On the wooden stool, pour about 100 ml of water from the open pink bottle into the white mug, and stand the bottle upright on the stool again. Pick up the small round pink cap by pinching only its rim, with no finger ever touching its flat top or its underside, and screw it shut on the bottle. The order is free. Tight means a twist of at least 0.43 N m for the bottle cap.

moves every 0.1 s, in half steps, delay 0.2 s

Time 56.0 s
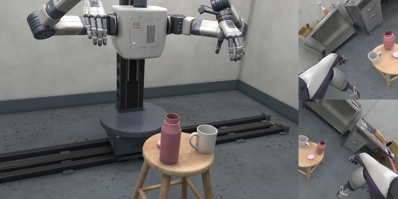C524 R455554499500600500535500406096t515488623i521606624m504606625r487607622l472604602e384553549 L580571531500600500466500594096t515512623i521394624m504394625r488393622l472396602e615561614

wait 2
Li501500500r500511501l500502501
Li502500500m501500500r500542494l502524507
Li502500500m502500500r502563467l506554496
Lr503550448l507560468
Ll505537455
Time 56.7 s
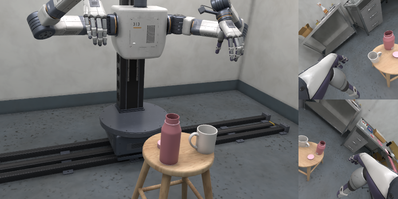C524 R455554499500600500535500406096t515488623i521606624m504606625r487607622l472604602e384553549 L580571531500600500465500594096t515512623i522395624m505394625r487424620l473412608e615561614

Ll501511465
Ll500500486
Rt500501500i500499500m500499500r500499500l500499500 Lt500499500i501501500m500501500r500499495l500499494
R516514513510504488500t500504501i500498501r500497500l500498501 Lt500488501i501515501m500512500
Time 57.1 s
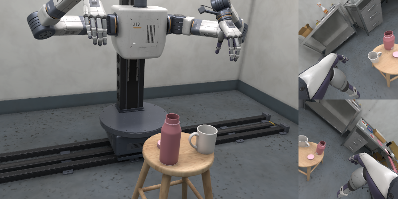C524 R455554499500600500535500406096t515488623i521606624m504606625r487607622l472604602e384553549 L580571531500600500465500594096t515512623i523394624m506394625r490461571l479462564e615561614

R540536533525512469500t500516504i500491503m500493501 Li500515501
R568558555545522451500t500501500i500499500m500498500 Lt500487501i500511500m500512500
R587570573560532438500t500497499i500501500l500499501 Lt500495500m500505500
R594566581574538434500 Lt500499500m501500500
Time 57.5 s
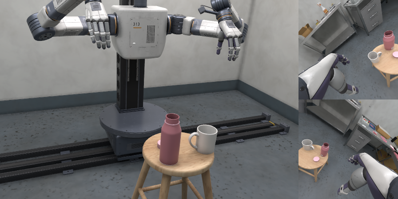C524 R460558503512599509531505405089t515497625i521600626m504602626r488604622l472603603e383555549 L580571531500600500466500594079t515501624i524409625m506405625r490460566l479461560e615561614

R589556580581542435500l501500500 Lt500493500i500504500m500503500r500500499l500500499
R583542572590546439500l500501500 Lt500498500i500501500m500501500r499500500l501500500
R576532565594546445500 Lt500493500i500503500m500504500r500500499l500500499
R568522555599546451500e487536516 Lt500502500i500498500m500501500r500500501l500500501
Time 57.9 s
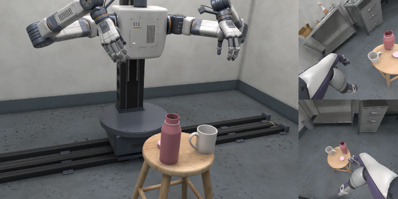C524 R478569519556571542516541410096t515491624i521603625m504604625r487604622l472602603e381564551 L580571531500600500466500594069t515495624i524412625m506409625r490460566l479461559e615561614

R560516543599544457500e487530516
R552510532603542462500
R545510521606540468500 Lt500501500
R538508510608538472500 Lr500500499l500500499
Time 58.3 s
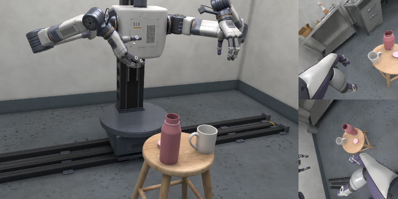C524 R492571529585518550514584447096t515491624i521603625m504604625r487604622l472603603e379571554 L580572531500600500466500594069t515495625i524411625m506411625r490460567l478461560e615561614

R533508501610536476500
R529510493610532479500
R524512486610528481500
R520516478611524484500
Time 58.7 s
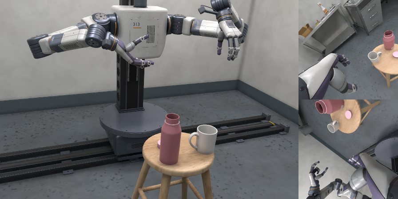C524 R500571530594474523525596509096t515491624i521603625m504604625r487604622l472603603e378577556 L580571531500600500466500594070t515496624i524411625m506411625r490460566l478461559e615561614

R515520471612522485500
R515526466615520485500
R510530462612516485500e511532506
R510534459613512484500 L488512493499496502500
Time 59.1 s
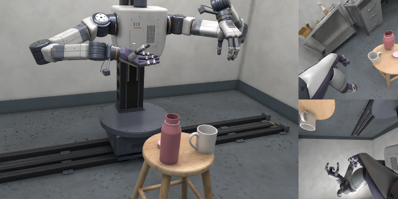C524 R503573524591461482540564566096t515491624i521603625m504604625r487604622l472603603e379584557 L580571531500600500466500594070t515496624i524411625m506411625r490460566l478461559e615561614

R507536454613510484500 L472532480499492502500
R507542454613506484500 L452556467497486503500
R505546450612504483500 L440570457496484505500
R503550448613504481500 L430578453496480505500
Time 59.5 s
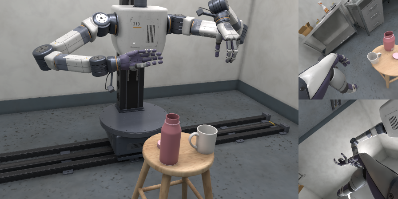C524 R505580515585479451550498587096t515491624i521603625m504604625r487604622l472603603e382591558 L577575529499600499462500593070t515496624i524411625m506411625r490460566l478461559e614562612

R502552447613502478500 L428582452496480505500
R500556446613500475500 L427584451495480506500
R498560445611500474500 L429584451495480506500
R498562442611500471500 L429582451495480506500e445536450
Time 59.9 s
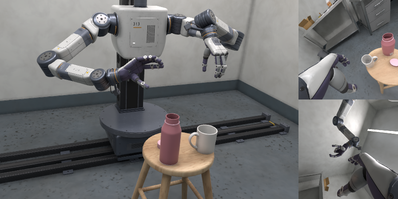C524 R505591504583509445546434560096t515491624i521603625m504604625r487604622l472603603e386599559 L564590520496600497451501587070t515496624i524411625m506411625r490460566l478461559e607569603

R497566441610500469500 L429582451496480505500
R496570438611500464500 L429584451496480505500
R495576437610500463500 L428586452496482505500
R494578438608500462500 L430586453496482505500
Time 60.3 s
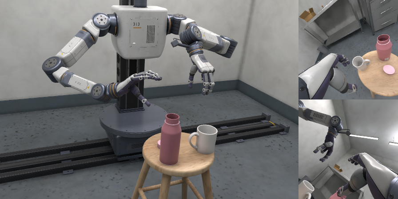C524 R505604494587528460529404498096t515491624i521603625m504604625r487604622l472603603e391606560 L550605510493600494440501580070t515496624i524411625m506411625r490460566l478461559e597576593

R492582437608502459500 L430586453495482506500
R492584437605504456500 L433586453496482505500e423534468
R489588437601508455500 L436586456496484505500e420532471
R488586442591508458500 L439580458496486502500e422526475
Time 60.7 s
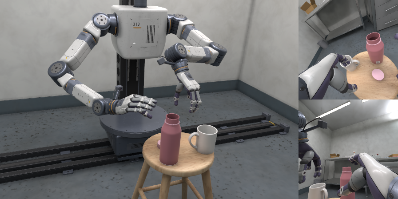C524 R504619483595525480506426433096t515491624i521603625m504604625r487604622l472603603e397611560 L537622501490599490431500572070t515496624i524411625m506411625r490460566l478461559e582585585

R489580450583508461500 L445574463496490502500
R491568457568508467500 L456562469496492502500
R492560465557510471500 L465554477497494503500e448512488
R496542476538508482500 L477536484e465504492
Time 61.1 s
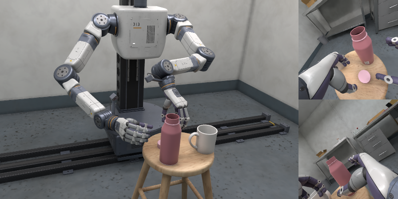C524 R502634473599507486488476404096t515491624i521603625m504604625r487604622l472603603e404614559 L525637493490599488425500566070t515496624i524411625m506411625r490460566l478461559e567590580

R496520489520504491500 L489516491e484496495
L497504497
hold
hold
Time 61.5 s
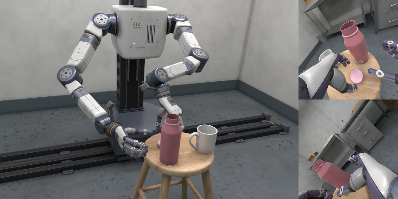C524 R501641468599499483483501401096t515491624i521603625m504604625r487604622l472603603e408615558 L521643490489598487423500564070t515496624i524411625m506411625r490460566l478461559e560591579

R500502500 L497522497e493498497
L495542493e485496493
L492554491
L493550492t500495500i500506500m500505500
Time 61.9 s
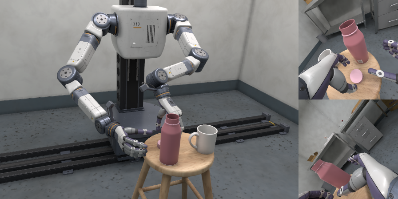C524 R501641468599500483483500401096t515491624i521603625m504604625r487604622l472603603e408615558 L521645490489598487423500564070t515496624i524411625m506411625r490460566l478461559e559591578

R500498500 L494544495
L497534495i500505500m500505500
L497520497t500496500i500505500m500505500
Lt500496500i500505500m500505500
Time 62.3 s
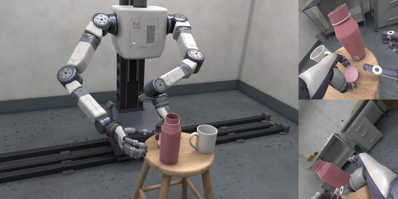C524 R501641468599500483483500401096t515491624i521603625m504604625r487604622l472603603e408615558 L520654489489598487423500564061t515492625i524416625m506415625r490460566l478461559e555593578

Lt500496500i500505500m500505500
Lt500496500i500505500m500505500
Lt500496500i500505500m500505500
Lt500501500i499500500m500505500
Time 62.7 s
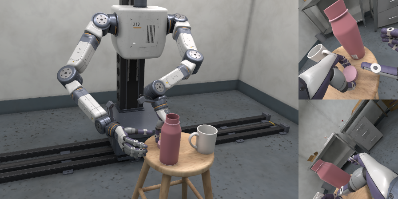C524 R501641468599500483483500401096t515491624i521603625m504604625r487604622l472603603e408615558 L520656488489598486424500564051t515487625i524422625m506421625r490460566l478461559e554594578

Lt500494499i500502499m500502499
Lt501480497i499508499m500507498r500500498l501500498
Lt502467493i499515498m500513496r500500497
Lt503466491i498517497m500516495r500500497l501499497
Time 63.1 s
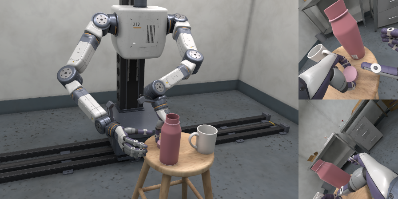C524 R501641468599500483483500401096t515491624i521603625m504604625r487604622l472603603e408615558 L520656488489598486424500564049t515487624i524423625m506423625r490460566l478461559e554594578

Lt503465491i498520496m500518495r500500497
Lr500500497l501500498
Lr500500497l500500498
Lt503465490r500500497l500500498
hold
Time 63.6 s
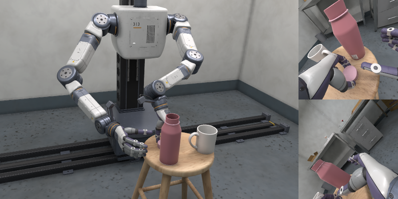C524 R501641468599500483483500401096t515491624i521603625m504604625r487604622l472603603e408615558 L520656488489598486424500564046t515485624i524424625m506424625r490460562l479460556e554594578

L502484501r500499497l500499498
L506456505
R514500499 L517424511
R536498493 L527402517501504498500r499499499l500499499e561458498
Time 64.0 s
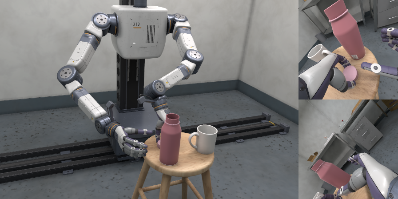C524 R501641468599500483483500401096t515491624i521603625m504604625r487604622l472603603e408615558 L520655488489598487424500564046t515485624i524424625m507424625r490460558l479460553e554594578

R560498489 L542394524503508497500e576450502
R570498487 L558394527504512495500e585448510
R568498489 L573406531505514497500r500498499l500500499e590456522
R560498489 L587424532507518495500e593462532
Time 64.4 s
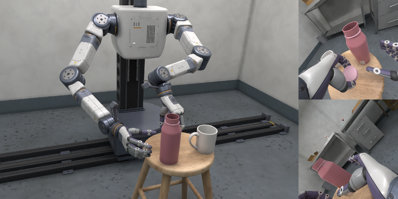C524 R507641467599500483483500401096t515491624i521603625m504604625r487604622l472603603e413616556 L524639491490599487425501566046t515485624i524424625m507424625r490459557l478458552e565587578

R552500490t500508501i500495500m500495500r500495500l500498501 L599438534506522492500e597468542
R540500492 L609456537506526492500e598474551
R528500494i500495500m500495500r500495500 L613468535506526492500e594476558
Rt500504500i500495500m500495500r500495500 L613476535506526492500e588478563
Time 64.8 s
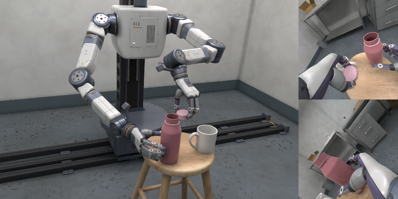C524 R519640465599500483483500401094t515492624i521601625m504602625r488602622l472602603e424617554 L540624497492599491433501574046t515485624i524424625m507424625r490457556l478458551e582580584

Rt500504500i500495500m500495500r500495500 L612482534508526491500e578480563
Rt500504500i500495500m500495500r500495500l500503498 L600490532508524493500e565486560
Rt500504500i500495500m500495500r500495500 L590498529507522495500e554492557
R500500500t500504500i500495500m500495500r500495500 L576502523504518495500e542492547
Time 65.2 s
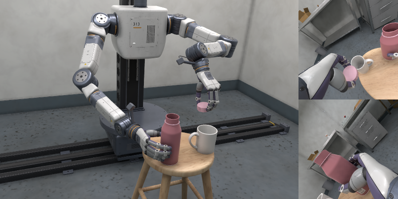C524 R522640465599500483483500401079t515500625i521594625m504595625r488595622l472601604e427617554 L561618504496600496447501584046t515485624i524424625m507424625r490457556l478458551e599575595

Rt500504500i500495500m500495500r500495500 L554504516504512495500
Rt500498500i500495500m500495500r500495500 L528502507503506497500
Rt500498500i500499500m500495500r500495500
Rt500501500m499500500r499500500
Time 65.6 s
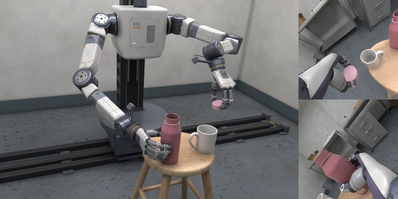C524 R522640465599500483483500401070t515504625i521588625m504589625r488589622l472604602e427617554 L576618509500600500457500590046t515485624i524424625m507424625r490457556l478458551e608574604

Rt501516500i500494500m500499500r500499500
Rt501529498i500486499m500495499r500497500l500499501
Rt502537495i499481499m501490499r501495500 L500500500
Rt501535495r500494500
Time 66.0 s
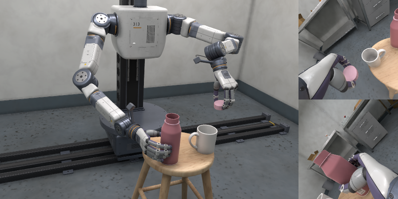C524 R522640465599500483483500401068t515503625i521587625m504587625r487587622l472604602e427617554 L577618509500600500458500591046t515485624i524424625m507424625r490457556l478458551e608574605

Rt501536494i499479498m500488498
Rt501535494
hold
hold
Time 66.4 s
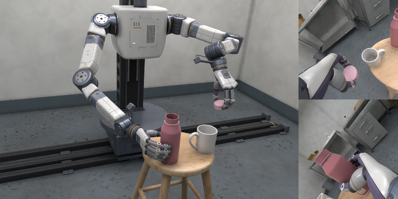C524 R522640465599500483483500401065t516506625i521586625m504586625r487587622l472603603e427617554 L577618509500600500458500591046t515485624i524424625m507424625r490457556l478458551e608574605

hold
R498502499
Lt504465490
hold
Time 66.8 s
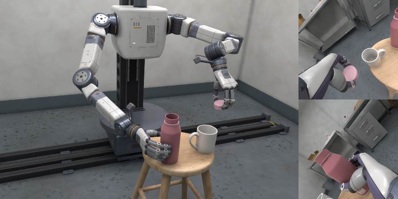C524 R522640465599500483483500401064t516506624i520586625m504586625r487587622l472603603e427617554 L577618509500600500458500591046t515485624i524424625m507424625r490457556l478458551e608574605

hold
hold
Rt499535494i500480498r501494500e503506505
Re507516513
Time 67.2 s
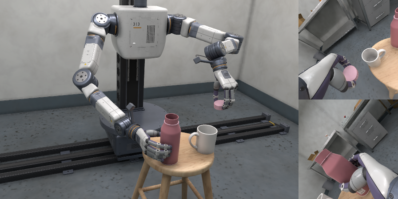C524 R522640465599500483483500401064t516506624i520586625m504586625r487587622l472603603e427617554 L577618509500600500458500591046t516485624i524424625m507424625r490457556l478458551e608574605

Re512522520
Re514524521
Re515522520
Re513520519
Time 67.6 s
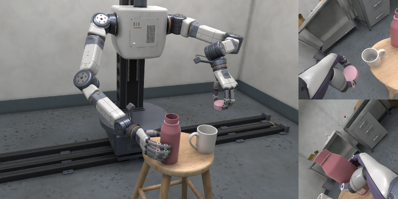C524 R522640465599500483483500401064t516506624i521586625m504586625r487587622l472603603e428619556 L577618509500600500458500591046t516485624i524424625m506424625r490457556l478458551e608574605

Re513518516
Re513516516
Re514514514
Re514512514
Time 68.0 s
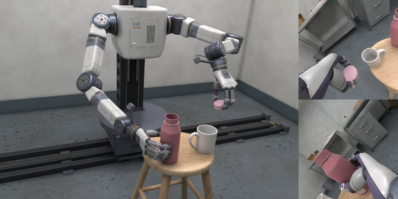C524 R522640465599500483483500401064t516506624i521585625m504586625r488587622l472603603e431623559 L577618509500600500458500591046t516485624i524424625m507424625r490457556l478458551e608574605

Re514512514
Re514512514
hold
Re516510513
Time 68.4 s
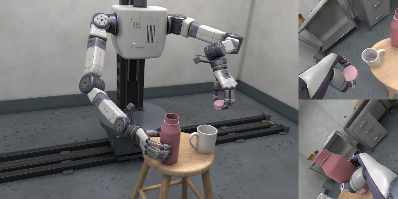C524 R522640465599500483483500401064t516506624i521585625m504586625r488587622l472603603e433625562 L577618509500600500458500591046t516485624i524424625m507424625r490457556l478458551e608574605

Re519512515
R502494501499500502500
R502470504496504505500
R507448508495508509500
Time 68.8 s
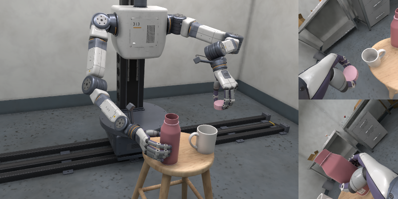C524 R522640465599500483483500401064t516506624i521585625m504586625r488587622l472603603e436627564 L577618509500600500458500591046t516485624i524424625m506424625r490457556l478458551e608574605

R513440516490516515500
R515454523485522521500
R517476527481526526500e528530545
R517486527483526527500e539530547
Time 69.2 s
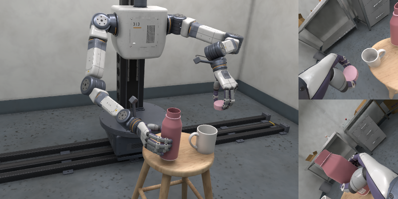C524 R523633466597505478478496403064t514506624i521585625m504586625r487587622l472603603e433628566 L577618509500600500458500591046t516485624i524424625m506424625r490457556l478458551e608574605

R517494524482524529500e540524543
R515496520482520532500 Lt502465490
R511498514481516533500
R510498510482510535500
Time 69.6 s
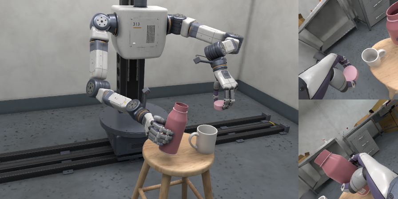C524 R526631470590518461464480409064t514506624i521585625m504586625r487587622l472603603e439634574 L577618509500600500458500591046t516485624i524424625m507424625r490457556l478458551e608574605

R508500509483506537500
R506500505481502539500
R507502503483500540500t503536495m501489499r500494500
R512500504484498539500
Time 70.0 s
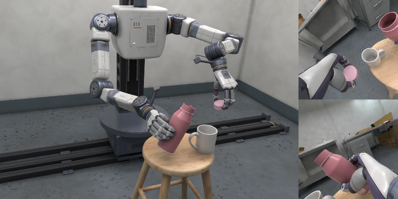C524 R527631472581533451464461415064t514506624i521585625m504586625r487587622l472603603e442634576 L578618509500600500458500591046t516485624i524424625m507424625r490457556l478458551e608574605

R512500504484500539500
R514500509484500539500e487484474
R513498506484500539500e489484473
R513494506485498537500e491482472
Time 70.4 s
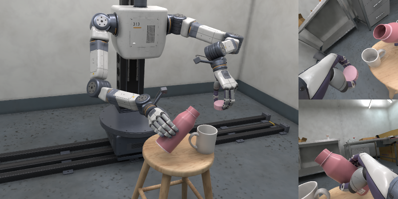C524 R529633472570547446476444420065t515506624i521585625m504586625r487587622l472603603e439632572 L577618509500600500458500591046t516485624i524424625m507424625r490457556l478458551e608574605

R515496507485498534500e498486477
R512494507486500530500e499486482
R509496505490500525500
R507494503492500519500
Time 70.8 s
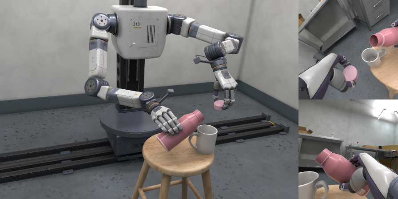C524 R531633473558557441491433426065t516505624i521585625m504586625r487586622l472603603e438629567 L577618509500600500458500591046t516485624i524424625m507424625r490457556l478458551e608573605

hold
hold
hold
hold
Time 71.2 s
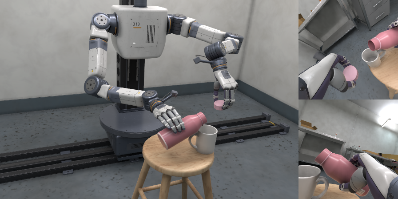C524 R532632474550560438501428431065t516505624i521585625m504585625r487586622l472603603e438628565 L577618509500600500458500591046t516485624i524424625m507424625r490457556l478458551e608573605

Rt500537494i500481498m500490498
R502496501
hold
hold
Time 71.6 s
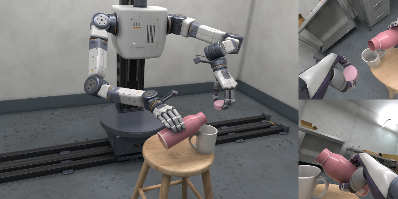C524 R532632474550560438500428431065t516505624i521585625m504585625r487586622l472603603e438628565 L577618509500600500458500591046t516485624i524424625m507424625r490457556l478458551e608573605

hold
R498498499500504503500
R498496499499506507500
R503494500497504513500
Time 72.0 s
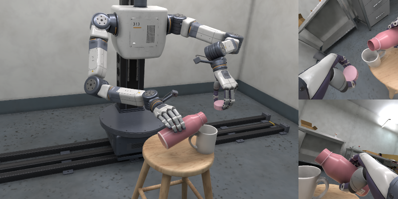C524 R533632474550560438500428430064t516505624i521585625m504585625r487586622l472603603e438628565 L577618509500600500458500591046t516485624i524424625m507424625r490457556l478458551e608573605

R506490502492502519500
R507488503491500521500
R505486504490500522500
R505484504490500522500t502539493i500479497m501489498r501496499
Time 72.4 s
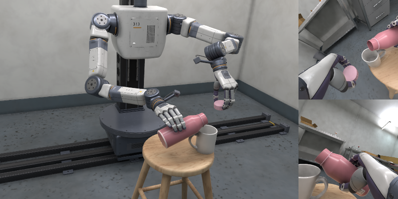C524 R533631474544563436504427432064t515505624i521585625m504585625r487586622l472603603e439627564 L577618509500600500458500591046t516485624i524424625m507424625r490457556l478458551e608573605

R506484502490500522500
R507482503492500522500
R507484503492500522500
R503486503
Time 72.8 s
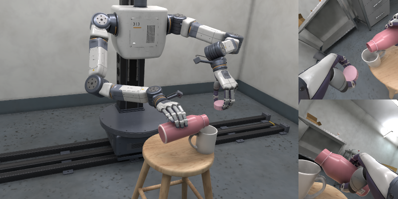C524 R533629474535564431514424437064t516505624i521585625m504585625r488586621l472603603e440625562 L577618509500600500458500591046t516485624i524424625m507424625r490457556l478458551e608573605

hold
hold
hold
hold
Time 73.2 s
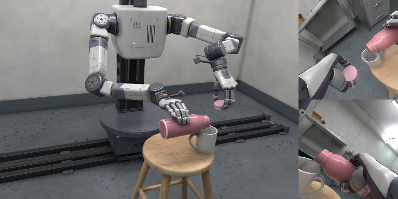C524 R534627474528565429522424439064t516505624i521585625m504585625r488586621l472603603e440623560 L577618509500600500458500591046t516485624i524424625m507424625r490457556l478458551e608573605

hold
Lt501465490i498519495
hold
hold
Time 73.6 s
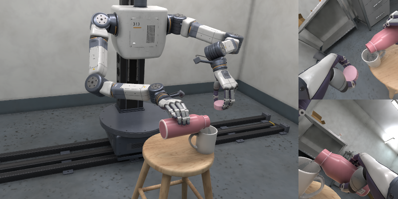C524 R534627474529565429522424439064t516505624i521585625m504585625r488586621l472603603e440623560 L577618509500600500458500591046t516485624i524424625m507424625r490457556l478458551e608573605

hold
hold
R500500500
R497504500502500491500
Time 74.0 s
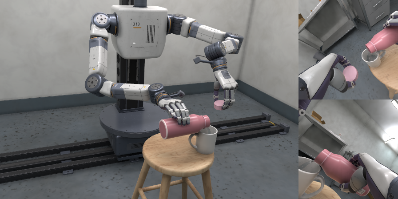C524 R534627474529565429522424439064t516505624i521585625m504585625r488586621l472603603e440623560 L577618509500600500458500591046t514485624i524425625m507424625r490457556l478458551e608573605

R496510499507500482500e495506506
R494516498510500475500 Lt504465491
R493514497510500475500
R496510499
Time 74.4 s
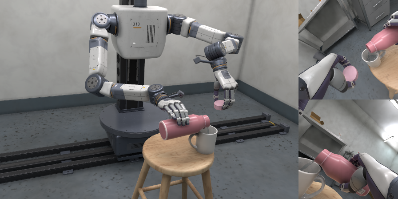C524 R534628474532564430518424438064t516505624i521585625m504585625r488586621l472603603e440624561 L577618509500600500458500591046t514485624i524425625m507424625r490457556l478458551e608574605

R497502500503500493500
hold
hold
Lt505464490
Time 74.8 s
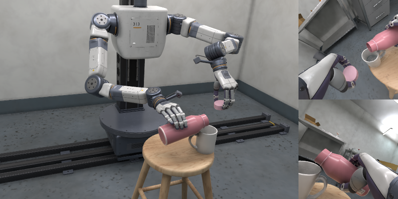C524 R533630474539563433509425434064t516505624i521585625m504585625r488586621l472603603e439626563 L577618509500600500458500591046t514485624i524425625m507424625r490457556l478458551e608574605

hold
hold
hold
hold
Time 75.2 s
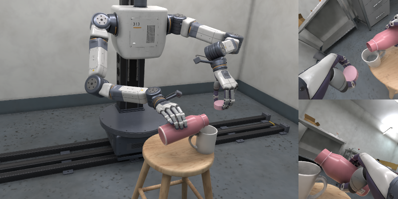C524 R533630474539564434509425434064t516505624i521585625m504585625r488586621l472603603e439626563 L577618509500600500458500591046t516485624i524425625m507425625r490457556l478458551e608574605

hold
hold
hold
hold
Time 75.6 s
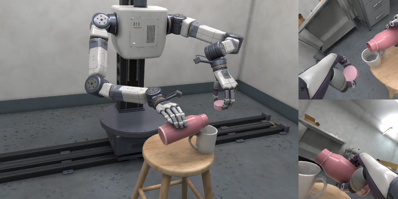C524 R533630474539564434509425434064t516505624i521585625m504585625r488586621l472603603e439626563 L577618509500600500458500591046t516485625i524425625m507425625r490457556l478458551e608574605

hold
hold
hold
hold
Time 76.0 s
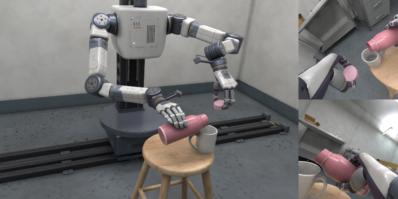C524 R533630474539564434509425434064t516505624i521585625m504585625r488586621l472603603e439626563 L577618509500600500458500591046t516485625i524425625m507425625r490457556l478458551e608574605

hold
hold
hold
hold
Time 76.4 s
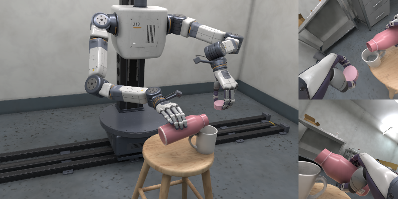C524 R533630474539564434509425434064t516505624i521585625m504585625r488586621l472603603e439626563 L577618509500600500458500591046t516485625i524425625m507425625r490457556l478458551e608574605

hold
hold
Lt502464490m499516495
hold
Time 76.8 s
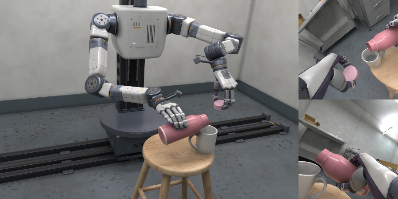C524 R533630474539564434509425434064t516505624i521585625m504585625r488586621l472603603e439626563 L577618509500600500458500591046t516485625i524425625m507425625r490457556l478458551e608574605

hold
hold
hold
hold
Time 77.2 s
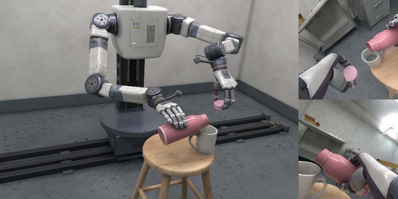C524 R533630474539564434509425434064t516505624i521585625m504585625r488586621l472603603e439626563 L577618509500600500458500591046t516485624i524425625m506425625r490457556l478458551e608574605

hold
hold
hold
hold
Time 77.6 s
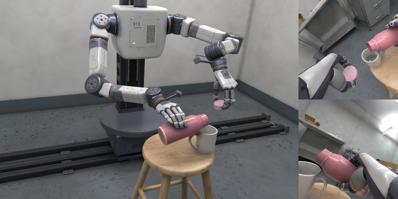C524 R533630474539564434509425434064t516505624i521585625m504585625r488586621l472603603e439626563 L577618509500600500458500591046t516485624i524425625m506425625r490457556l478458551e608574605

hold
hold
hold
hold
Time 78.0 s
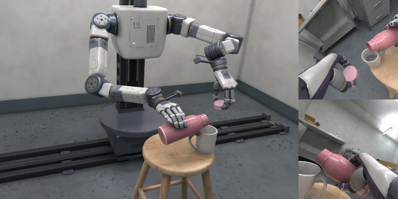C524 R533630474539564434509425434064t516505624i521585625m504585625r488586621l472603603e439626563 L577618509500600500458500591046t516485624i524425625m506425625r490457556l478458551e608574605

hold
hold
hold
hold
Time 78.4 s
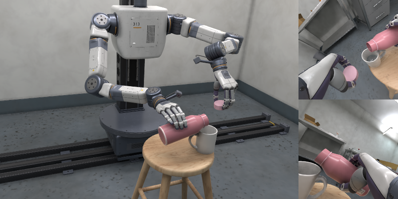C524 R533630474539564434509425434064t516505624i521585625m504585625r488586621l472603603e439626563 L577618509500600500458500591046t516485624i524425625m506425625r490457556l478458551e608574605

hold
hold
hold
hold
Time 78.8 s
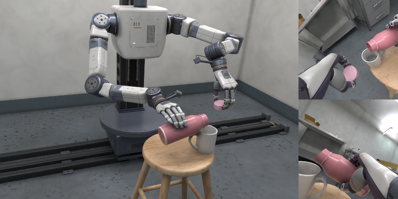C524 R533630474539564434509425434064t516505624i521585625m504585625r488586621l472603603e439626563 L577618509500600500458500591046t516485624i524425625m506425625r490457556l478458551e608574605

hold
hold
hold
R502492501497498507500
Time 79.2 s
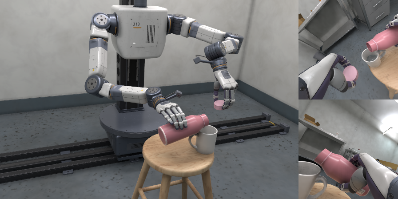C524 R533630474539564434509425434064t516505624i521585625m504585625r488586621l472603603e439626563 L577618509500600500458500591046t516485624i524425625m506425625r490457556l478458551e608574605

R503486503493498515500
R505482504491498521500
R505482504490498522500
R506482502490500522500
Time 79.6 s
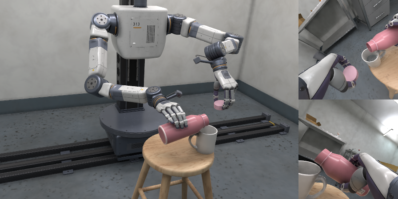C524 R533629474537564433513425436064t516505624i521585625m504585625r488586621l472603603e439625562 L577618509500600500458500591046t516485624i524425625m506425625r490457556l478458551e608574605

R506482502491500521500
R505488504496500515500
hold
R500496500499500502500
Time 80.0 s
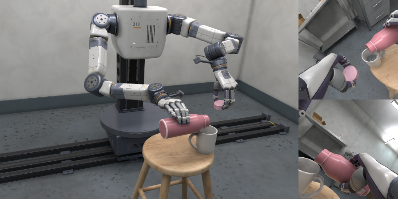C524 R534626474528564429524423441064t516505624i521585625m504585625r488586621l472603603e439623560 L577618509500600500458500591046t516485624i524425625m506425625r490457556l478458551e608574605

R500498500
hold
R499500502501500498500
R497506500505500491500
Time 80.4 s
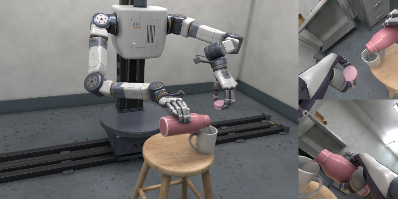C524 R534625474526564428526423442064t516505624i521585625m504585625r488586621l472603603e440622559 L577618509500600500458500591046t516485624i524425625m506425625r490457556l478458551e608574605

R494514498508500481500e494508508
R493520497511500473500
R490520497512500469500
R493516499510500475500
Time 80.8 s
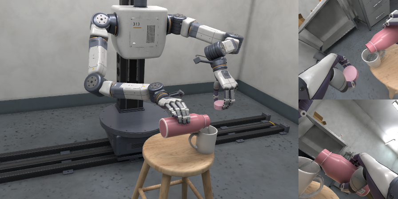C524 R534627475530564429522424440064t516505624i521585625m504585625r488586621l472603603e439623560 L577618509500600500458500591046t516485624i524425625m506425625r490457556l478458551e608574605

R496510499507500485500
R498504499502500494500
hold
hold
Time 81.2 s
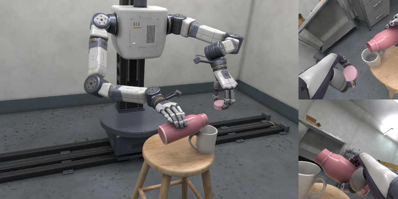C524 R533630474540563434510425435064t516505624i521585625m504585625r488586621l472603603e438626563 L577618509500600500458500591046t516485624i524425625m506425625r490457556l478458551e608574605

hold
hold
hold
hold
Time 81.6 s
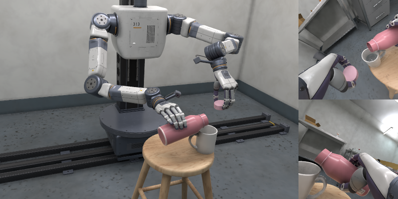C524 R533630474541563434509425434064t516505624i521585625m504585625r488586621l472603603e438626563 L577618509500600500458500591046t516485624i524425625m506425625r490457556l478458551e608574605

hold
hold
Lt501464490m500516495
hold
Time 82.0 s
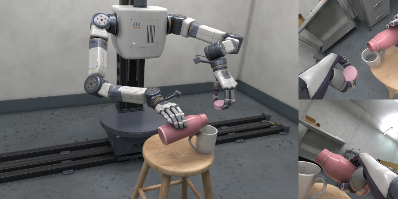C524 R533630474541563434510425434064t516505624i521585625m504585625r488586621l472603603e439626563 L577618509500600500458500591046t516485624i524425625m506425625r490457556l478458551e608574605

hold
hold
hold
hold
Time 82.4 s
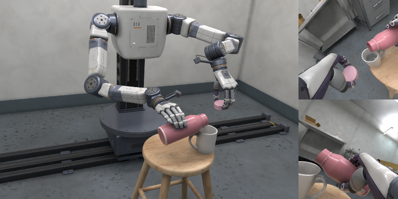C524 R533630474541563434510425434064t516505624i521585625m504585625r488586621l472603603e439626563 L577618509500600500458500591045t514485624i524425625m506425625r490457556l478458551e608574605

Lt504465490
hold
hold
hold
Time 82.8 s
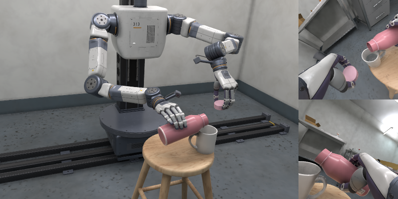C524 R533630474541563434510425434064t516505624i521585625m504585625r488586621l472603603e439626563 L577618509500600500458500591045t514485624i524425625m506425625r490457556l478458551e608574605

hold
hold
hold
hold
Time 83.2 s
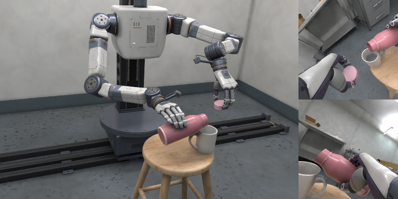C524 R533630474541563434510425434064t516505624i521585625m504585625r488586621l472603603e439626563 L577618509500600500458500591046t514485624i524425625m506425625r490457556l478458551e608574605

Lt505464490i497519495
hold
hold
hold
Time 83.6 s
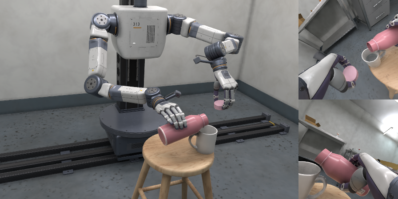C524 R533630474541563434510425434064t516505624i521585625m504585625r488586621l472603603e439626563 L577618509500600500458500591046t515485624i524425625m506425625r490457556l478458551e608574605

hold
hold
hold
hold
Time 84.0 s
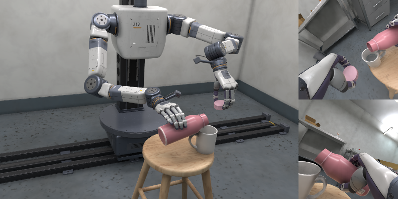C524 R533630474541563434510425434064t516505624i521585625m504585625r488586621l472603603e439626563 L577618509500600500458500591046t516485624i523424625m506425625r490457556l478458551e608574605

hold
Lt502464490
hold
hold
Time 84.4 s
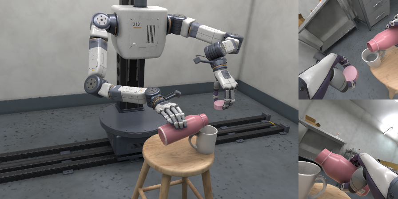C524 R533630474541563434510425434064t516505624i521585625m504585625r488586621l472603603e439626563 L577618509500600500458500591046t516485624i523424625m506425625r490457556l478458551e608574605

hold
hold
hold
hold
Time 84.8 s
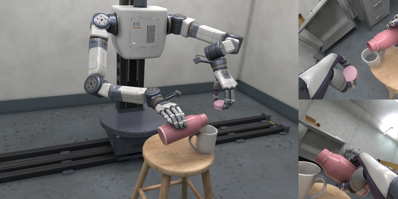C524 R533630474541563434510425434064t516505624i521585625m504585625r488586621l472603603e439626563 L577618509500600500458500591046t516485624i523424625m506425625r490457556l478458551e608574605

hold
hold
hold
Lt501464490
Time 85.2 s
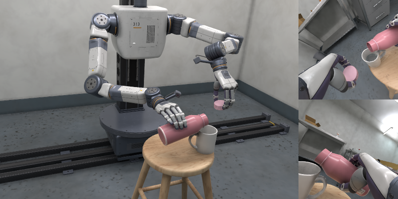C524 R533630474541563434510425434064t516505624i521585625m504585625r488586621l472603603e439626563 L577618509500600500458500591046t516485624i523424625m506425625r490457556l478458551e608574605

hold
hold
hold
hold
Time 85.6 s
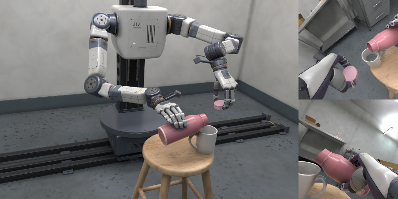C524 R533630474541563434510425434064t516505624i521585625m504585625r488586621l472603603e439626563 L577618509500600500458500591046t514485624i523425625m506425625r490457556l478458551e608574605

hold
hold
hold
hold
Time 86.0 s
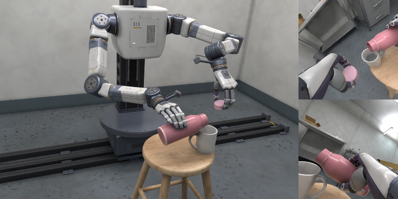C524 R533630474541563434510425434064t516505624i521585625m504585625r488586621l472603603e439626563 L577618509500600500458500591046t514485624i523425625m506425625r490457556l478458551e608574605

hold
hold
hold
hold
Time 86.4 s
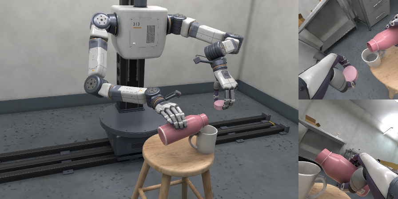C524 R533630474541563434510425434064t516505624i521585625m504585625r488586621l472603603e439626563 L577618509500600500458500591046t514485624i523425625m506425625r490457556l478458551e608574605

hold
hold
hold
hold
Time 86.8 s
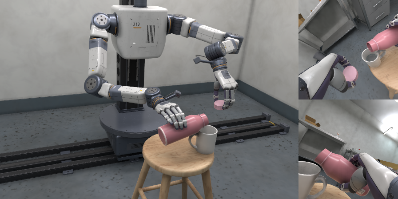C524 R533630474541563434510425434064t516505624i521585625m504585625r488586621l472603603e439626563 L577618509500600500458500591046t514485624i523425625m506425625r490457556l478458551e608574605

hold
hold
hold
hold
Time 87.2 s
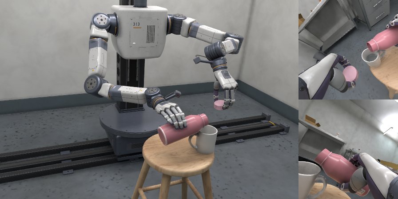C524 R533630474541563434510425434064t516505624i521585625m504585625r488586621l472603603e439626563 L577618509500600500458500591046t514485624i523425625m506425625r490457556l478458551e608574605

hold
hold
hold
Lt504464490i499519496
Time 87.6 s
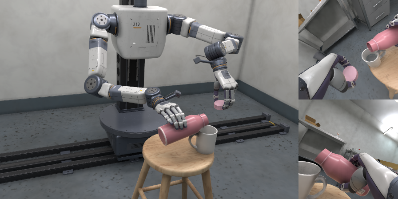C524 R533630474541563434510425434064t516505624i521585625m504585625r488586621l472603603e439626563 L577618509500600500458500591046t514485624i523425625m506425625r490457556l478458551e608574605

hold
hold
hold
R494502498506500487500 L483480512496488502500
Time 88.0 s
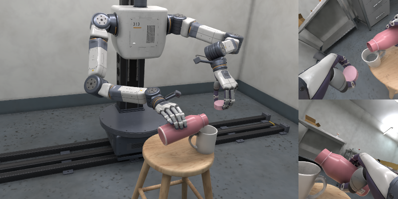C524 R533630474541563434510425434064t516505624i521585625m504585625r488586621l472603603e439626563 L577618509500600500458500591046t515485624i524425625m506425625r490457556l478458551e608574605

R488506496511500473500 L465460524495474503500
R484508495516500461500 L451444532492464507500
R484508495517500460500e494516521 L448444532494462508500
R484508495517500460500e495514519 L447446534494460508500
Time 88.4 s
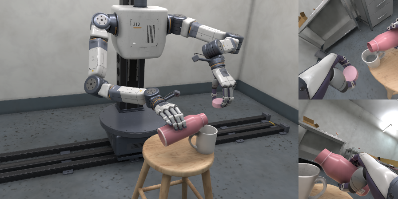C524 R532631474545562436504427432064t516505624i521585625m504585625r488586621l472603603e438627564 L575615511499600498452501588046t515485624i524425625m506425625r490457556l478458551e608573605

R484506495517500460500e496514520 L448448532495460506500
R484502495517500460500e501516524 L447448534495460506500
R484500497517500460500e502516523 L446450531495462506500
R486498504516498461500e498516524 L446454531496460505500e469464462
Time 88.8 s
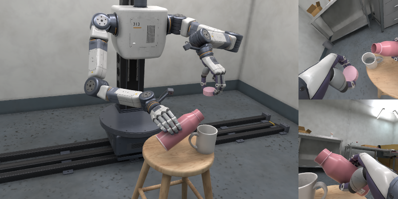C524 R530632473561555443486436424064t516505624i521585625m504585625r488586621l472603603e437630568 L565605517495600493431502572046t515485624i524425625m506425625r490457556l478458551e605570601

R486498514517498460500e494516526 L445456530496460505500e466442462
R487496526519496461500e490518531 L442458530496460505500e463430463
R489496535520494462500e488520534 L443464529495460503500e459434464
R492498542519490464500e483520537 L441470525496460505500e452432464
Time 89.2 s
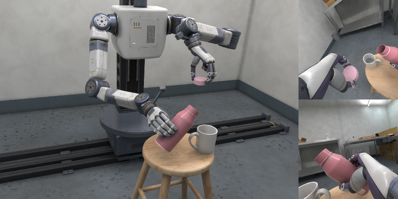C524 R528632473575543449472451418064t516506624i521585625m504585625r488586621l472603603e437633573 L555596523494599488414501552046t515485624i524425625m506425625r490457556l478458551e599564594

R491498549517490463500e477520541 L440478523497460503500e447424467
R490502569519486464500e465520546 L437488521497460503500e438420468
R488504588521484465500e453522555 L438498519499460502500e430426469
R485508604518480471500e441520560 L440508513500460500500e426442471
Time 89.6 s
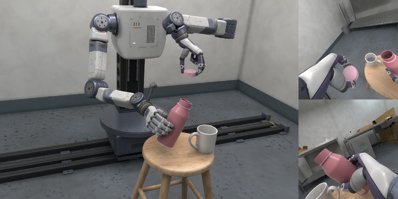C524 R526631481586529458466470411064t516506624i521585625m504585625r488587621l472603603e434637580 L544590528495599483404500528046t515485624i524425625m506425625r490457556l478458551e591551587

R485508614516476474500e436516564 L443512510500460500500e423456471
R487510621513474477500e434510565 L445518507500460500500e425470472
R486510615511476480500e438504563 L451518504500462500500e429480476
R490512605509480486500e445500556 L459522500502464501500e437486480
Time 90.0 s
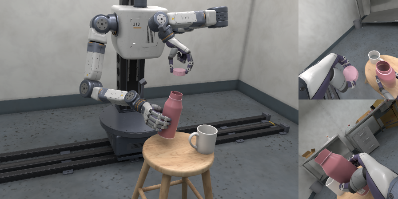C524 R524632500595515471473488404064t516506624i521585625m504586625r488587621l472603603e424641591 L532591531500598482400500502046t515485624i524425625m506425625r490457556l478458551e577539581

R490510592506482489500e454498548 L466520498502468501500e444488486
R492508573503484493500e464496538 L474518497500474500500
R493506556504486495500 L483514496500480500500
R496504533503492497500 L490510497
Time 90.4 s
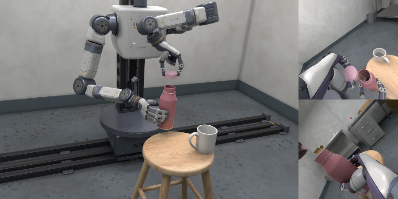C524 R522633521599506485486496401064t516506624i521585625m504586625r488587621l472603603e414641602 L524595531504598483403500478046t515485624i524425625m506425625r490457556l478458551e564536577

R500500516
R500500503 L500500500499500502500
hold
L500500500
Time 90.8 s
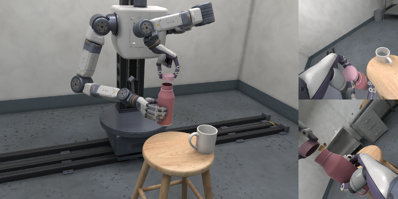C524 R521634529600503491491498400064t516506624i521585625m504586625r488587621l472603603e410641607 L522597530506598483405500469046t515485624i524425625m506425625r490457556l478458551e560537576

L500506500
L501516498
L501524498
L501526498
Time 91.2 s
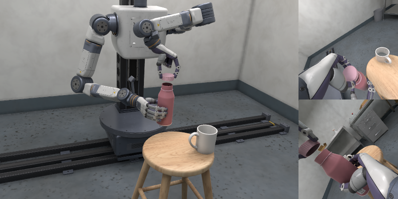C524 R521634529600503491491498400064t516506624i521585625m504586625r488587621l472603603e410641607 L522597530505598483405499469046t515485624i524425625m506425625r490457556l478458551e561537576

L500524500
L500522500t505464490e504524495
L500520500e502528494
L500520500e507534495
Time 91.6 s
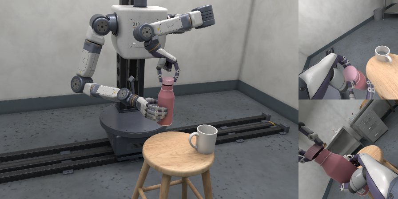C524 R521634529600503491491498400064t516506624i521585625m504586625r488587621l472603603e410641607 L522602530505598483405500469046t515485624i524425625m506425625r490457556l478458551e561540575

L501520498
L501518498
Rt505538493m500487498r500494500 L500516500500510500500
L500510500500528500500e512482507
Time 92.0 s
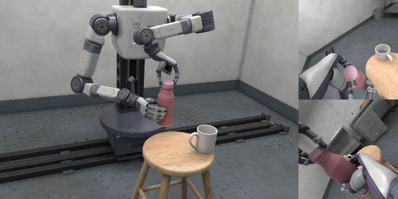C524 R521635529600504491491498400064t514506624i521585625m504586625r488587621l472603603e410641606 L522605530505598483405500469046t516485624i524425625m506425625r490457556l478458551e562545574

L500508500499556502500t502464490m500515497e523454516
Rt508538493 L504506498497586500500e543442527
L506504499497606500500
Rt503538493i500478497 L506504499500616500500
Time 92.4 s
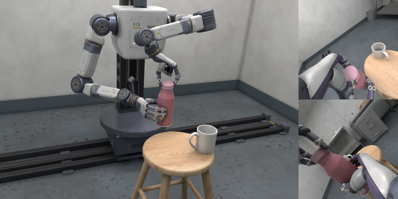C524 R521634529600503491491498400064t515506624i521586625m503586625r487587621l472603603e410641606 L522607530502598483401499485045t518485625i524424625m506425625r490457556l478458551e564542575

L504504498500616500500t499464490
L501504498498616499500
L501502498498616499500
L501504498498618499500e595512564
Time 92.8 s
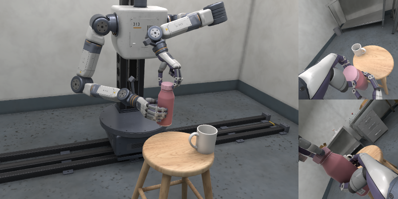C524 R521634529600504491491498400064t516506624i520586625m503586625r487587621l472603603e410641606 L522607530490598485415499552046t518485625i524424625m506425625r490457556l478458551e578536583

L503504497500614500500
L501504498500610500500
L501504498500602500500e550514543
L500504497497592500500
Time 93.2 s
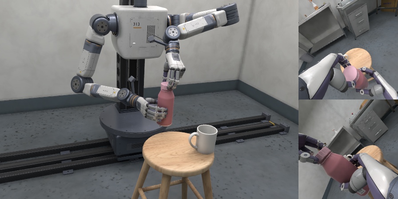C524 R521634529600504491491498400064t515506624i520585625m503586625r487587621l472603603e410641607 L522607529483598495473500596046t516485624i524424625m506425625r490457556l478458551e595538594

L500502497497580500500
L500504497499576502500
L500502497500576500500e509566492
L497504497500576500500
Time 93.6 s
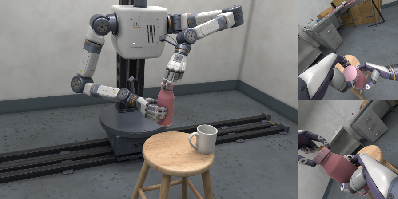C524 R521634529600504491491498400064t515506624i520585625m503586625r487587621l472603603e410641607 L522607529483598505532501595046t516485624i524424625m506425626r490457556l478458551e602540600

L498504499500582500500
L497504500500592500500
L497504500501602498500
L494504501501610498500
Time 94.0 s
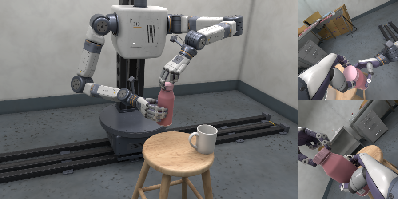C524 R521634529600504491491498400064t516506624i520585625m503586625r487587621l472603603e410640607 L522607529488599512573501568046t516485624i524424625m506425626r490457556l478458551e603552598

L494504501501614498500e410530430
L496504502500616500500
L496502502501618498500e383498431
L496502505501618498500
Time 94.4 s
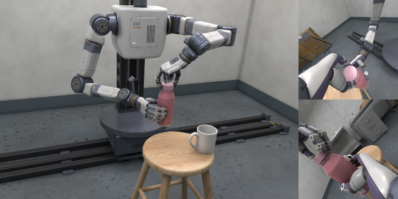C524 R521634529600504491491498400064t516506624i520585625m503586625r487587621l472603603e410641607 L522607529498599516600500507045t516485624i524424625m506425626r490457556l478458551e591562587

L496502505500616497500
L498504506500614497500e389486459
L499502504500610497500e402464475
Re497500497 L499502504500598497500e417442482
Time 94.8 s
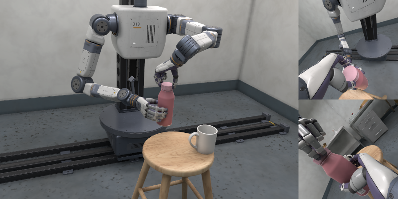C524 R521634529600504491491498400064t515506624i520585625m503586625r487587621l472603603e410641607 L521607529510599513577501437046t516485624i524425625m506425626r490457556l478458551e570562576

L500500503500584497500t498464490e435436491
L503500503500568497500e453448495
L502502501498554499500t492464489i499520495m501513496e468466498
L502502501498534499500t490464489
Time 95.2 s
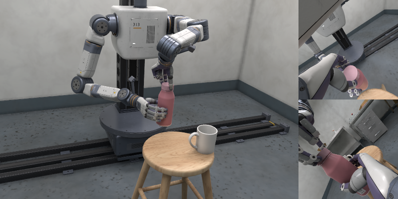C524 R521634529599504490490498400064t515506624i520585625m503586625r487587621l472603603e411641607 L521607530516599504525500403045t522485625i523424625m505427625r490457556l478458551e555553572

L500502500t488464489m502512497
Lt487464490
Lt486464490
hold
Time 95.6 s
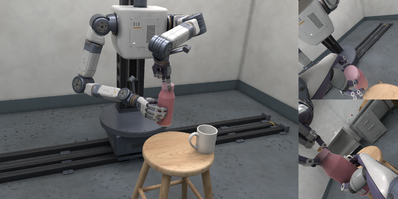C524 R521634529599504489489498401064t515506624i520585625m503585625r487587621l472603603e411641608 L521607530516599500503500400045t523485625i522424625m505427625r490457556l478458551e551549572

Lt485464489
hold
Lt484463489i500519496
hold
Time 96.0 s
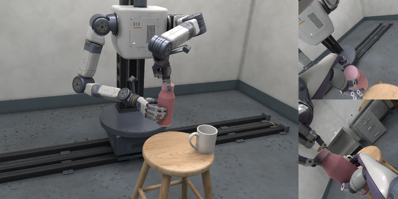C524 R521634529599504489489498401064t515506624i520585625m503585625r487587621l472603603e411641608 L521607530517599500503500400045t522485625i522424625m506427625r490457556l478458551e551549572

Lt484464489
hold
hold
hold
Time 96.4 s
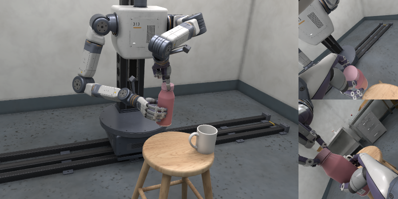C524 R521634529599504489489498401064t515506624i520585625m503585625r487586621l472603603e411641608 L521607530517599500503500400045t519485625i523424625m506426625r490457556l478458551e551549572

hold
hold
hold
hold
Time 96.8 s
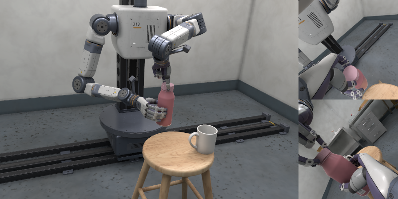C524 R521634529599504489489498401064t515506624i520585625m503585625r487586621l472603603e411641609 L521607530517599500503500400045t518485625i523425625m506426625r490457556l478458551e551549572

hold
hold
hold
L500502500500490500500t496479496i500511498m501508498
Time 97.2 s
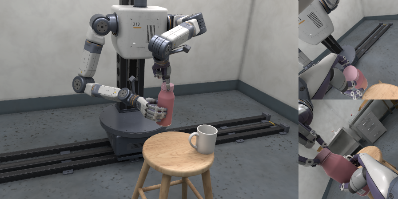C524 R521634529599504489489498401064t515506624i520585625m503585625r487586621l472603603e411641609 L521607530517599500503500400045t517485625i524425625m506426625r490457556l478458551e551549572

L500502500500478500500t498496500i500502500m500502500
L501502498500480500500t500502500i500498500m500498500e510512500
Lt499503500i500496500m500496500
Lt499506499i500492500m500492500r500501501l500501501
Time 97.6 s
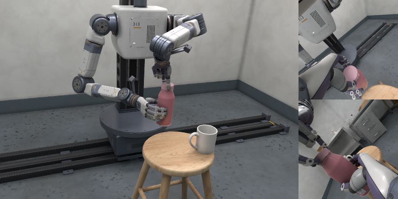C524 R521634529599504489489498401064t515506624i520585625m503585625r487586621l472603603e411641608 L521607530517599502511500401047t518487625i524424625m506425625r490457556l478458551e552549572

L500496503500500500500t498517499i500481500m500479500r500501502
Rt501538493i500479498m501489499 L508468506500496500500t498513499i500486500m500484500r500502506l500501504
R501500496 L521438512500490500500t499507500r500501504l501501503e528450513
R500498472 L542422524500482500500t499500500m500499500r500501507l501501506
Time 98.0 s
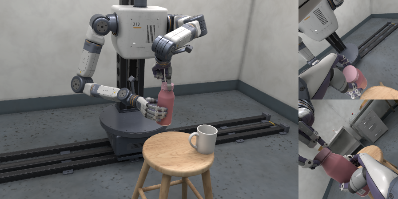C524 R521634529600503491491498400064t516506624i520585625m503585625r487586621l472603603e410641607 L521608530517599502514500401066t517495624i524413626m506414626r490458557l478459551e553550572

R501496442500502500500 L563426533500474500500r500501505
R501496410500504500500 L580438541500466500500r500501503l501501504
R504496393500504500500 L584450545500462500500t500499500r500500502l500500502e609462553
R502496383500504500500 L580462544500464500500r500500501l500500501e596468552
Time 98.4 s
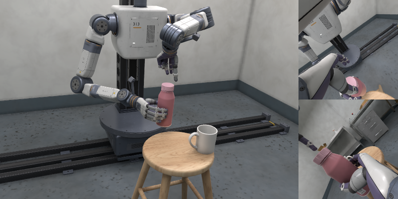C524 R521634524600503491491498400064t516506624i521585625m504585625r487586621l472603603e410640602 L528595534517599504524499403081t515502624i524406625m506405626r490460564l478461557e562541575

R502496380500506500500 L573470541502468501500
R500500379 L562478532502474501500
R502500380500506500500 L550484527502478501500
R502504383503506500500 L530492517
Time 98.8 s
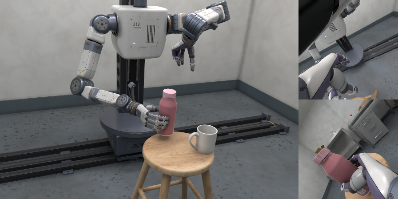C524 R522633503599503489489498401064t516506624i521585625m504585625r487586621l472603603e415637586 L543587542515599507546499411080t515501624i524406625m506405626r490460566l478461559e581535585

R503506389503506500500 L514496509500494500500
R501510400
R501512413500504500500
R501512429
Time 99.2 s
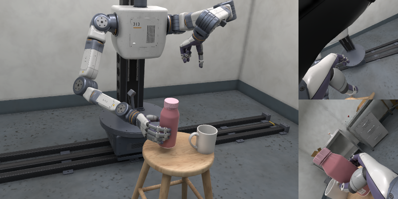C524 R522634481599503485486499401064t516506624i521585625m504585625r487586621l472603603e423631572 L550585546514599509555500416080t515501624i524406625m506405626r490460566l478461559e589534590

R502512447500504500500
R500508469
hold
hold
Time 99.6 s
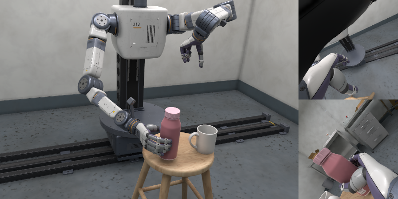C524 R522636466599502484484499401064t516506624i521585625m504586625r487586621l472603603e431626563 L550585546514599509555500416080t515501624i524406625m506405626r490460566l478461559e589534590

hold
hold
hold
hold
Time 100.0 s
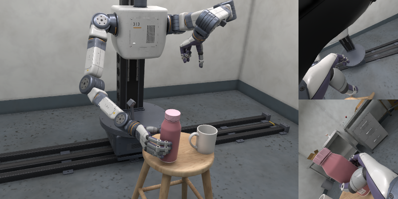C524 R522637465599502483483499401064t516506624i521585625m504586625r487586621l472603603e432626563 L550585546514599509555500416080t515501624i524406625m506405626r490460566l478461559e589534590

hold
hold
hold
hold
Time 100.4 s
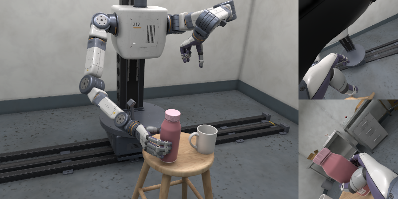C524 R522637465599503483483499401064t516506624i521585625m504586625r487586621l472603603e432626563 L550585546514599509555500416080t515501624i524406625m506405626r490460566l478461559e589534590

R500498500
hold
hold
hold
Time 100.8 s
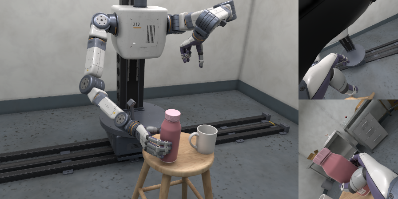C524 R522637465599503483483499401064t516506624i521585625m504586625r487586621l472603603e432626563 L550585546514599509555500416080t515501624i524406625m506405626r490460566l478461559e589534590

hold
hold
hold
hold
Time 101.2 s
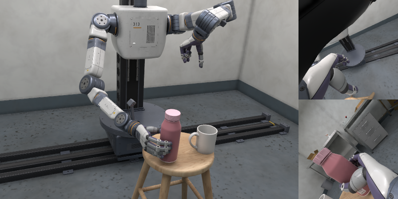C524 R522637465599503483483499401064t516506624i521585625m504586625r487586621l472603603e432626563 L550585546514599509555500416080t515501624i524406625m506405626r490460566l478461559e589534590

hold
hold
hold
hold
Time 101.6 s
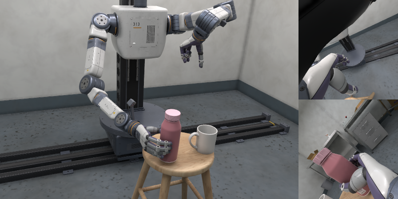C524 R522637465599503483483499401064t516506624i521585625m504586625r487586621l472603603e432626563 L550585546514599509555500416080t515501624i524406625m506405626r490460566l478461559e589534590

hold
hold
hold
hold
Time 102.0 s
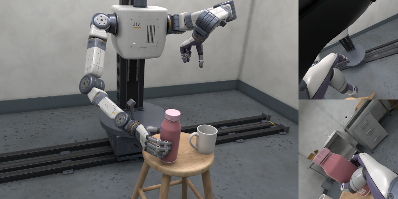C524 R522637465599503483483499401064t516506624i521585625m504586625r487586621l472603603e432626563 L550585546514599509555500416080t515501624i524406625m506405626r490460566l478461559e589534590

hold
hold
hold
hold
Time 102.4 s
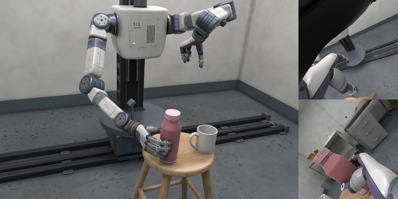C524 R522637465599503483483499401064t516506624i521585625m504586625r487586621l472603603e432626563 L550585546514599509555500416080t515501624i524406625m506405626r490460566l478461559e589534590

hold
hold
hold
hold
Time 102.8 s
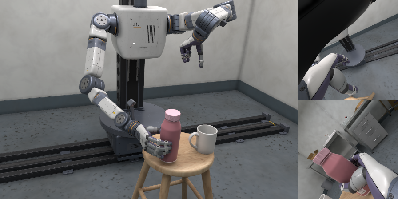C524 R522637465599503483483499401064t516506624i521585625m504586625r487586621l472603603e432626563 L550585546514599509555500416080t515501624i524406625m506405626r490460566l478461559e589534590

hold
hold
hold
hold
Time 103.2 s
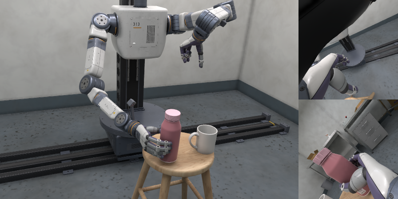C524 R522637465599503483483499401064t516506624i521585625m504586625r487586621l472603603e432626563 L550585546514599509555500416080t515501624i524406625m506405626r490460566l478461559e589534590

hold
Rt500538493i500478498m501488498
hold
hold
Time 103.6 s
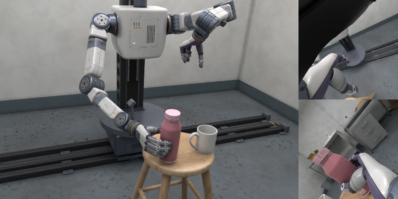C524 R522637465599503483483499401064t516506624i521585625m504586625r487586621l472603603e432626563 L550585546514599509555500416080t515501624i524406625m506405626r490460566l478461559e589534590

hold
hold
Rt503538493
hold
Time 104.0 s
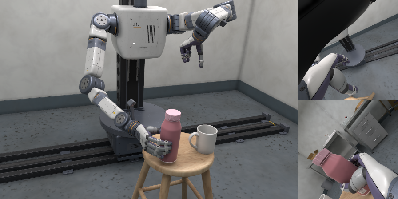C524 R522637465599503483483499401064t514506624i521585625m504586625r487587621l472603603e432626563 L550585546514599509555500416080t515501624i524406625m506405626r490460566l478461559e589534590

hold
hold
hold
hold
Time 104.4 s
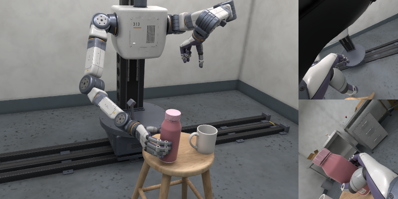C524 R522637465599503483483499401064t514506624i521585625m504586625r487587621l472603603e432626563 L550585546514599509555500416080t515501624i524406625m506405626r490460566l478461559e589534590

hold
hold
R500506500500500497500t504538493m500488498
R498512499
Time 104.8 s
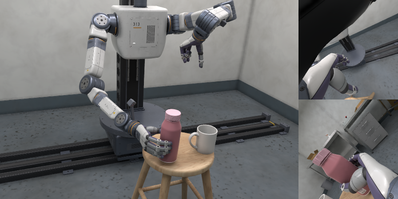C524 R522637465599503483483499401064t514506624i521585625m504586625r487587621l472603603e432626563 L550585546514599509555500416080t515501624i524406625m506405626r490460566l478461559e589534590

R497516500501500496500e520510511
R496514499501500496500e517508511
R497512500501500496500e515508510
R498510499e510502503
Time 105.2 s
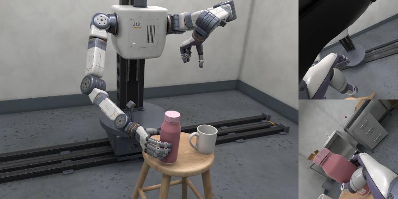C524 R522639464599501483483499401064t515506624i521585625m504586625r487587621l472603603e434627564 L550585546514599509555500416080t515501624i524406625m506405626r490460566l478461559e589534590

Re506502502
hold
hold
hold
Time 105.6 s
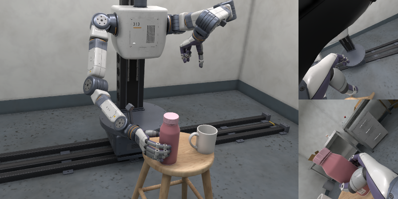C524 R522640464599499483483500401064t516506624i521585625m504585625r487586621l472603603e437628565 L550585546514599509555499416080t515501624i524406625m506405626r490460566l478461559e589534590

hold
hold
hold
Rt500531496i500482499m500491499r500496500
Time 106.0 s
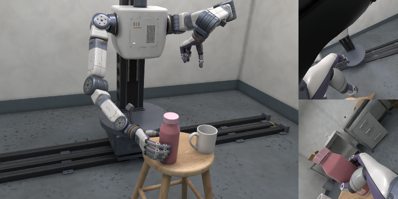C524 R522640465599499483483500401064t517506624i521585625m504585625r487586621l472603603e437628565 L550585546514599509555499416080t515501624i524406625m506405626r490460566l478461559e589534590

Rt500512500i500493500m500496500r500499500
Rt500499500i500501500m500501500r500501500
Rt500497500i500503500m500503500r500503500
Rt500496500i500505500m500505500r500505500
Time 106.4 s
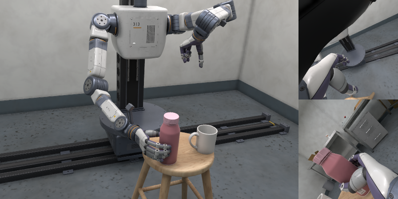C524 R522640465599499483483500401065t517506624i521586625m504586625r488586621l472603603e437628565 L550585546514599509555499416080t515501624i524406625m506405626r490460566l478461559e589534590

Rt499488499i500512500m500514500r500512500l500501500
R500498500498500499500t498491500i500510500m500510500r500510500
Rt498495500
R499500502t499498500i500504500m500504500r500505500l500501499
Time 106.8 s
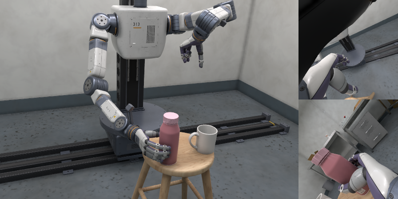C524 R521641464599499483483500401079t517499624i521593626m504593626r487593622l472603603e437628565 L550585546514599509555500416080t515501624i524406625m506405626r490460566l478461559e589534590

R482500503t500496499i500506499m500506500r500506500
R461500507
R432498511t500498500
R416494514
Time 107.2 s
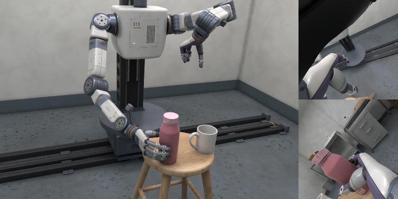C524 R521641465599499483483499401095t515492624i521602625m504602626r487602622l472601604e436628565 L550585546514599509555500416080t515501624i524406625m506405626r490460566l478461559e589534590

R404490517l500502499
R407484517
R416480514
R429480512
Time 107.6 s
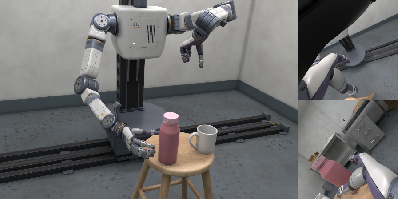C524 R506640467598499483483499402096t515489624i521604625m504604626r487604622l472601604e422629569 L550585546514599509555500416080t515501624i524406625m506405626r490460566l478461559e589534590

R455486508
hold
R497498500
hold
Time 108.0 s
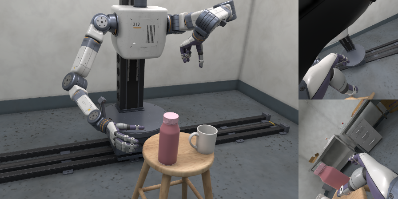C524 R492636470598499483483499402096t515490624i521604625m504604626r487604622l472603603e408627571 L550585546514599509555500416080t515501624i524406625m506405626r490460566l478461559e589534590

hold
hold
hold
hold
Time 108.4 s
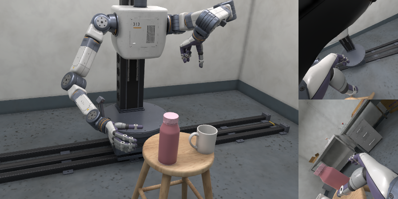C524 R492636470599499483483499401096t515490624i521604625m504604626r487604622l472603603e408627571 L550585546514599509555500416080t515501624i524406625m506405626r490460566l478461559e589534590

hold
hold
hold
hold
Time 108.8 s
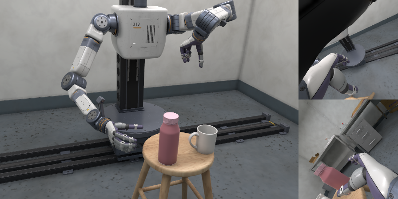C524 R492636470599499483483499401096t515490624i521604625m504604626r487604622l472603603e408627571 L550585546514599509555500416080t515501624i524406625m506405626r490460566l478461559e589534590

hold
hold
hold
hold
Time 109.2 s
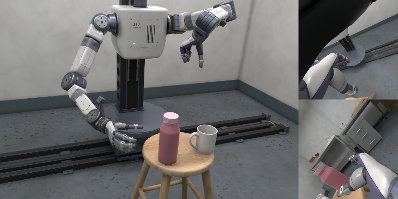C524 R492636470599499483483499401096t515490624i521604625m504604626r487604622l472603603e408627571 L550585546514599509555500416080t515501624i524406625m506405626r490460566l478461559e589534590

hold
hold
hold
hold
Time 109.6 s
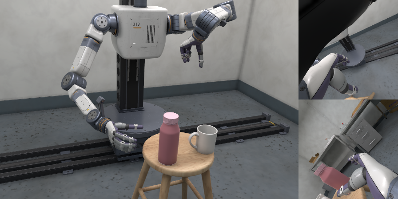C524 R492636470599499483483499401096t515490624i521604625m504604626r487604622l472603603e408627571 L550585546514599509555500416080t515501624i524406625m506405626r490460566l478461559e589534590

done
